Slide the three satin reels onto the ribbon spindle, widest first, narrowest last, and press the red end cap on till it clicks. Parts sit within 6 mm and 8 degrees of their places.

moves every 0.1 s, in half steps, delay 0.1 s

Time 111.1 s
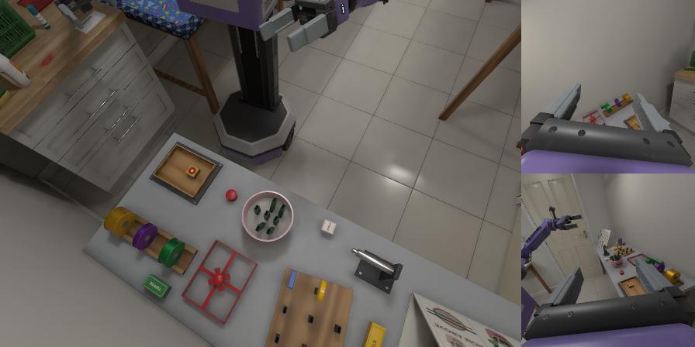C567 R382610415571507430430502429094e322625533 L497590359419507442449540576094e578626455

hold
B504500500
B514500502
B528500503
B541500505
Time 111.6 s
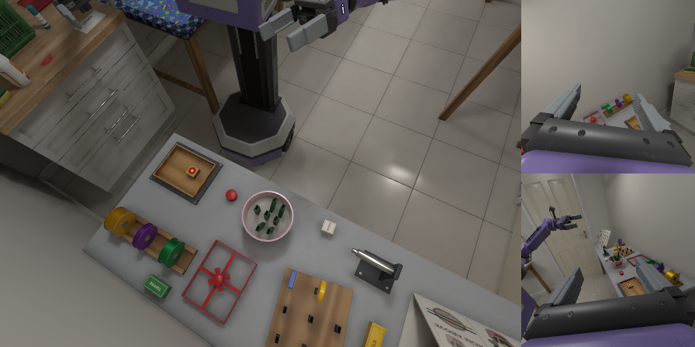C567 R381609413571507430430502429094e322625531 L496589358419506442449540576094e577626453

B552500506
B560500508
B565501508
B566501508
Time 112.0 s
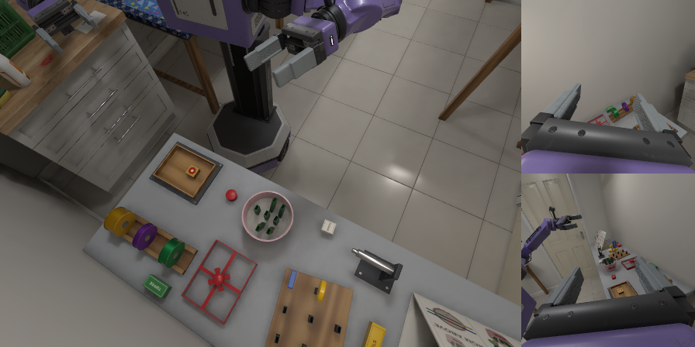C567 R374610391572507431431502428094e314625511 L490589337420507441448540575094e570626437

B563500506
B556500504
B547500505
B536500506
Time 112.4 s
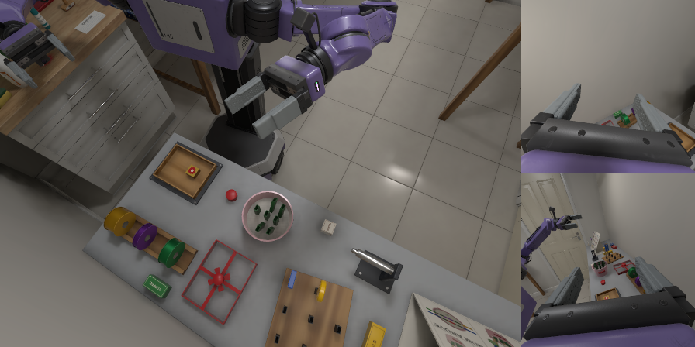C567 R366610365574507433432503426094e303626484 L483590314421507439447540575094e561626415

B522500503
hold
hold
hold
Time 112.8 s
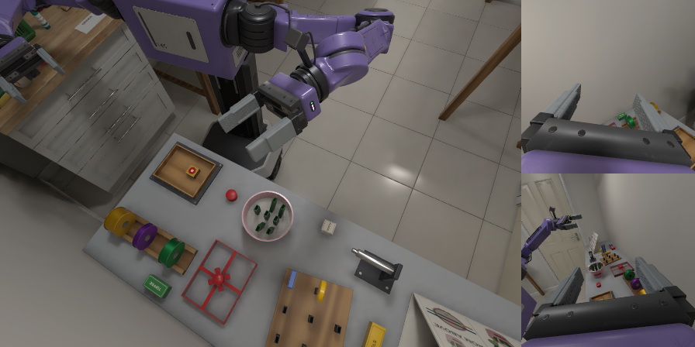C567 R364610358574507433433503426094e299626473 L481590307421507439446540574094e558626407

hold
hold
L472512493502506509500
L446518498504512519500
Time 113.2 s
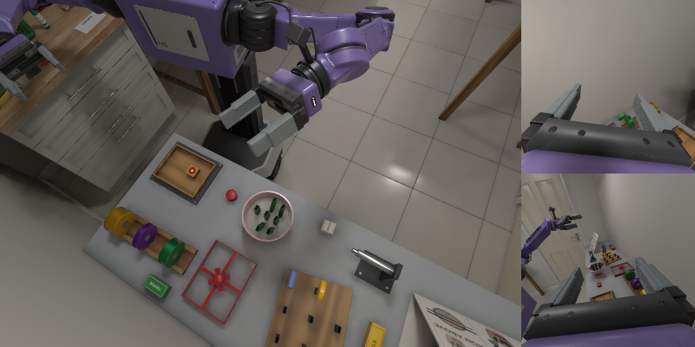C567 R364610358574507433433502426094e300625474 L481590308421507439446540574094e558626407

L414528499507516530500
L395532496509518536500
L383536490513518538500
L376536488517516540500
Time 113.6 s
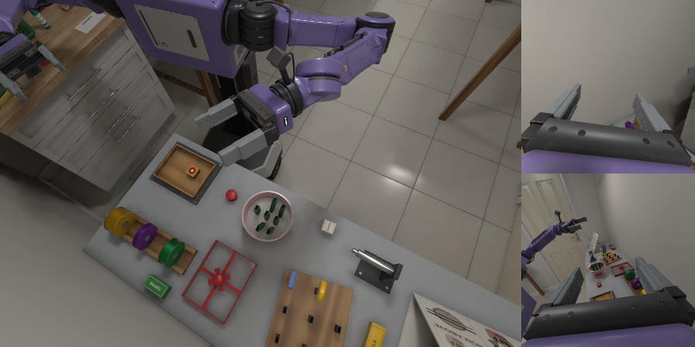C567 R364610359574507433433502426094e300626474 L467594307416496446447528580094e557627403

L374534484521508539500
L374530482525500536500
L376536480530492527500
L379544485536484518500
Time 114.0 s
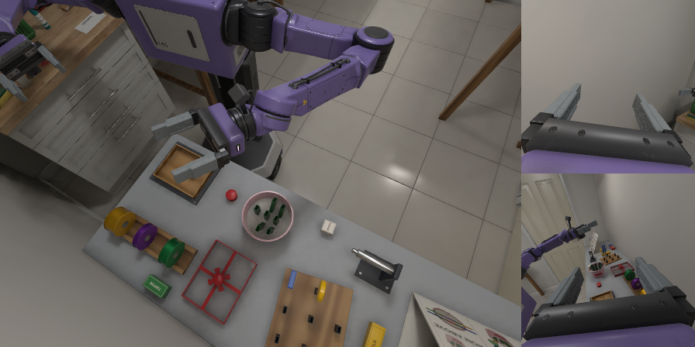C567 R364610359574507433433502426094e299625474 L446599305416483449447505585094e554627389

R500500500 L385562496539480509500
L390580510540478497500
L400594522539478489500
L409602528537478483497
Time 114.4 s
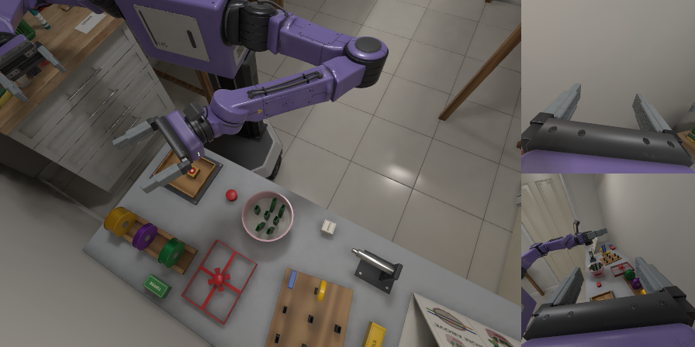C567 R364610359574507433433502426094e299626474 L427610304423492437439485578094e547622374

L417610529533480478500e430472423
L422616526529480476500
L426620521527482472497
L428620517526484471494
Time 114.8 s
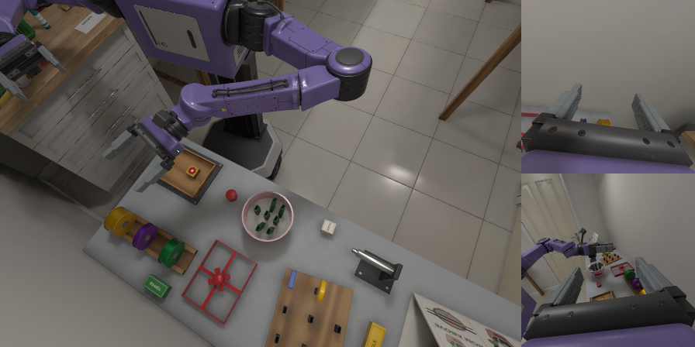C567 R364610359574507433433502426094e299626473 L412628309431514429428480566088e535616361

L429622515525486469500
L431622514525486469496
L432624513523488468500
L434624512522488469497
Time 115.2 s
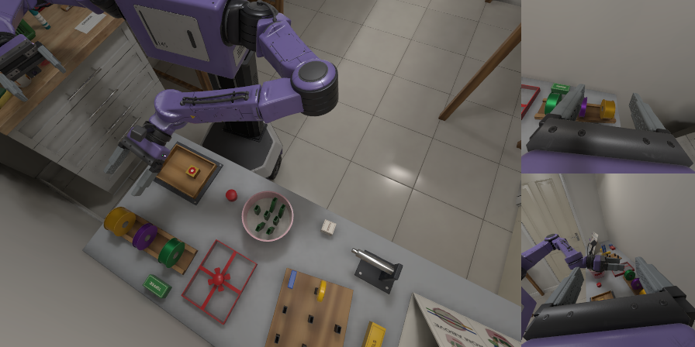C567 R364610359574507433433502426094e299626473 L400649311441536427419484557081e517613349

L436624511522488469500
L437624509522488469497
L439618505520490470500
L442612499517492472500
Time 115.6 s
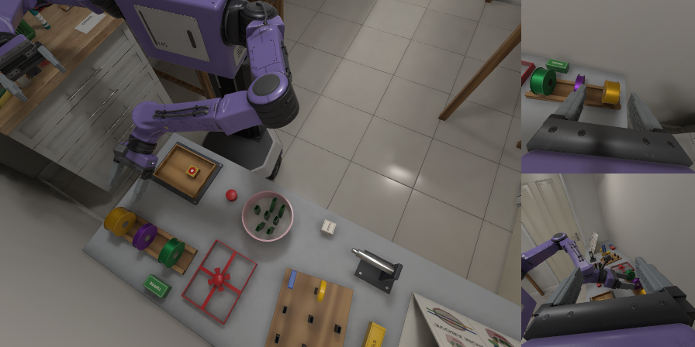C567 R364610359574507433433502426094e299626473 L389670313455554429413493550075e495613343

L452594489513494480500
L462572479509496488500
L478542481505498494500
hold
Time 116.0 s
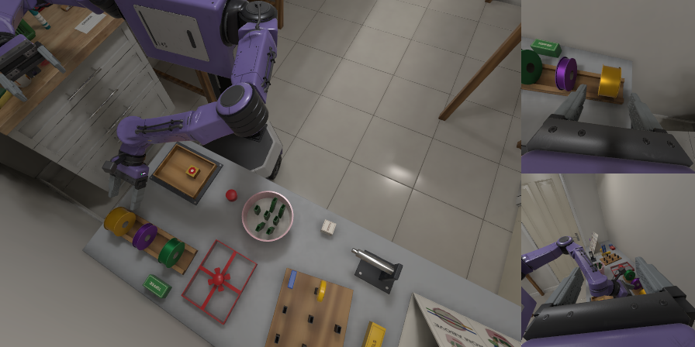C567 R364610359574507433433502426094e299626473 L381686311464564432411500546075e479618341

hold
hold
hold
hold
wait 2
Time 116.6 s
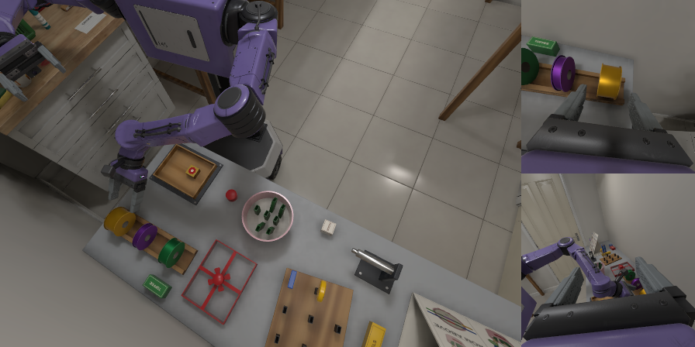C567 R364610359574507433433502426094e299626473 L380687310465565432411500546075e477620341

hold
L502500499
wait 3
L490512483498500501490
L481524464498500501481
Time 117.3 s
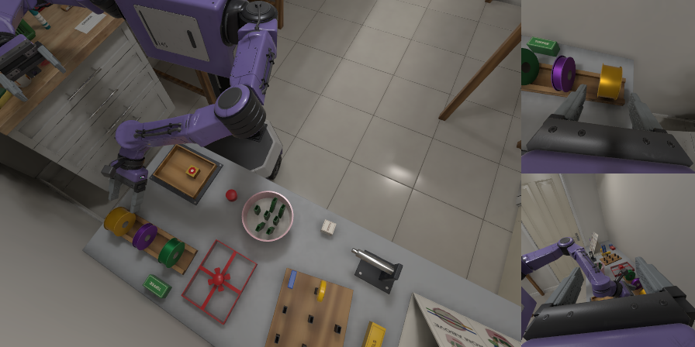C567 R364610359574507433433502426094e299626473 L380687310465565432411500546075e477620341

L478534457
L481532462
L488522477
hold
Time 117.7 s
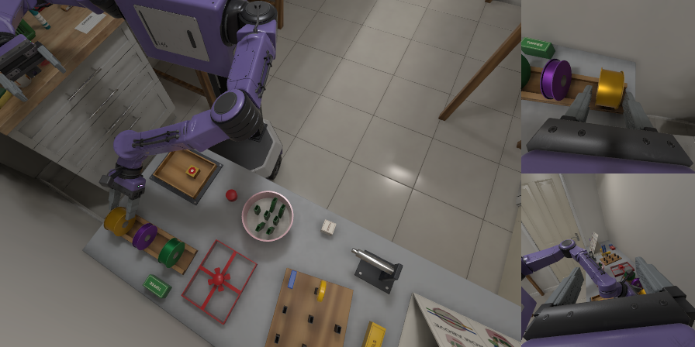C567 R364610359574507433433502426094e299626473 L377692304465564432411500546056e474624342

hold
L500500500500500500460
L500500500500500500460
L500500500500500500460
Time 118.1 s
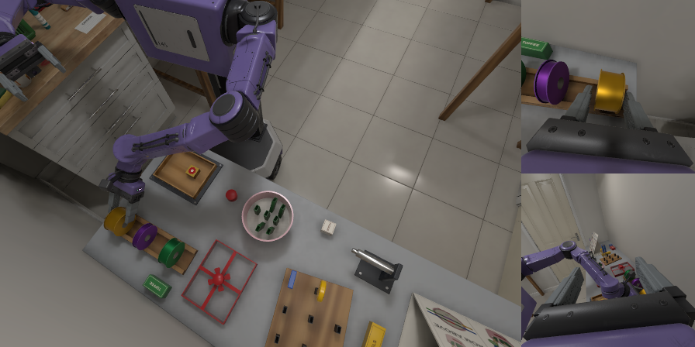C567 R364610359574507433433502426094e299626473 L377693302465564432411500546051e473625342

L500500500500500500490
L500500500500500500490
L500500500500500500490
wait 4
L505476506
L512450513
L536418521
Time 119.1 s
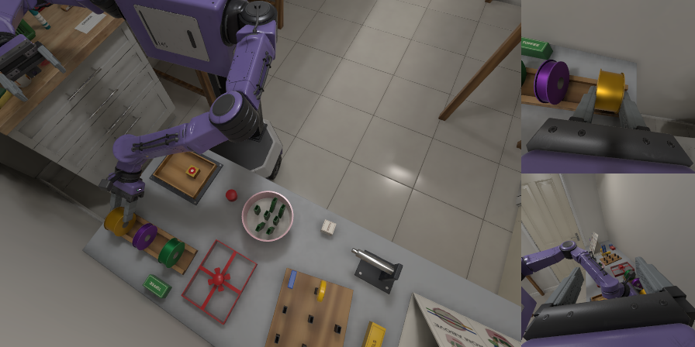C567 R364610359574507433433502426094e299626473 L377693302465564432411500546041e473625342

L560406527502498499500
L584402529504498499500
L597404530
L603408528506498498500
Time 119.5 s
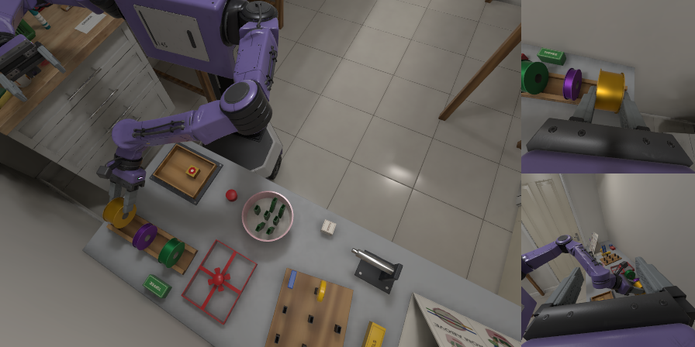C567 R364610359574507433433502426094e299626473 L385678306465565432411500546041e483615342

L606410528
L608414524503498498500
L613418521503498498500
L617424513
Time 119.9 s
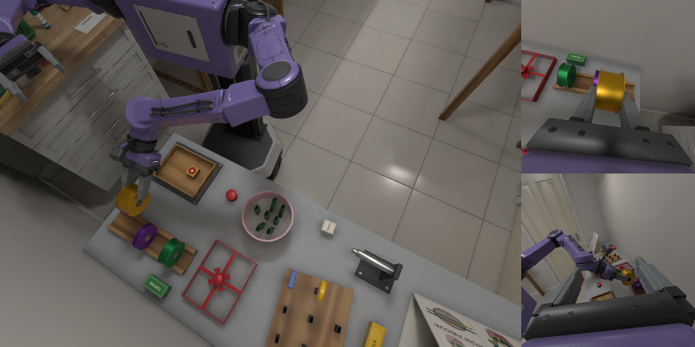C567 R364610359574507433433502426094e299626473 L402663311466567434411499545041e502606345

L622430506
L626438498503500500500
L628444492501500502500
L632452484
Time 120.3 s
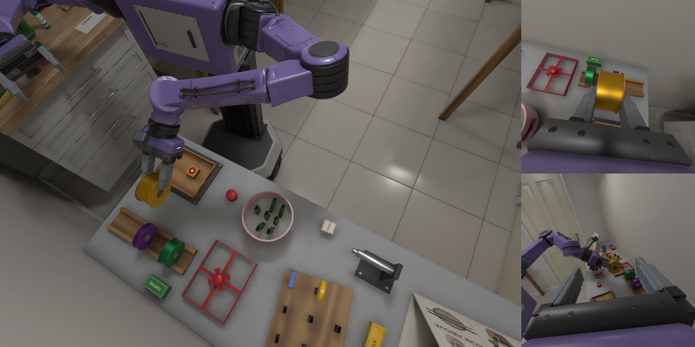C567 R364610359574507433433502426094e299626473 L422651313466568434411499545041e524605355

L632458476500500503500
L633466468498500504500
L631474462499502506500
L633484458499502506500
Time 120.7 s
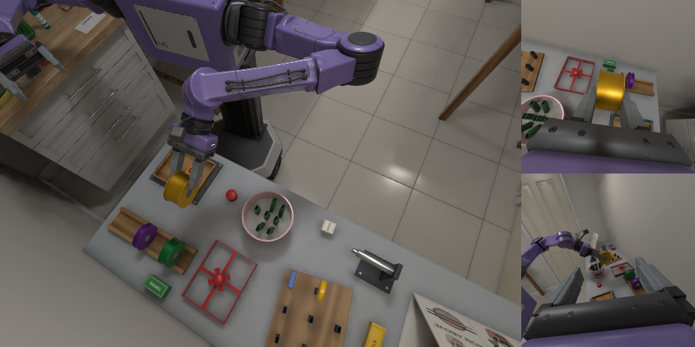C567 R364610359574507433433502426094e299626473 L444643309465567435411498545041e543614370

L633492454498502507500
L633500454
L633508454495500504500
L632520459497500502500e521552572
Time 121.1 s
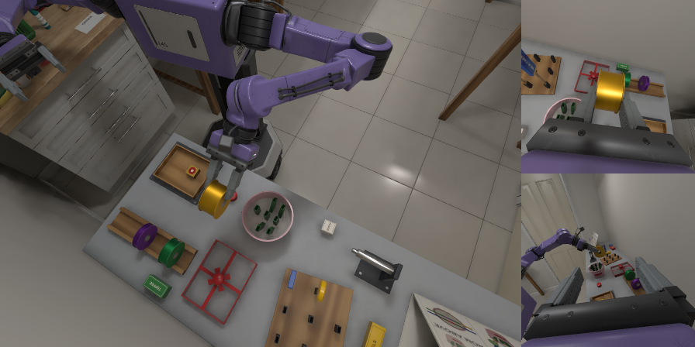C567 R364610359574507433433502426094e299626473 L466641302461565434412495547041e553628386

L631530462497502502500
L629542466
L626548468
L621560475499500498500
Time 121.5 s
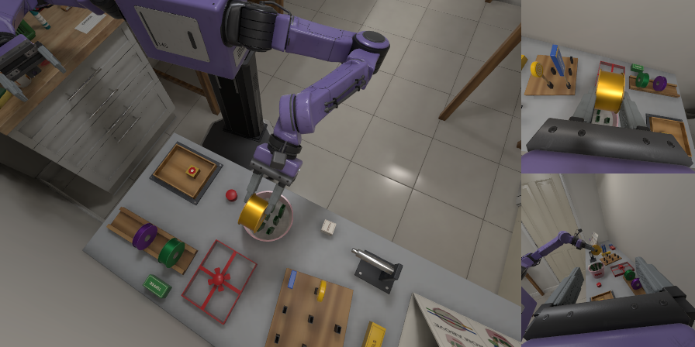C567 R364610359574507433433502426094e299626473 L488646295460563434412494548041e556636397

L617570480498500497500
L612582484
L608588487498500497500
L603594491499500496500
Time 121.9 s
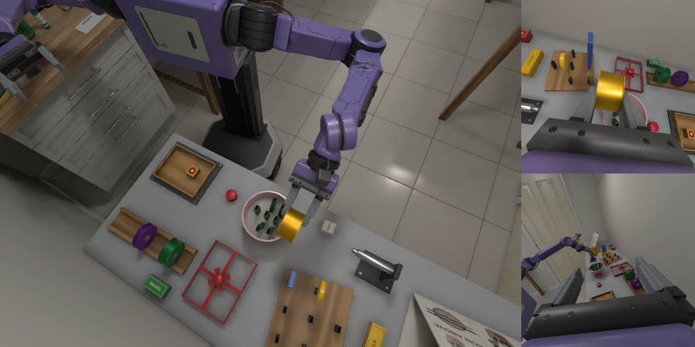C567 R364610359574507433433502426094e299626473 L508657291460563433412495548041e556642405

L600596493498500494500
L598592492500500493500
L596584488
L587562483
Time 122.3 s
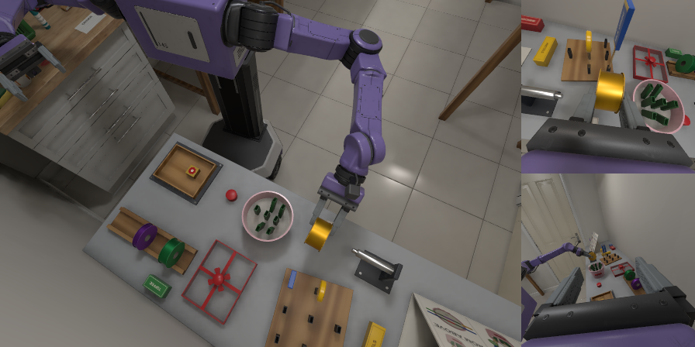C567 R364610359574507433433502426094e299626473 L526673289461564433413498549041e556645409

L573540481499500498500
L548518484
R498500501
hold
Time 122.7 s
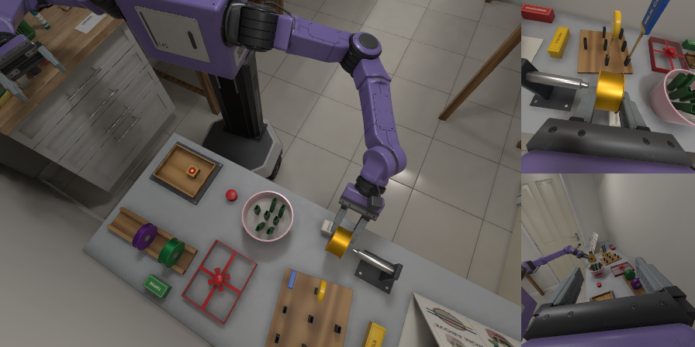C567 R364610359574507433433502426094e299626473 L539682286462564433413499549041e555646407

hold
hold
L500500500
hold
hold
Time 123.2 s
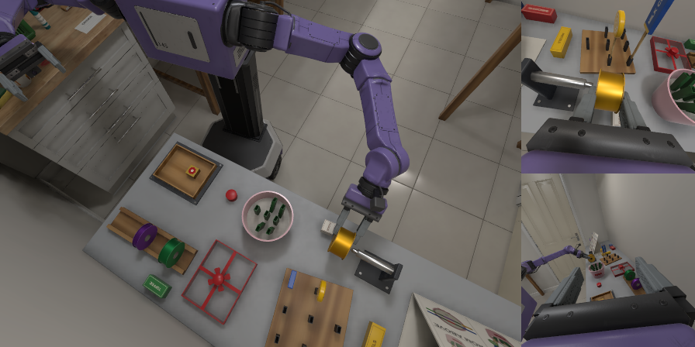C567 R364610359574507433433502426094e299626473 L540682286462564433413499549041e555646406

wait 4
L498500501
hold
hold
hold
L508496491
L517496482500500497500
L523494478
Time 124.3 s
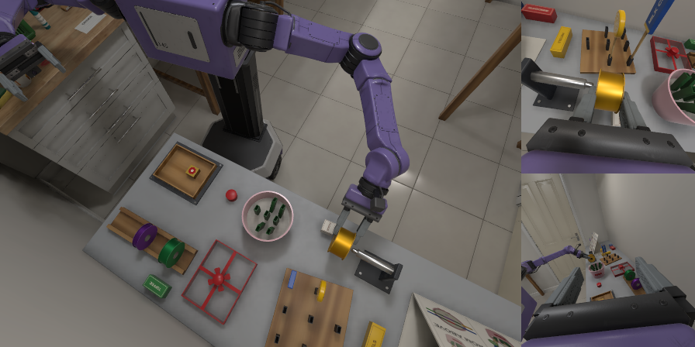C567 R364610359574507433433502426094e299626473 L540682285462564433413499549041e555646406

L524496479
L527498482
L531500482
L543500478
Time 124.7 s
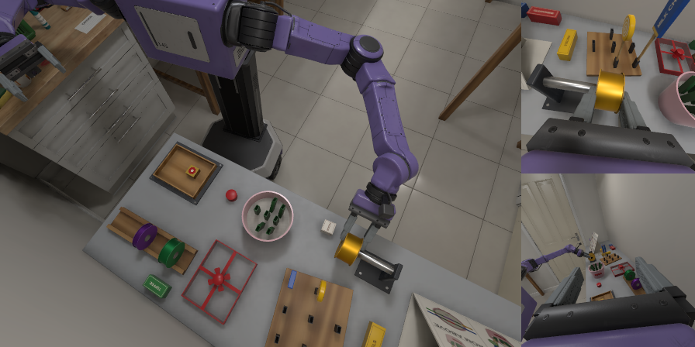C567 R364610359574507433433502426094e299626473 L544682281463565433413500549041e555644402

L553498471
L561500467
L562498466
L556498471
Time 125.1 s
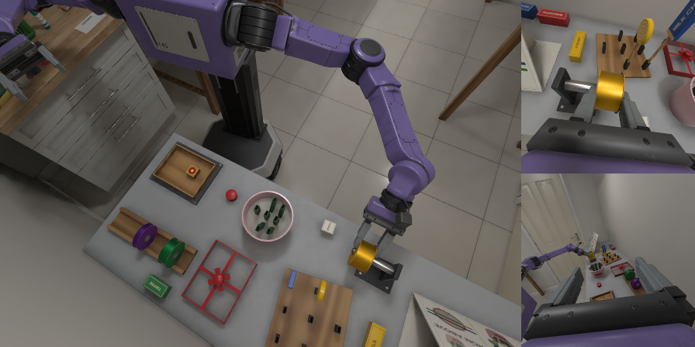C567 R364610359574507433433502426094e299626473 L553682277463565433413500549041e554642396

L546498475
L531498485
L517498492500498500510
L504498499500498500508
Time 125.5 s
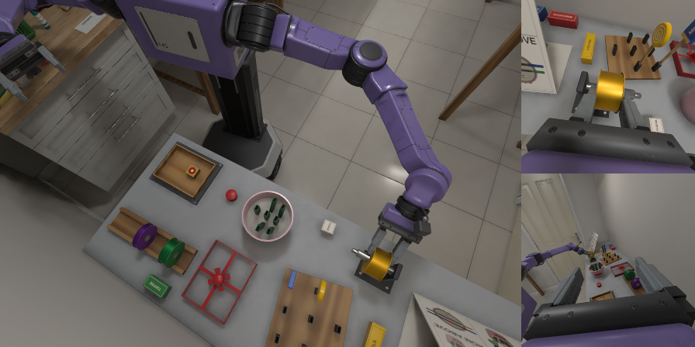C567 R364610359574507433433502426094e299626473 L560682273463565433413500549044e553637389

hold
hold
hold
hold
L500500500
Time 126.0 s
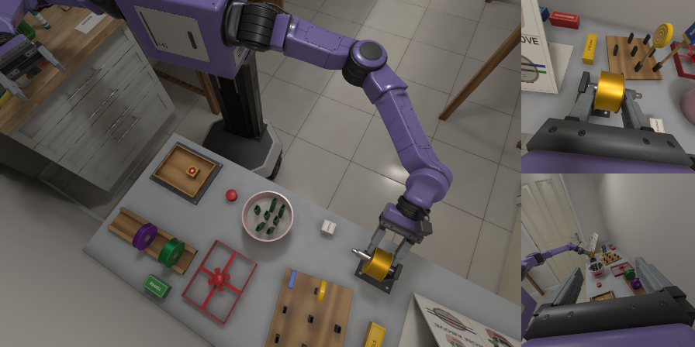C567 R364610359574507433433502426094e299626473 L560682273463565433412500548049e553637388

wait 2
L508484514
L514468532
L505444546504498495500
L484426549509496488500
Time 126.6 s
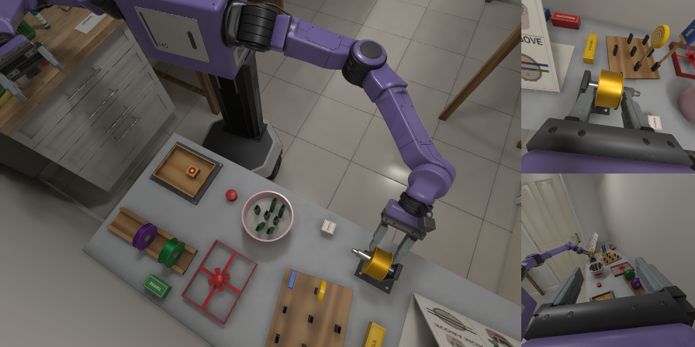C567 R364610358574507433433502426094e299626473 L562679275463565433412500548049e553638390

L451418534516490481500
L419424518519488476500
L394436502521486474500
L381448491518486474500
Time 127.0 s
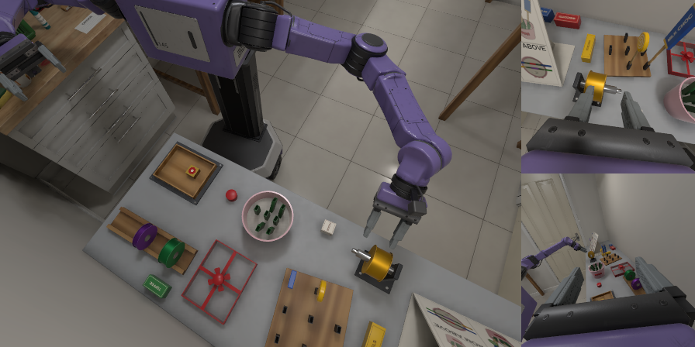C567 R364610359574507433433502426094e299626473 L553666281474573437410506543049e555639398

L376464485512488476500
L372480483507488480500
L370494482501492484500
L366502485497494490500
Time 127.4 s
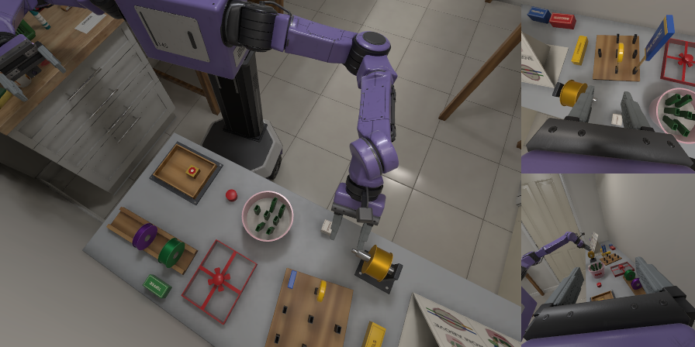C567 R364610359574507433433502426094e299626473 L533660279490580441408515537049e555634393

L363506487494496492500
L362508493494498495500
L363512500492500499500
L363516507491502502500
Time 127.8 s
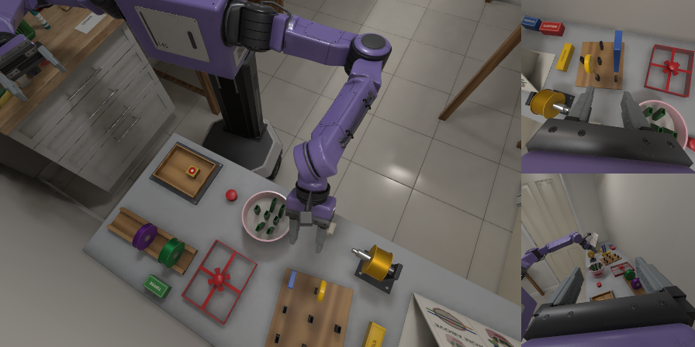C567 R364610359574507433433502426094e299626473 L510661277495579439408521534049e552629385

L364520512491502504500
L365522516490504507503
L364526519490506510500
L364530522491506512500
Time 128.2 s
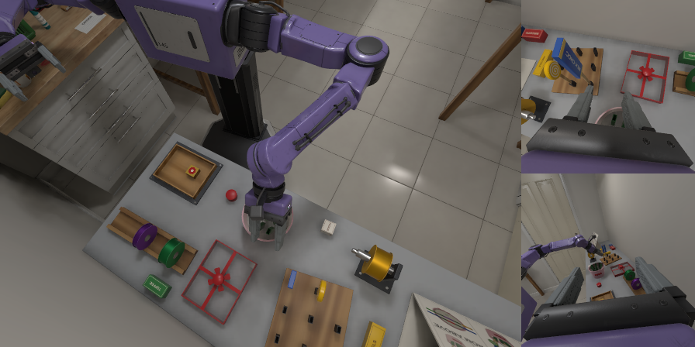C567 R364610359574507433433502426094e299626473 L487665279493575435408521534052e549624377

L365534523492508513500
L366536525494508515503
L368540526495510516500
L368540526496510518500
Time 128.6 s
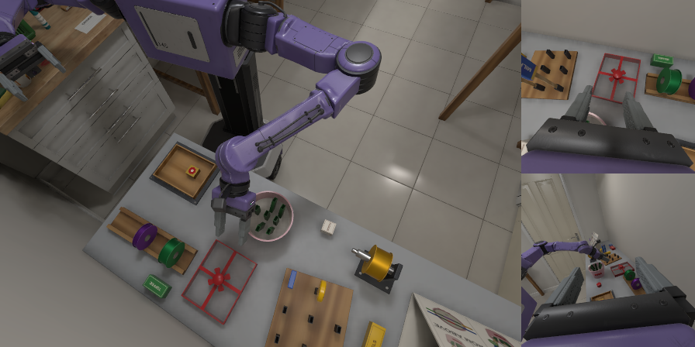C567 R364610359574507433433502426094e299626473 L464670283485571432409516537055e542620368

L367542529497510520500
L369542528496510521505
L374544524496510521500
L380548517496510518500e429522445
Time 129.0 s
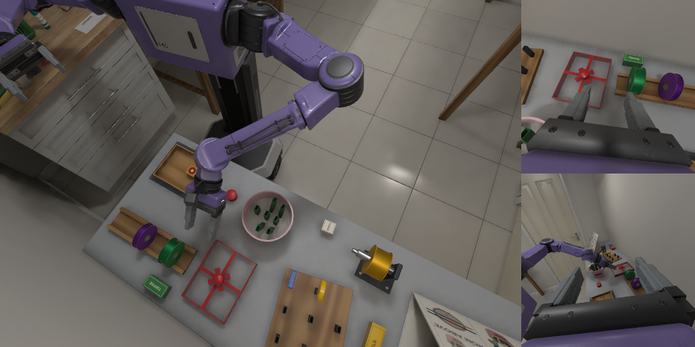C567 R364610359574507433433502426094e299626473 L442678287473568431410507542060e532618358

L403548500498508514500
L429544485
L462530483499502506500
L484514489
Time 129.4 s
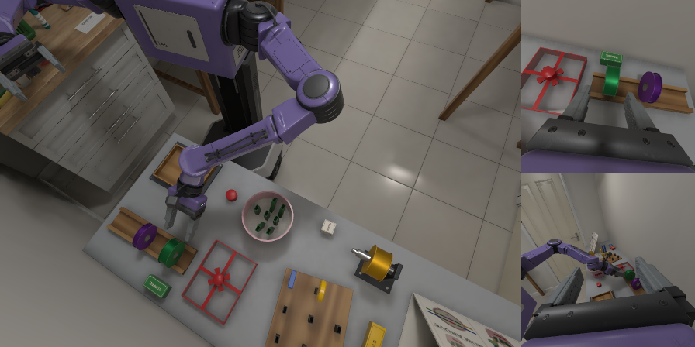C567 R364610359574507433433503426094e299626474 L426686288466565432411501546060e521621350

hold
hold
L502500499
hold
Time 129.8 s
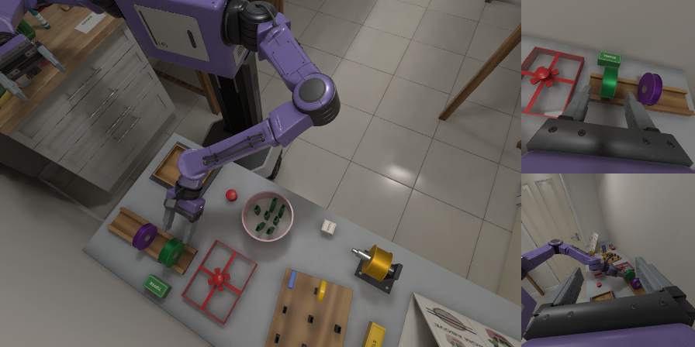C567 R364610359574507433433502426094e300626474 L425686287465564432411500546060e519622349

hold
hold
hold
L502498499
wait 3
L494508489500500500497
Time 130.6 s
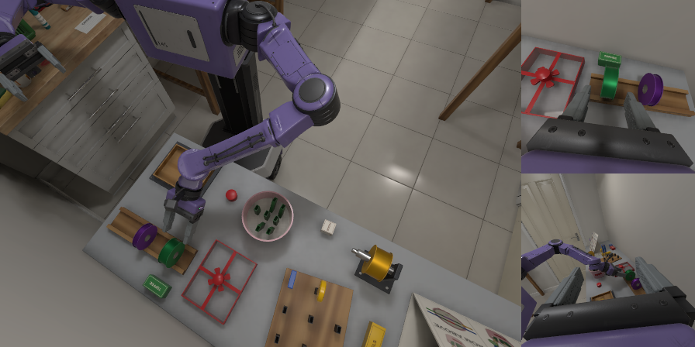C567 R364610359574507433433502426094e299626474 L425687287465564432411500546060e519622349

L489518478500500500483
L482528469
L482532466
L483526470
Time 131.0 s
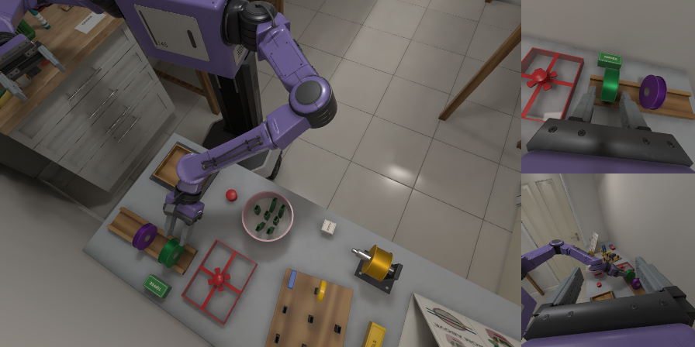C567 R364610359574507433433502426094e299626474 L423689284465564432411500546043e516623348

L489522478
L493512488
L498506494
hold
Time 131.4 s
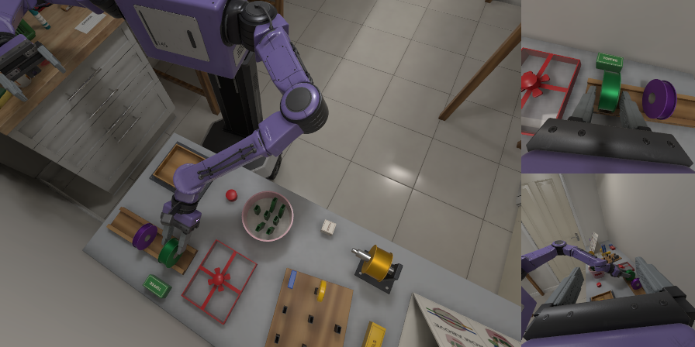C567 R364610359574507433433502426094e300626474 L421693279465564432411500546043e512625346

L502500499500500500460
L500500500500500500460
L500500500500500500461
hold
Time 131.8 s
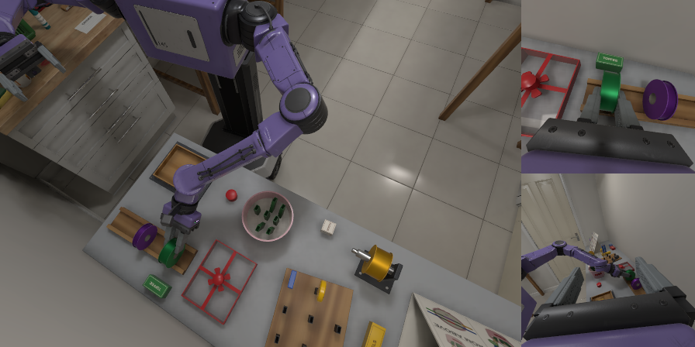C567 R364610359574507433433502426094e300626474 L421693279465564432411500546028e512625346

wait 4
L505474506
L514448512
L539418519503500498500
L564406525509500496500
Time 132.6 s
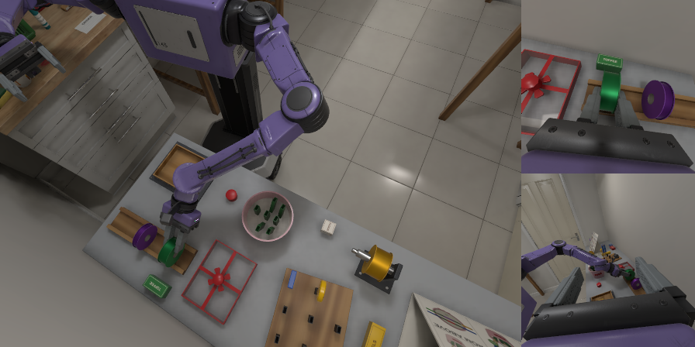C567 R364610358574507433433503426094e299626474 L422690280465564432411500546028e514624346

L588402527512502493500
L603408528515502494500
L612416526515502494500
L615422524515502494500
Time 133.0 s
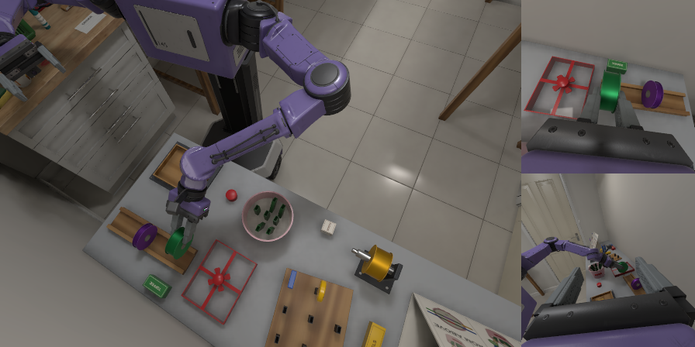C567 R364610359574507433433502426094e300626474 L434674284467569436411500546028e526616354

L620426523515502494500
L623434521516502495500
L630452518516502498500
L635472514514504499500
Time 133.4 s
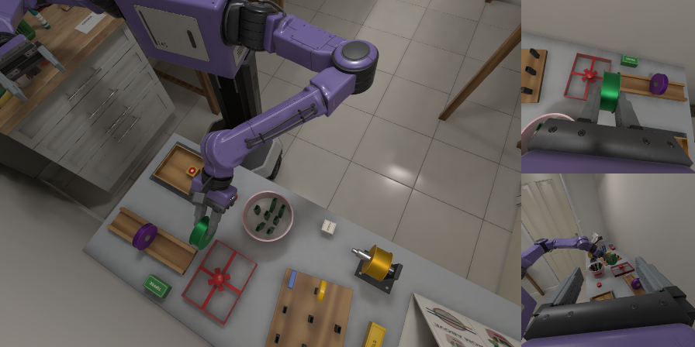C567 R364610359574507433433502426094e300626474 L454662288468575442412499547028e541616367

L640488510511504502500
L642496509508504504500
L643498511504504505500
L643496511499504506500
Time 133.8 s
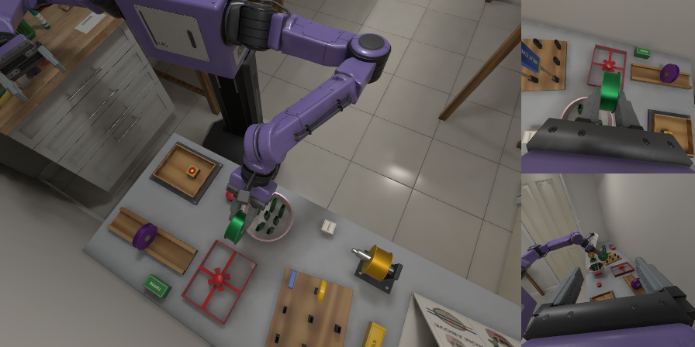C567 R364610359574507433433502426094e300626474 L477658290466579448413495549028e550625381

L642502509495502506500e525554584
L641514505490500507500
L636536498486498505500
L628556492484498505500
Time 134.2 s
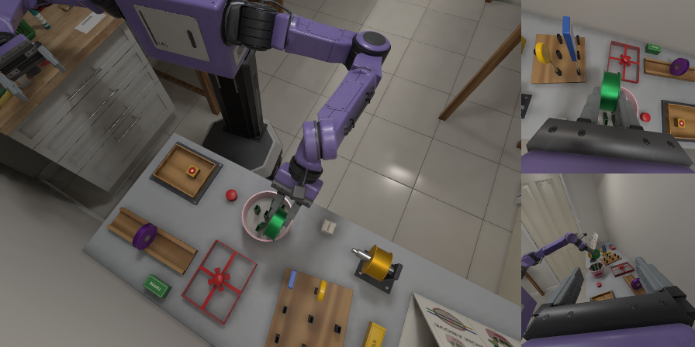C567 R364610359574507433433502426094e299626474 L500658291462576448414493551028e555635395

L619574486481496502500
L612584484481496502500
L607586480483496500500
L600582478483496500500
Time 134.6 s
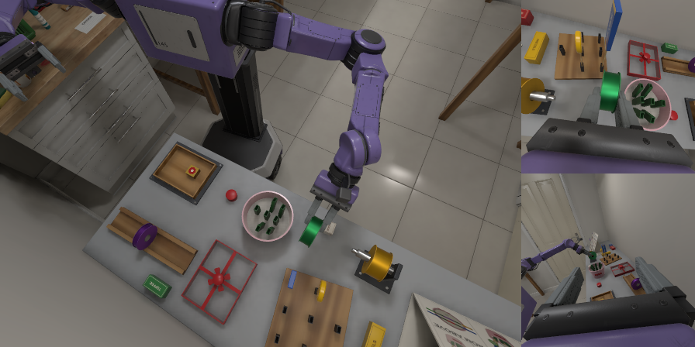C567 R364610359574507433433502426094e300625474 L521669289461570440414496550028e556642405

L590562473487496500500
L576540471
L549518479
hold
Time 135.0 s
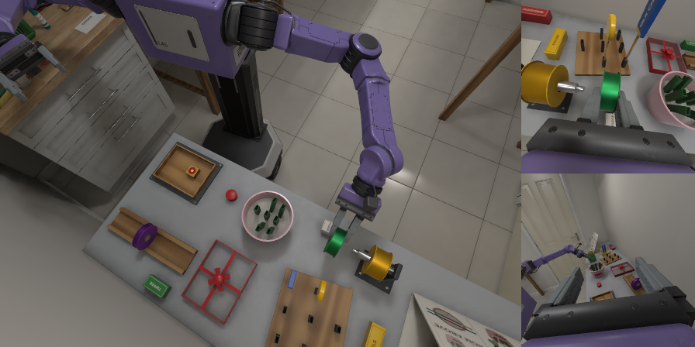C567 R364610359574507433433502426094e300625474 L537681285462565434413499549028e555646406

hold
hold
hold
hold
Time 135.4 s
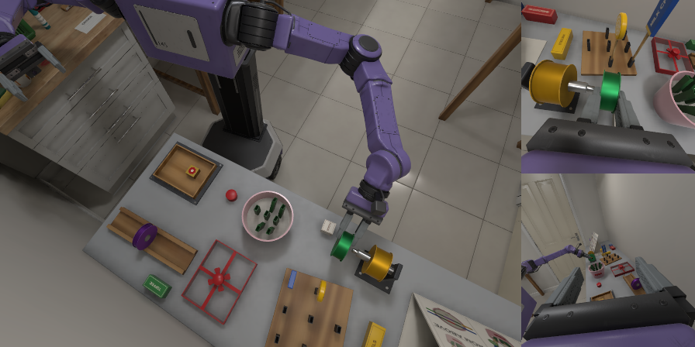C567 R364610359574507433433502426094e300625474 L540682284463565433413500549028e555646404

hold
hold
hold
L498498501
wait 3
L512500496497500500500
L524500489
L532500486
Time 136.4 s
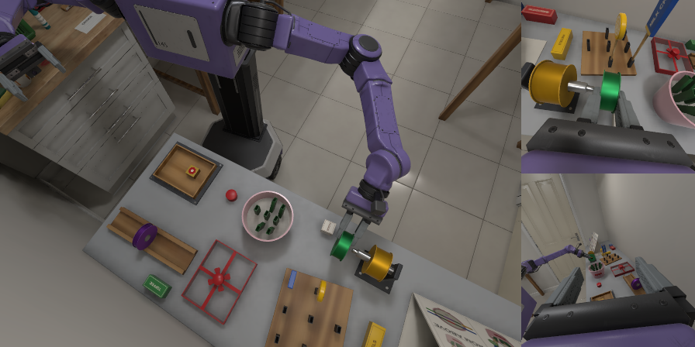C567 R364610359574507433433502426094e300625474 L540681284463564433413500549028e555646404

L531498485
L528500487
L525498486
hold
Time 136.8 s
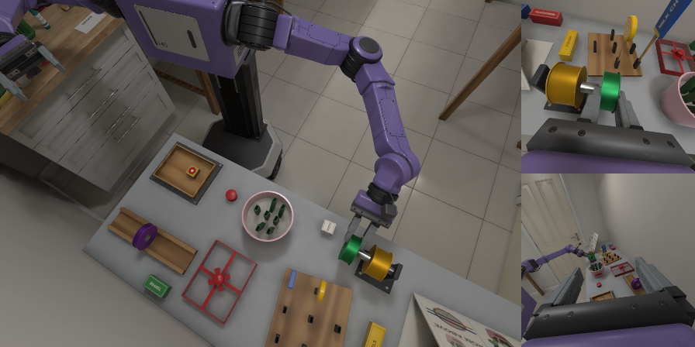C567 R364610359574507433433502426094e300625474 L545681281463564433413500549028e555645401

hold
hold
L500498500
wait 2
L514500492
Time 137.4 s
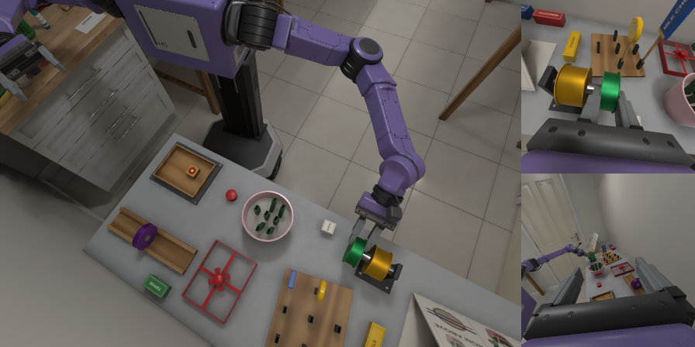C567 R364610359574507433433502426094e300625474 L547681280463564433413500549028e555644400

L526500485
L533500481501498502500
L531500482
L522498489502498499500
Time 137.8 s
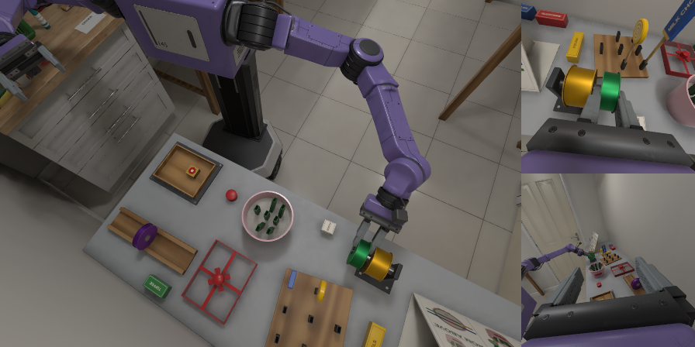C567 R364610359574507433433502426094e300625474 L550682278463564433413500549028e554643397

L512500496502500499510
L504500499500500500508
L500500500500500500500
hold
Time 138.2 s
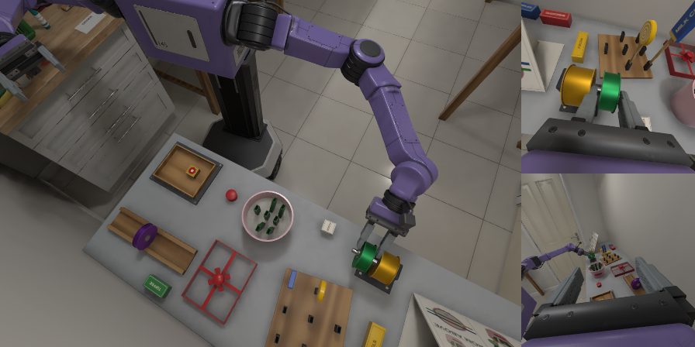C567 R364610359574507433433502426094e300625474 L553681277463565433412500548037e554642395

hold
hold
L510484517
L513466535
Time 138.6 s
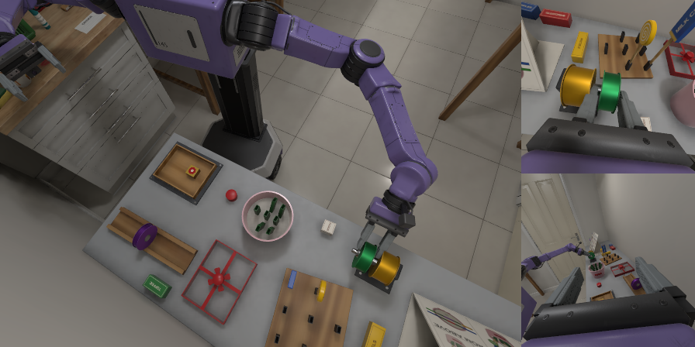C567 R364610359574507433433502426094e300625474 L553681277463564433412500548036e554642395

L501448552507492500500
L473440555514484499500
L438444544523474498500
L410454527528468497500
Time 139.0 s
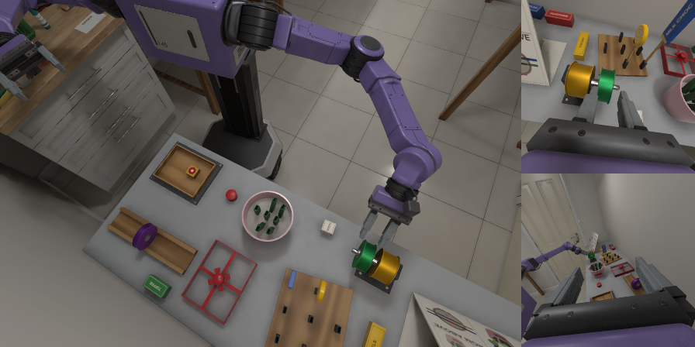C567 R364610359574507433433502426094e300626474 L553675283465567434411498545036e555643402

L390464512529464496500
L381468504529462499500
L378472496526460498500
L376474490524458499500
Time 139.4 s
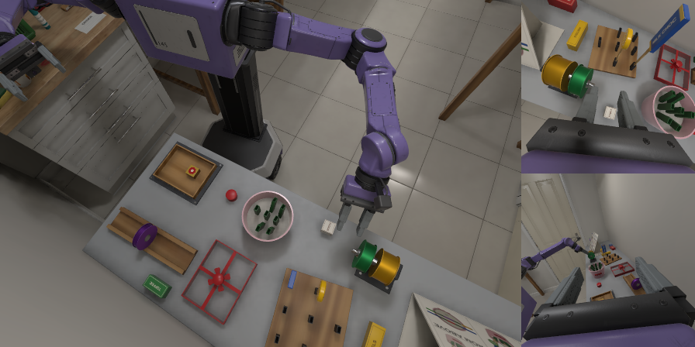C567 R364610359574507433433502426094e299626474 L537668287479577440404495526036e556639402

L373478480522458499500
L371482471520456500500
L369486465516458501500
L368490466511458502500
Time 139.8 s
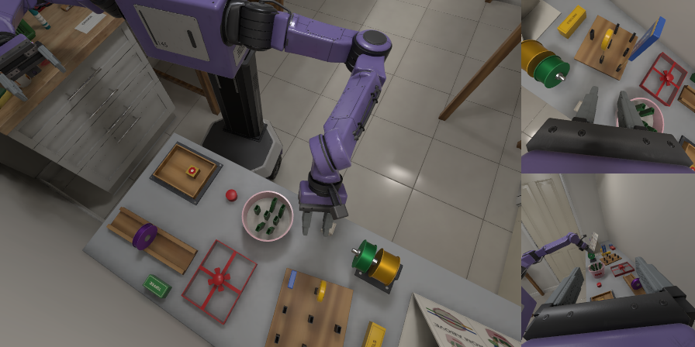C567 R364610359574507433433502426094e300625474 L516664284494585448400493501036e554630389

L367498472507458502500
L366502480502458503500
L363508487501460504500
L364510494496462505500e417464415
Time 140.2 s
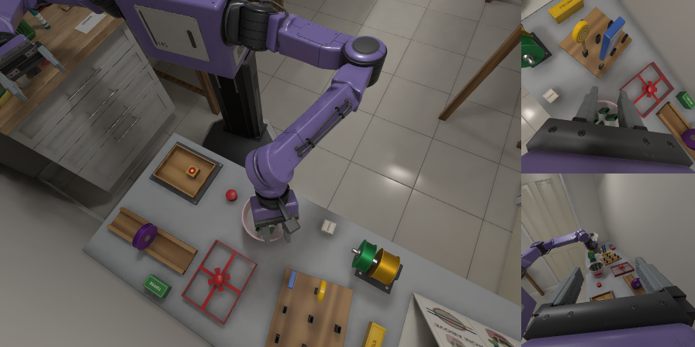C567 R364610359574507433433502426094e300625474 L493663279506588452403493476036e544618370

L364516502495464506500e411472421
L363518507493464508505e410482430
L364522514492466509500
L363522520491466512507
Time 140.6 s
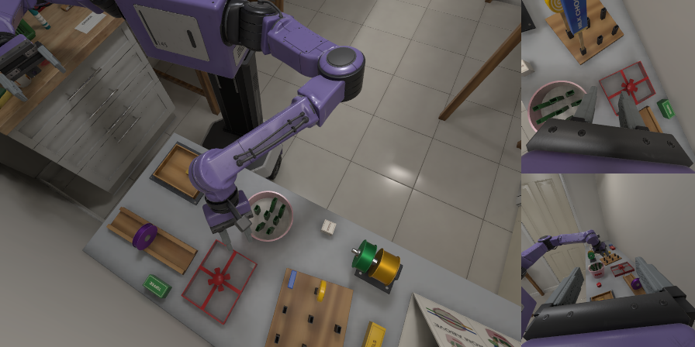C567 R364610359574507433433502426094e300625474 L470665279514587453411490456041e529612357

L365522523491468512500
L366522528491468514509
L365524530492470516500
L365524533490470517510
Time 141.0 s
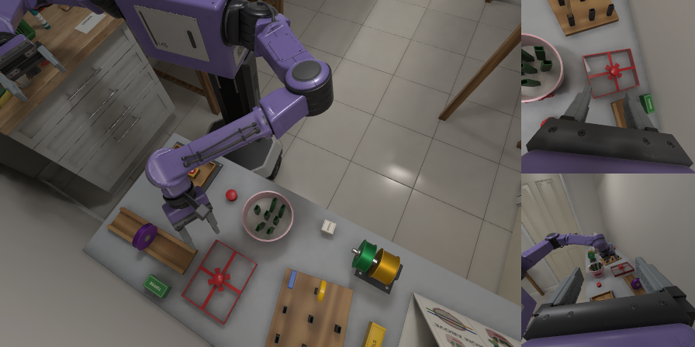C567 R364610359574507433433502426094e300626474 L447669283518586451422482440057e512611347

L365524536492472519500
L366526538492472519512
L367524539492472519500
L368526541492474519511
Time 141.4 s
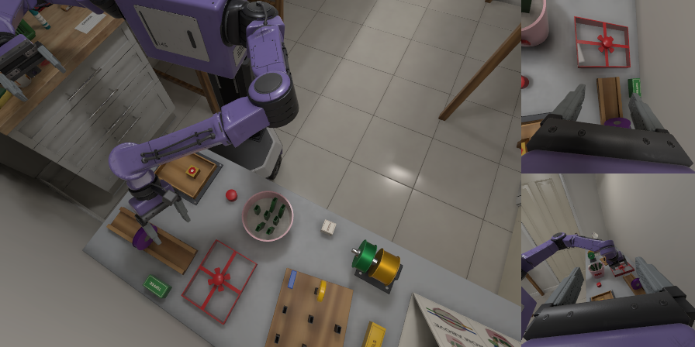C567 R364610359574507433433502426094e300626474 L424673289518585450436471429079e493613342

L370526540492474519500
L376530535492476519503
L403540517492480516500
L437548502494486512500
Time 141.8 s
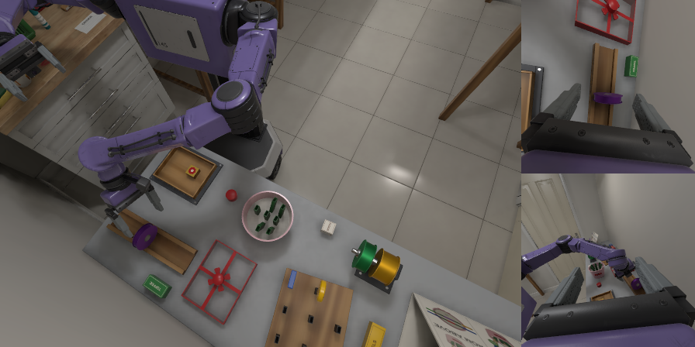C567 R364610359574507433433502426094e300626474 L402678295517584449452462421093e474617342

L470538493
L490522493
hold
hold
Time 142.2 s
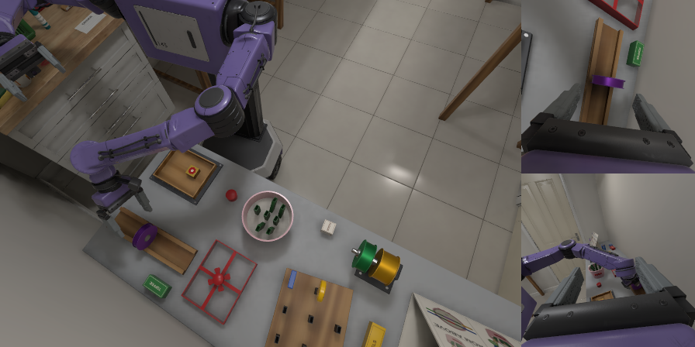C567 R364610359574507433433502426094e300626474 L394684295516584448459458419093e465622344

hold
hold
hold
hold
hold
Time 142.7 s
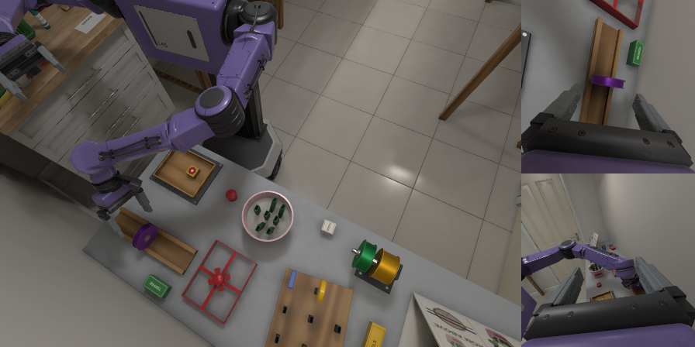C567 R364610359574507433433502426094e300626474 L394684295516584448459457419093e466622344

L502498499
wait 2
L504518489
L507536480
L512554469
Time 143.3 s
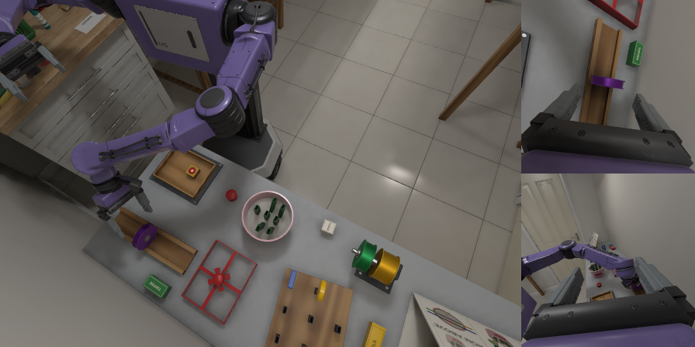C567 R364610359574507433433502426094e300626474 L394685295515584448459457420093e466623344

L511558464
L511552467501502502500
L508540477
L505522486
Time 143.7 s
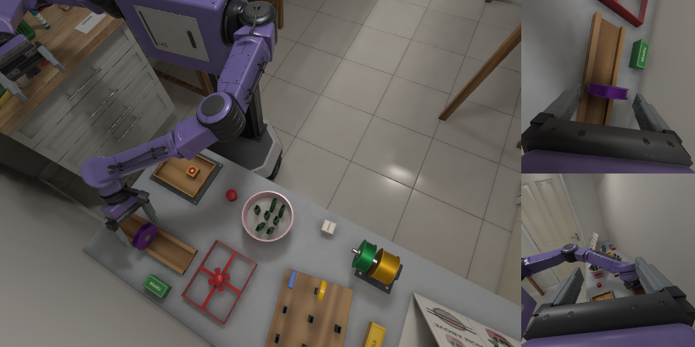C567 R364610359574507433433502426094e300626474 L396694289516584448458458419093e465628344

L504510495500500500500
hold
L500500500500500500460
L500500500500500500460
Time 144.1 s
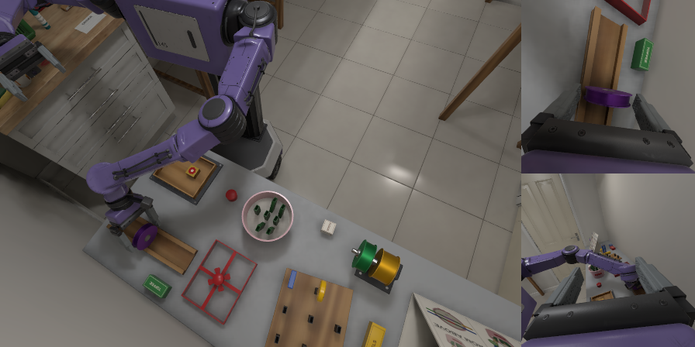C567 R364610359574507433433502426094e300626474 L397697288515584448458458420093e465630344

L500500500500500500460
L500500500500500500490
L500500500500500500490
L500500500500500500490
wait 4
L501476504
L506450508
L532426516496498501500
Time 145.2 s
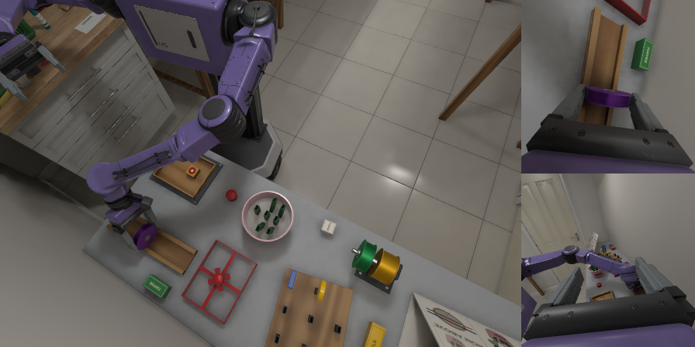C567 R364610359574507433433502426094e300626474 L397696288515584448458458419078e465630344

L565422524496496501500
L600428528494494502500
L620438528494494502500
L630446523494492502500
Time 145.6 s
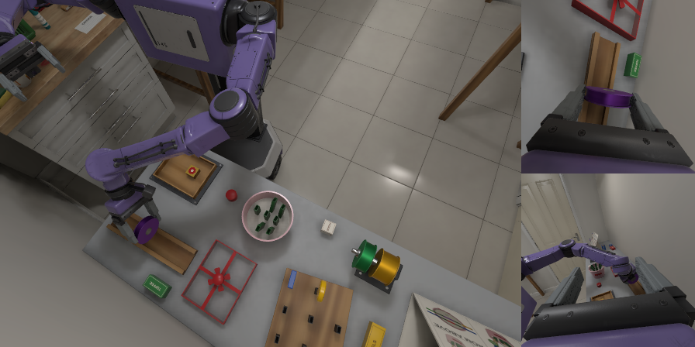C567 R364610359574507433433502426094e300626474 L405684291515583446459455420078e476622341

L632450519493494500500
L630452513493494500500
L632452509493496500500
L632454504492496503500
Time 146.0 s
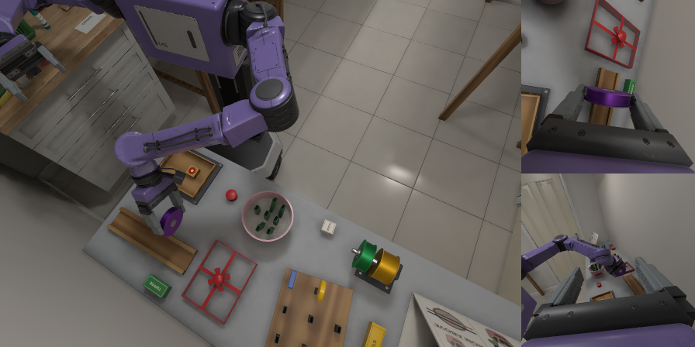C567 R364610359574507433433502426094e299626474 L426675294515581443463451421078e499615343

L633456498492498503500
L634458490494500502500
L634460482493500500500
L632462476493502500500
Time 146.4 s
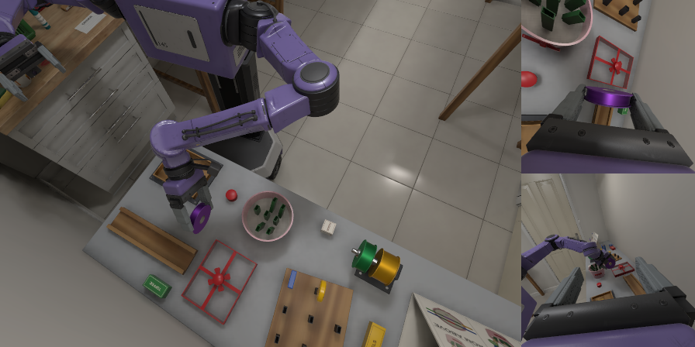C567 R364610359574507433433502426094e300626474 L448667294514578439464447423078e520613351

L630466470493502500500
L631472468493504500500
L632482466494504502500
L635496470492504503500
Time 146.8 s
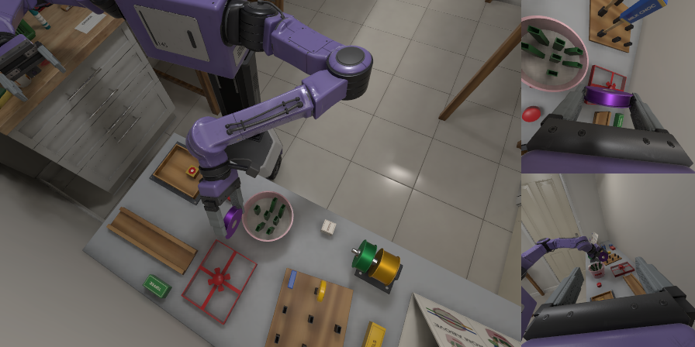C567 R364610359574507433433502426094e300626474 L470661289513576436464444426078e538617364

L635508474491504504500
L633522481491504504500
L629534486489504506500
L626548491489504506500
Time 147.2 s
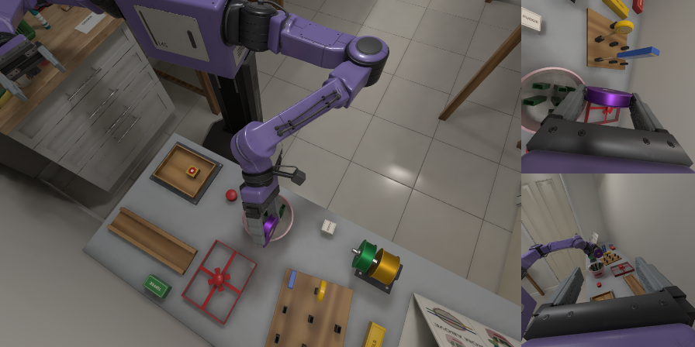C567 R364610359574507433433502426094e300626474 L493662284509573433463440429078e549625379

L622558494489502506500e532530586
L618568497490502507500e523528580
L613574501490502507500e517522572
L607574500490502507500
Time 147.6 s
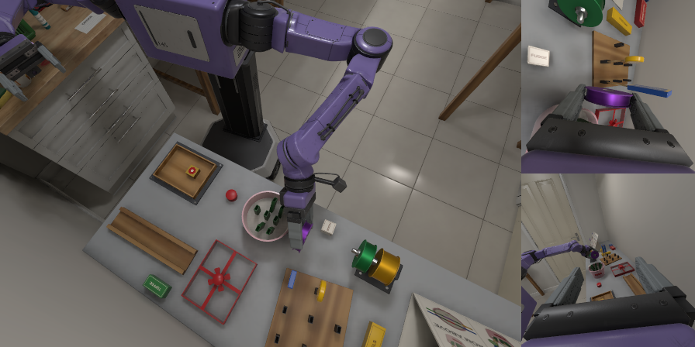C567 R364610359574507433433502426094e300626474 L514671283505570428464434434078e555631394

L602568499492502506500
L591552492494502505500
L576532485
L549516486
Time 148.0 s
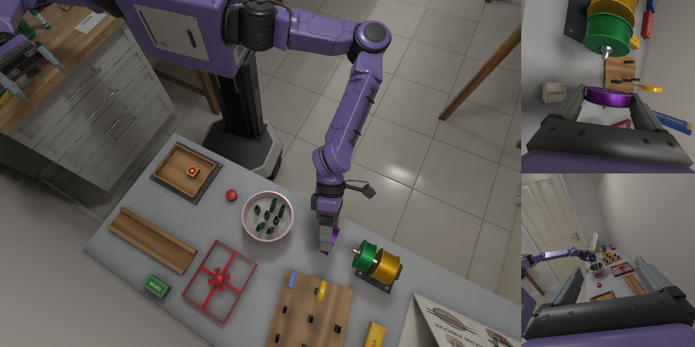C567 R364610359574507433433502426094e300625474 L531683282501566425466430437078e557634402

hold
hold
hold
hold
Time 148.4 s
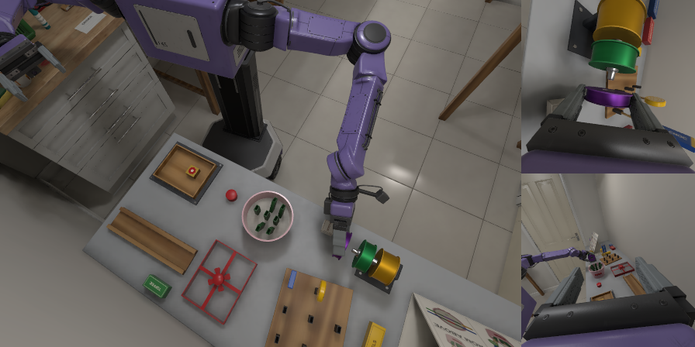C567 R364610359574507433433502426094e300625474 L538685281501566425466429438078e557635402

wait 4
L498500501
hold
L498500501
hold
hold
L515500494
L529500486
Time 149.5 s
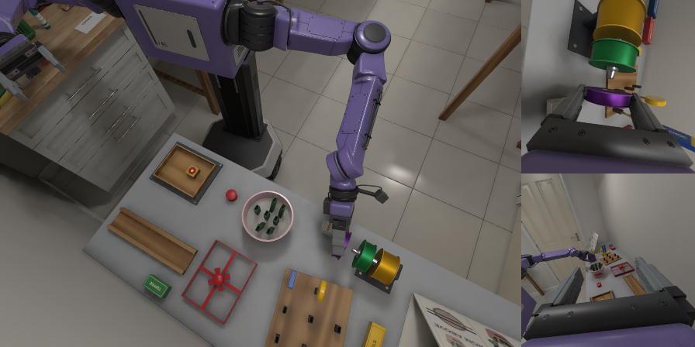C567 R364610359574507433433502426094e300625474 L537685281501566425466429438078e557635403

L537500483
L534500482
L529500486
L526500485
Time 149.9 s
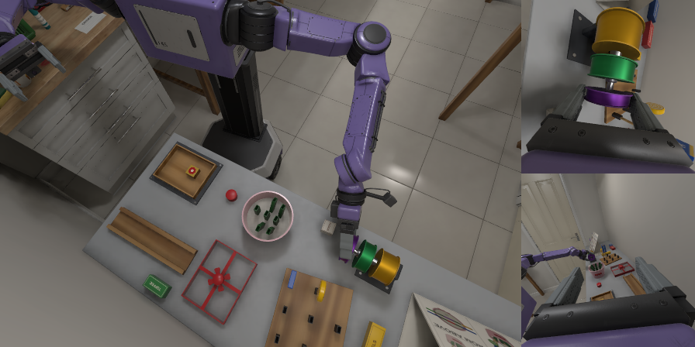C567 R364610359574507433433502426094e300625474 L542685278501566425466429438078e557634401

L529500486
L531500485
L523498488
L512500493500500500515
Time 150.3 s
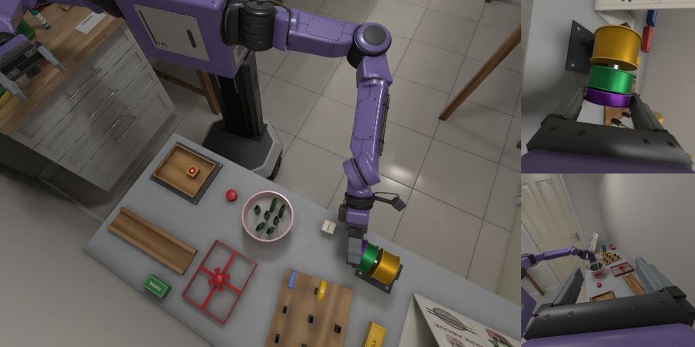C567 R364610359574507433433502426094e300625474 L547685276501566425466429438078e556634399

hold
hold
hold
hold
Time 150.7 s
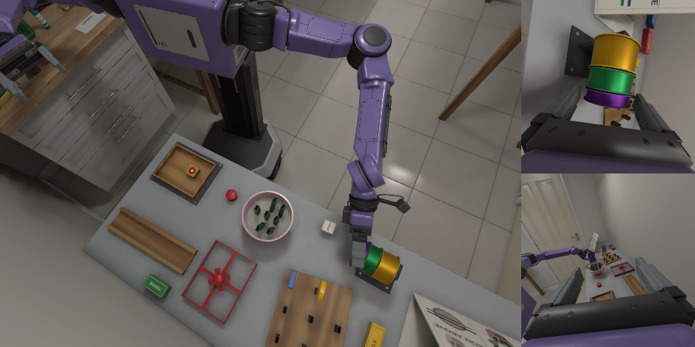C567 R364610359574507433433502426094e300625474 L548685275501566425466429438093e556633398

hold
hold
L500488513
L499478526
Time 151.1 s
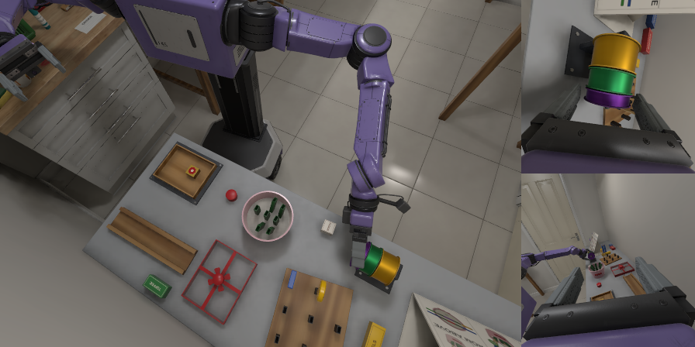C567 R364610359574507433433502426094e300625474 L549685275501566425466429438093e556633398

L498462544
L499452556
L499454553
L498462541e503500545
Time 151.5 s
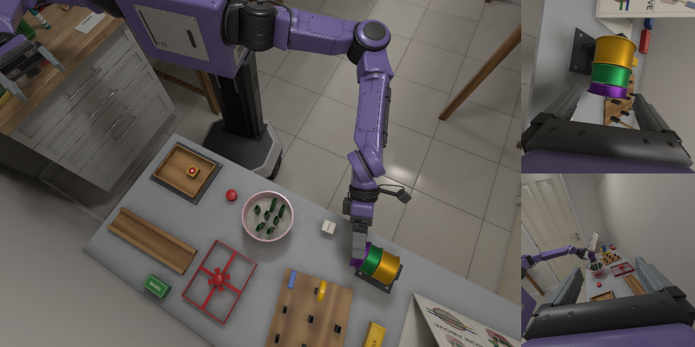C567 R364610359574507433433502426094e300625474 L548680281501566425466429438093e557635405

L500480523
hold
L500498503
hold
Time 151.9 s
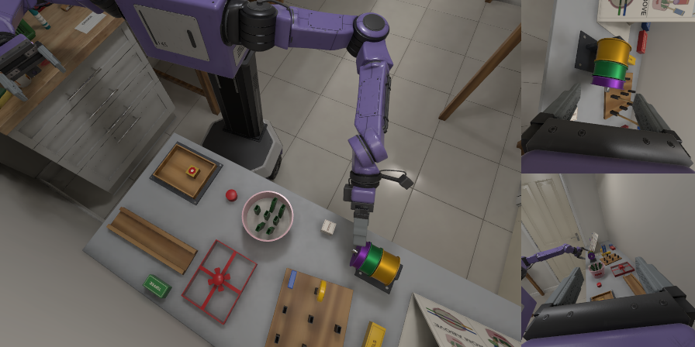C567 R364610359574507433433502426094e300625474 L548675286501566425466429438093e558635411

hold
hold
B499500504
B498500515
B496500532
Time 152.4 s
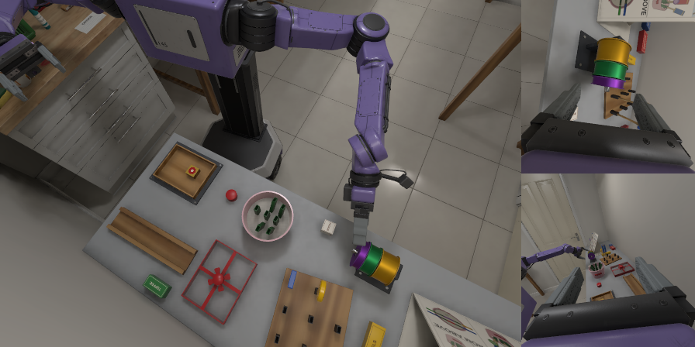C567 R364610359574507433433502426094e300625473 L549675287501566425466429438093e558635411

R503498500 L504500502 B494500549
R504498499 B491500561
L505500504 B490499569
B490499574
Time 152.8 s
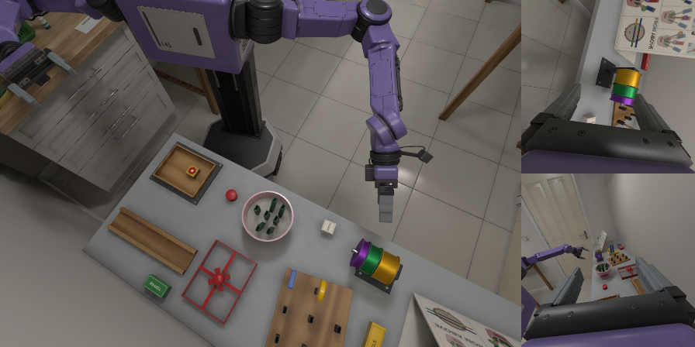C567 R377610353582507443443502418094e299625459 L569675304510566425474429434093e562635429

R501500502 L502498503 B490499574
B491499568
B492499559
B494500548
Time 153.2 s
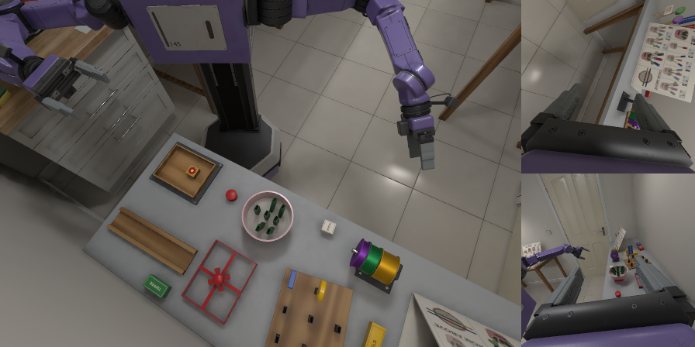C567 R400610347592507461461502408094e301626435 L598675339525566429488429430093e565635460

R497500500 L498500497 B495500533
L496500495 B498500516
R494500499 L495500494
hold
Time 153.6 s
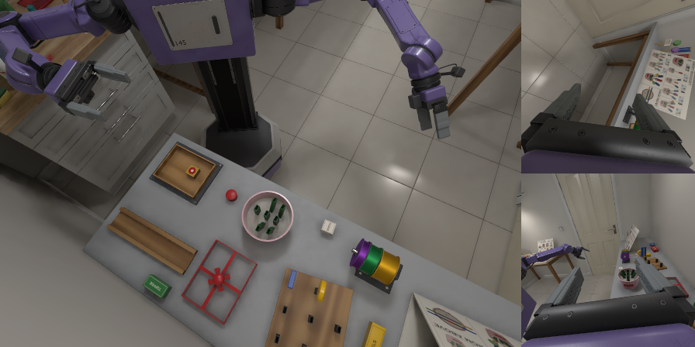C567 R412610346595507471470502405094e304626423 L609675359532566432495429430093e564635475

hold
hold
hold
L477494492504510492500
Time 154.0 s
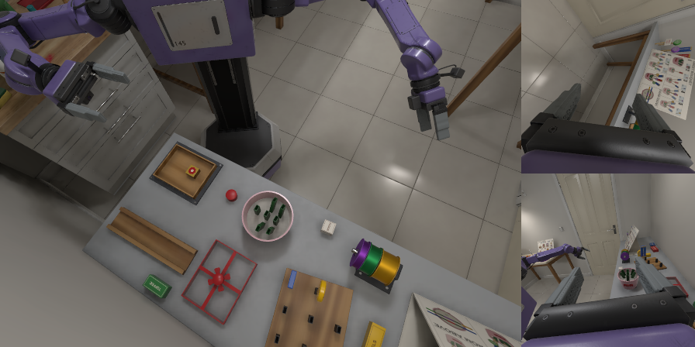C567 R411610346595507470470503405094e304625423 L609675358532566432495429429093e565635475

L450490483508518484500
L422484473510528477500
L410484470512532473500
L403484467511536472500
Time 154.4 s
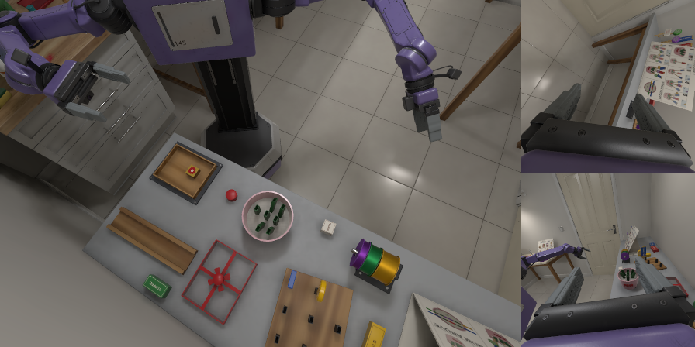C567 R411610346595507470470502405094e304625423 L602674355531566432484433428093e565635475

L402486466513536470500
L401490464511536472500
L398492464511536472500
L394496462510536470500
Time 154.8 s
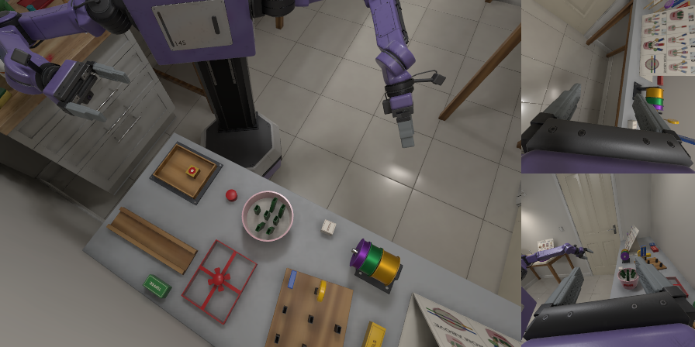C567 R411610346595507470470502405094e304625423 L586672350528566430459443429093e566633472

L391500461509538471500
L387506459507538472500
L385512459505540474500
L380516460505540474500
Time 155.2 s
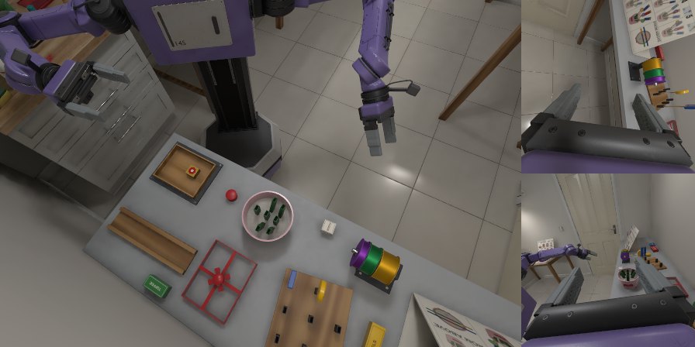C567 R411610346595507470470502405094e304625423 L568671343524565428435455438093e568631466

L375520463504540475500
L372520468501540474500
L366520475499540476500
L364520482498542477500
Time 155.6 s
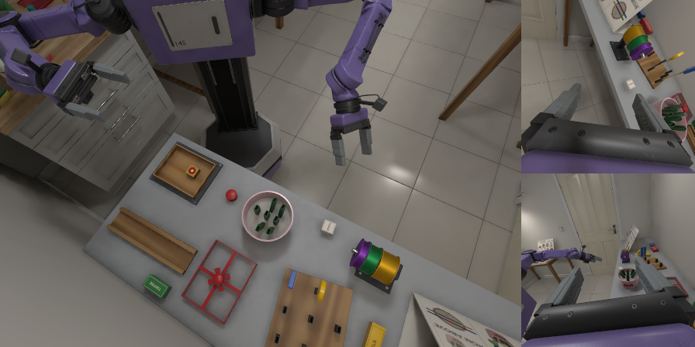C567 R411610346595507470470502405094e304625423 L547674337517563425417468455093e570629455

L362522488499542478500
L360522492497544480500
L359526495496544481494
Re500498500 L358528496494544485500e491502417
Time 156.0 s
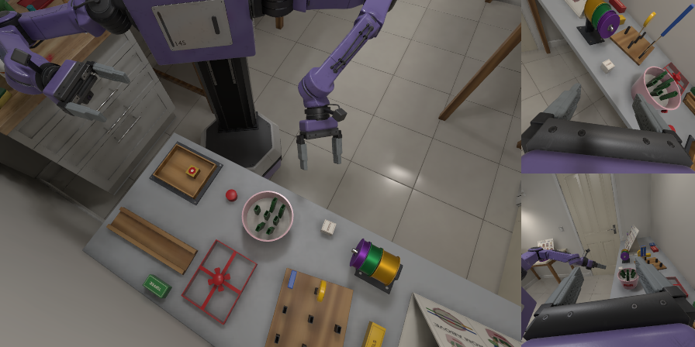C567 R411610346595507470470502405094e304625423 L524678335507561421405480477093e571627443

L357534499492544486495
L357536502493544488500
L360538502490544487493
L360540502492544489500
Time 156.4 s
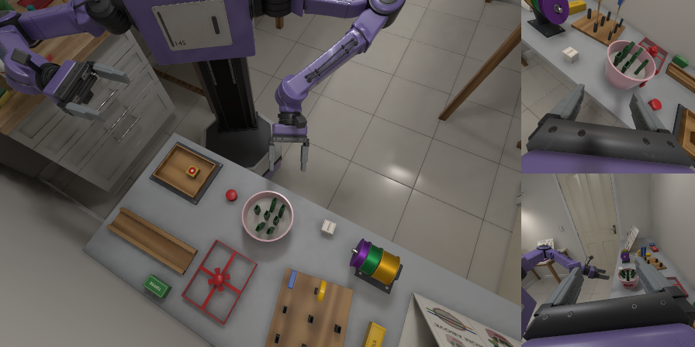C567 R411610346595507470470502405094e304625423 L500683334492558419401489502082e568628428

L361542504490544490494
L366544500491542492500
L375546496492538493500
L400546482494528495500
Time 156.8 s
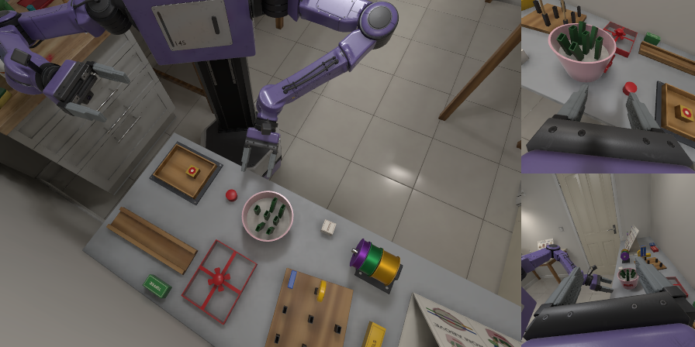C567 R411610346595507470470502405094e304625423 L477690335475555420404496528069e562631412

L427542472495518496500
L461528474
hold
L496504495500502500500
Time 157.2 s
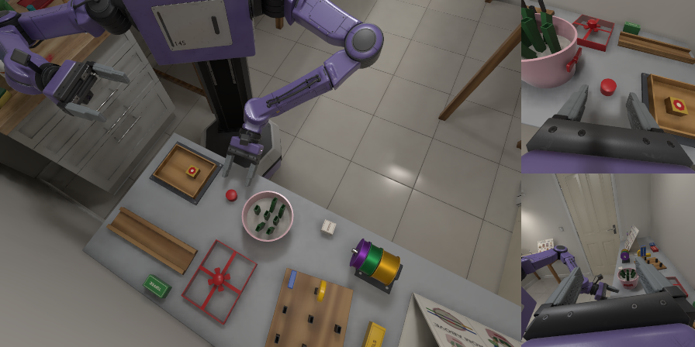C567 R411610346595507470470502405094e304625423 L462698331466553422408500540069e553635400

L502500499
hold
hold
hold
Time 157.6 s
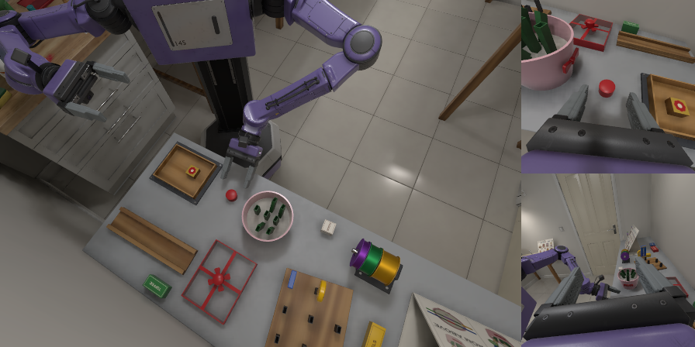C567 R411610346595507470470502405094e304625423 L462698331465553423409500541069e553635400

hold
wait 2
L495510486
L490518473500500500483
L482528459
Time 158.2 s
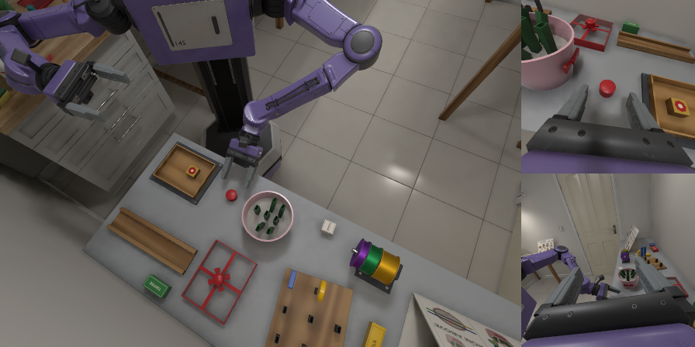C567 R411610346595507470470502405094e304625423 L462698330465553423409500541069e553635399

L480532453500500500492e467526472
L482528459
L486522468
L491512482
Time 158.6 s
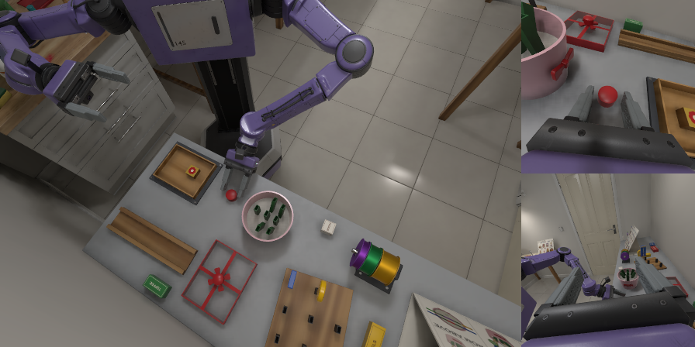C567 R411610346595507470470502405094e304625423 L458703323465553423409500541050e548638395

hold
hold
L500498500500500500460
L501498502500500500460
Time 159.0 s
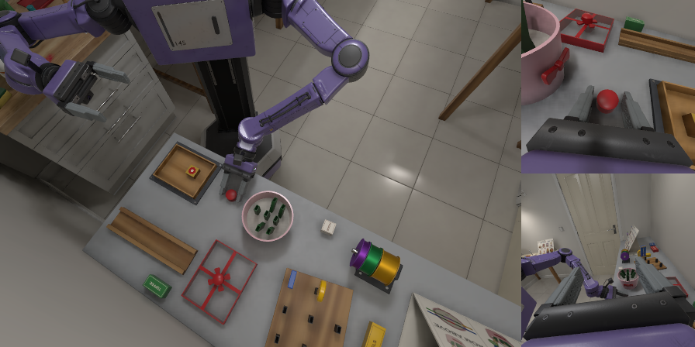C567 R411610346595507470470502405094e304625423 L457705320465553423409500541050e546640394

L501498502500500500460
L500500500500500500490
L500500500500500500490
L500500500500500500490
hold
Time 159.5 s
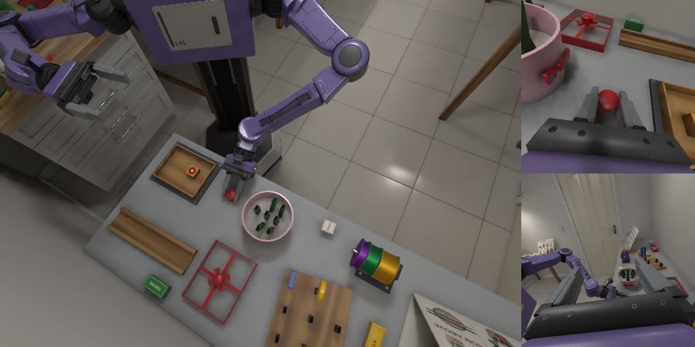C567 R411610346595507470470502405094e304625423 L457705321465553423409500541034e546639394

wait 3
L505478506
L511454514500500497500
L526436528500504487500
L541432539499510476500
L554440542498514464500
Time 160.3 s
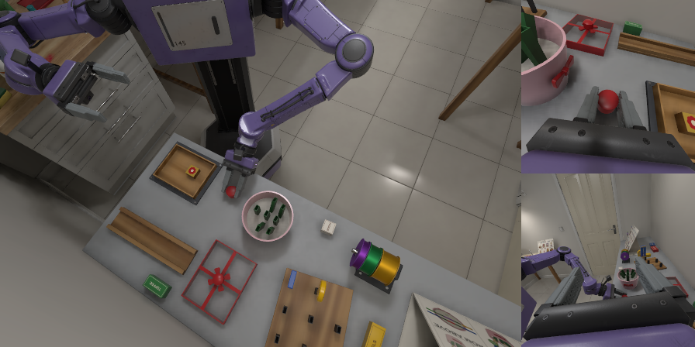C567 R411610346595507470470502405094e304625423 L459699323466554423409502541034e548635395

L561450542497518460500
L563460538498518457500
L565464534498518457500
L565466527498518457500
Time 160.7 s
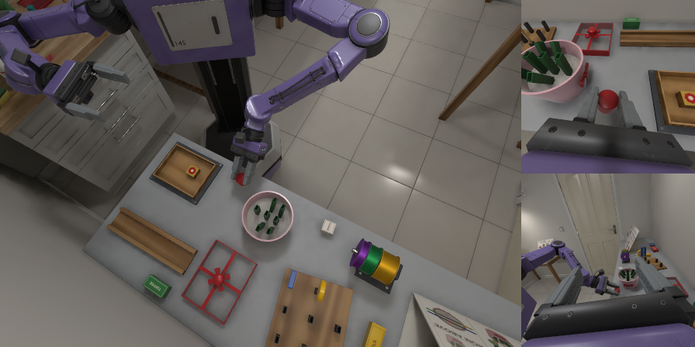C567 R411610346595507470470502405094e304625423 L469690330471559425416522549034e555624402

L567468523498518457500
L565470517498518457500
L566472511499518456500
L567474503499518456500
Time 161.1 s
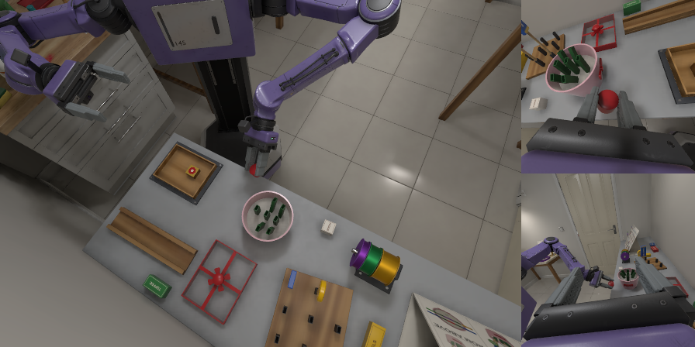C567 R411610346595507470470502405094e304625423 L480684334478564426429542557034e560616410

L568476494498518457500
L570478480498518457500
L572482469498516457500
L572486456498518457500
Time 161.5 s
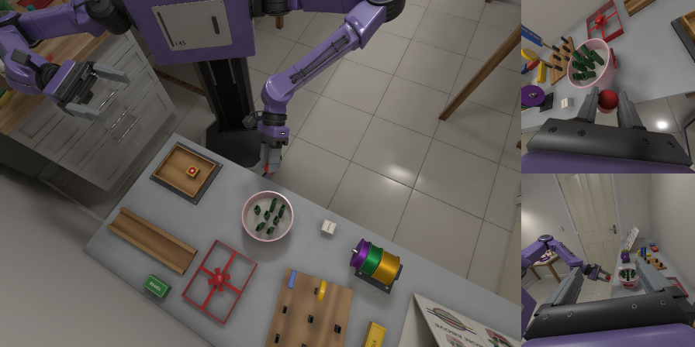C567 R411610346595507470470502405094e304625423 L491680333487567427449558563034e563611416

L572490446498518457500
L571494435498518457500e488478487
L572498426498516457500e483480478
L574500415496518458500
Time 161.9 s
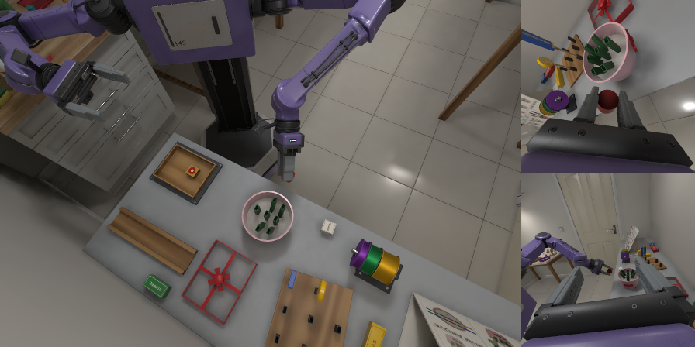C567 R411610346595507470470502405094e304625423 L503678325497568427472569566034e562607417

L575502409496518458500
L574502402496518458500
L575504397498518457500
L574506392498518457500
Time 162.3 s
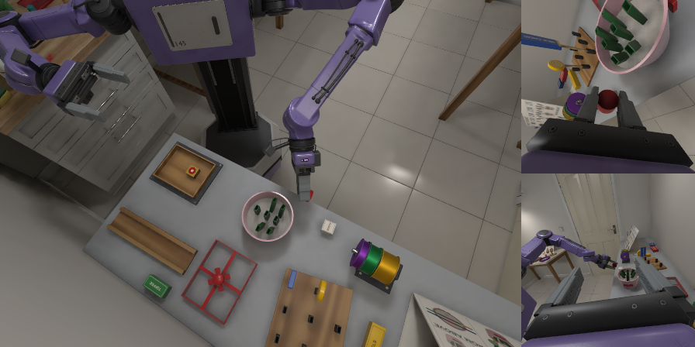C567 R411610346595507470470502405094e304625423 L515678310505567426497575566034e557603410

L574508388497518460500
L570514390497516462500
L568522400497514465500
L553536423497510472500
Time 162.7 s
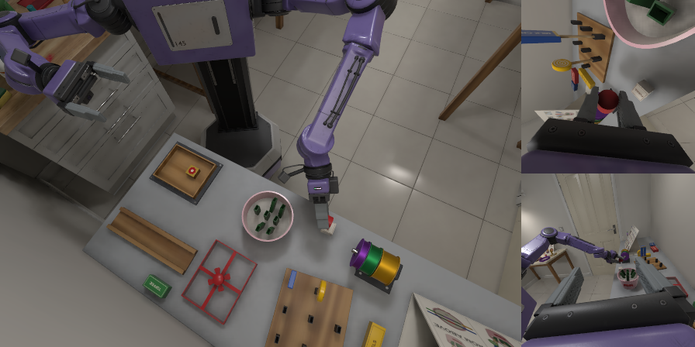C567 R411610346595507470470502405094e304625423 L528680291513563424522573565034e548602400

L539542449497508482500
L522536473
hold
L502508499500500500500
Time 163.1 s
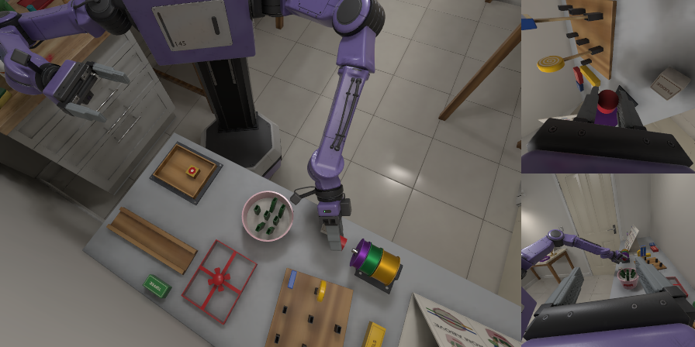C567 R411610346595507470470502405094e304625423 L536686280517560422534570562034e543608392

hold
hold
L500500500
hold
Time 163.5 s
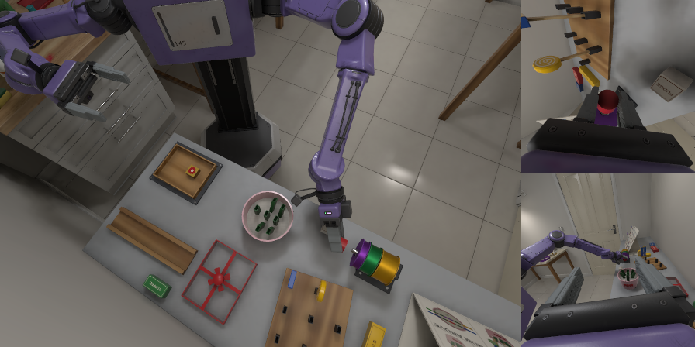C567 R411610346595507470470502405094e304625423 L536687280517560422534570562034e543609392

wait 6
L502498499
hold
hold
L500500500
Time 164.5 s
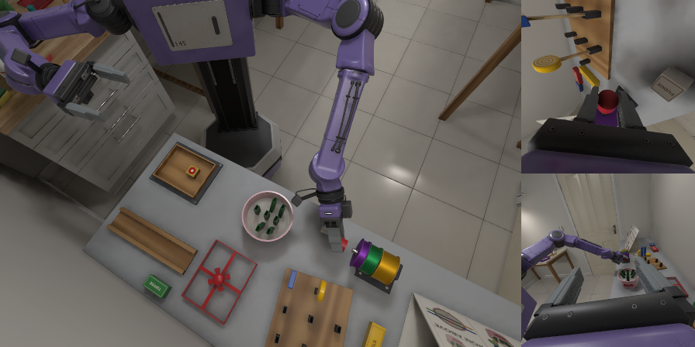C567 R411610346595507470470502405094e304625423 L536687280517560422534570562034e542609392

hold
L500500500
L510500497
L521500492
L527500490
L523500490
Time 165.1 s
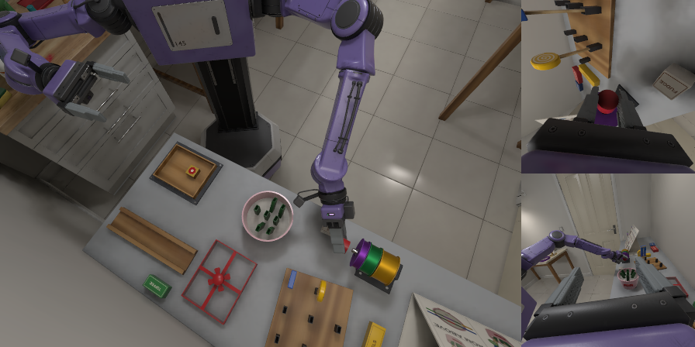C567 R411610346595507470470502405094e304625423 L538687279517560422534570562034e542609392

L520500490
L518500491
L515498494497500500500
hold
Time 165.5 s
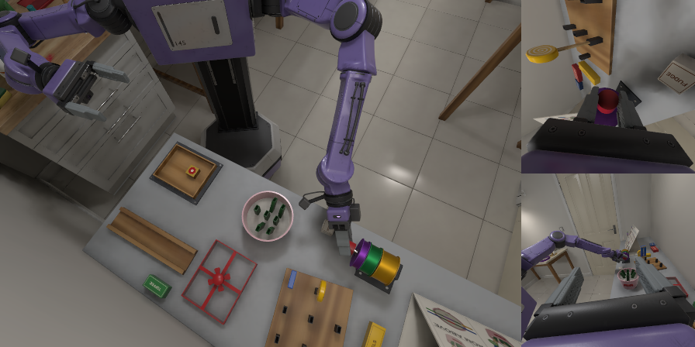C567 R411610346595507470470502405094e304625423 L541686277517560422534570562034e542610391

hold
hold
L500500500
hold
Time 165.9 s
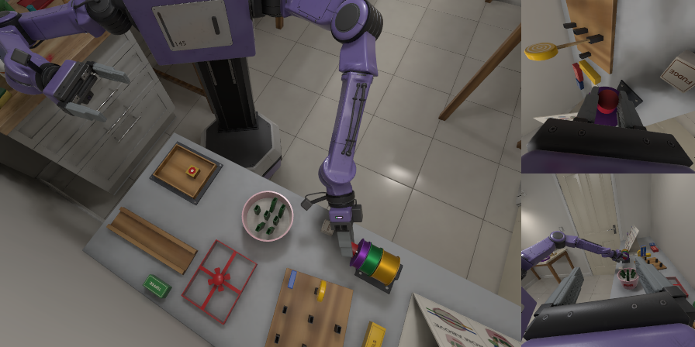C567 R411610346595507470470502405094e304625423 L542686277517559421535571561034e543610391

L505502496
L514502492503500500500
L522502489
L526502485
L528502484
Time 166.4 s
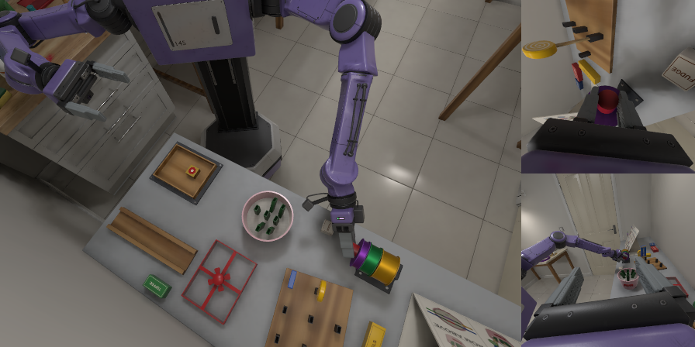C567 R411610347595507470470502405094e304625423 L543686276516560422534571562034e541610390

L528502484
L522504486
L512504493
L509504496
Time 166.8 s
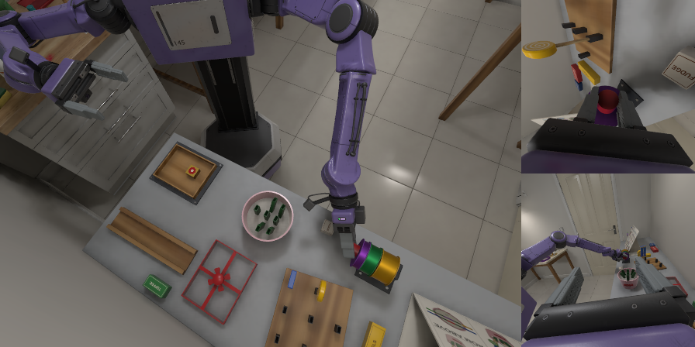C567 R410609347595507470470502405094e304625424 L543686276516561422535570562034e541610390

hold
L508502494
hold
L509502496
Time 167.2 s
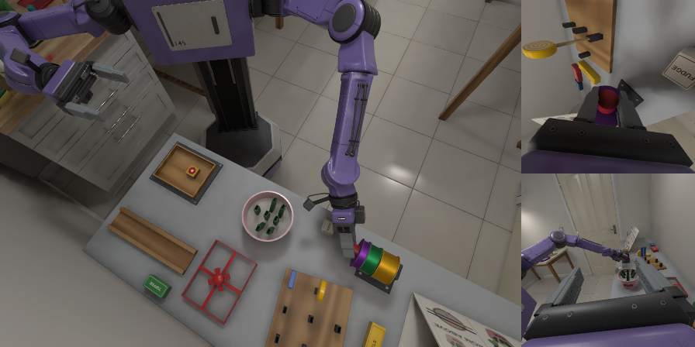C567 R411610346595507470470502405094e304625423 L543686276516561422535570562034e541610390

hold
hold
L504502499500498500509
L497500502
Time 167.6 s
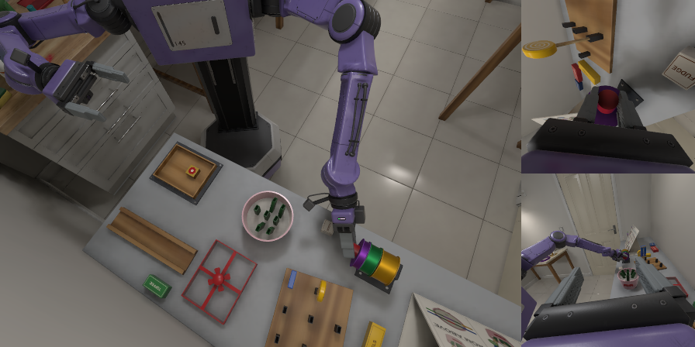C567 R411610346595507470470502405094e304625423 L543686276516561422535570562034e541610390

L491500504500498500509
L489500506
L489500506500500500509
L490500507502502499509
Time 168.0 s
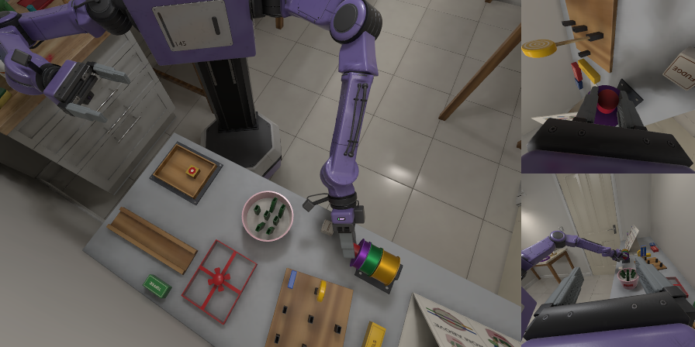C567 R411610346595507470470502405094e304625423 L543686276517560422534571562036e541609391

hold
hold
hold
hold
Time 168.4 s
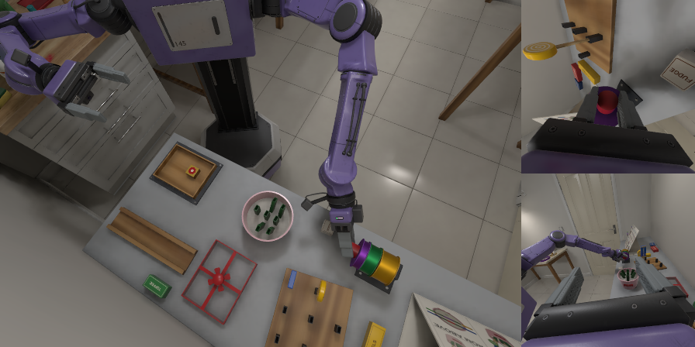C567 R411610346595507470470502405094e304625423 L542686277517561422535570562035e541609391

hold
L492496509500500500519
L484490519501500502536
L470474540
L457458559500500500515e532458543
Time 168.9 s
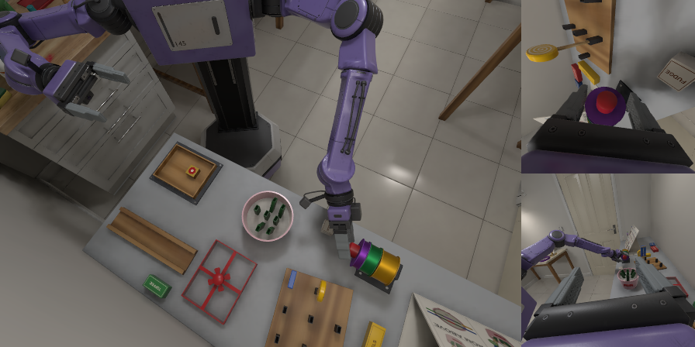C567 R411610346595507470470502405094e304625423 L541686279517561423534570563071e542608391

L450438577e539446559
L451424584500500500507e536440565
L459428575e527444562
L471442559e517456550
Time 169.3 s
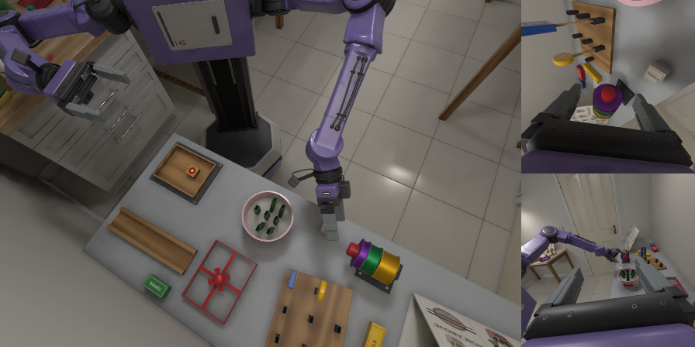C567 R411610346595507471470502405094e304625423 L533675291517561422534570562094e548600400

L483464535e510474530
Le504486515
L498496504
hold
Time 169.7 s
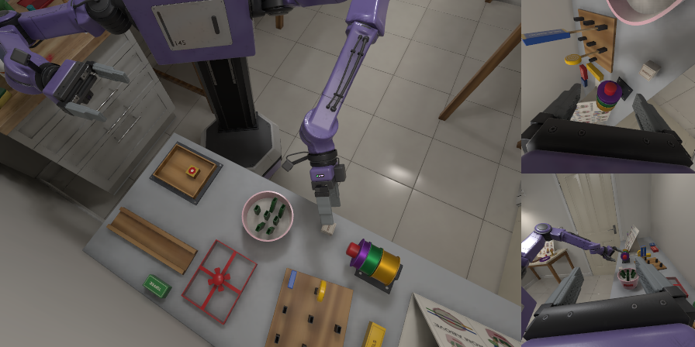C567 R411610346595507470470502405094e304625423 L530669297517561423534570563094e550595407

hold
hold
hold
hold
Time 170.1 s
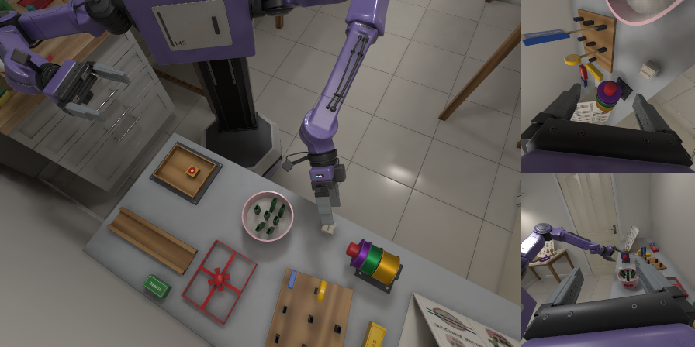C567 R411610346595507470470502405094e304625423 L530669297517561423534570563094e550594407

hold
hold
hold
hold
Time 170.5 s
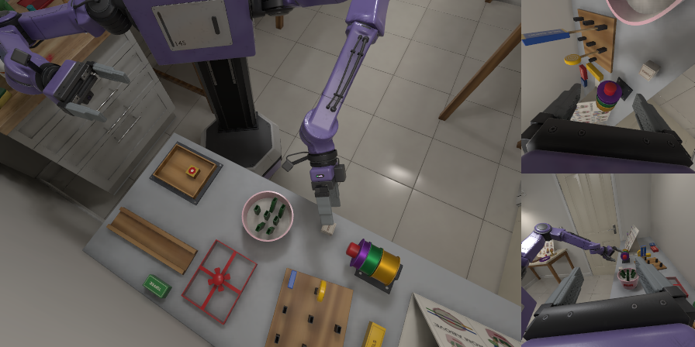C567 R411610346595507470470502405094e304625423 L530669297517561423534570563094e550594407

done
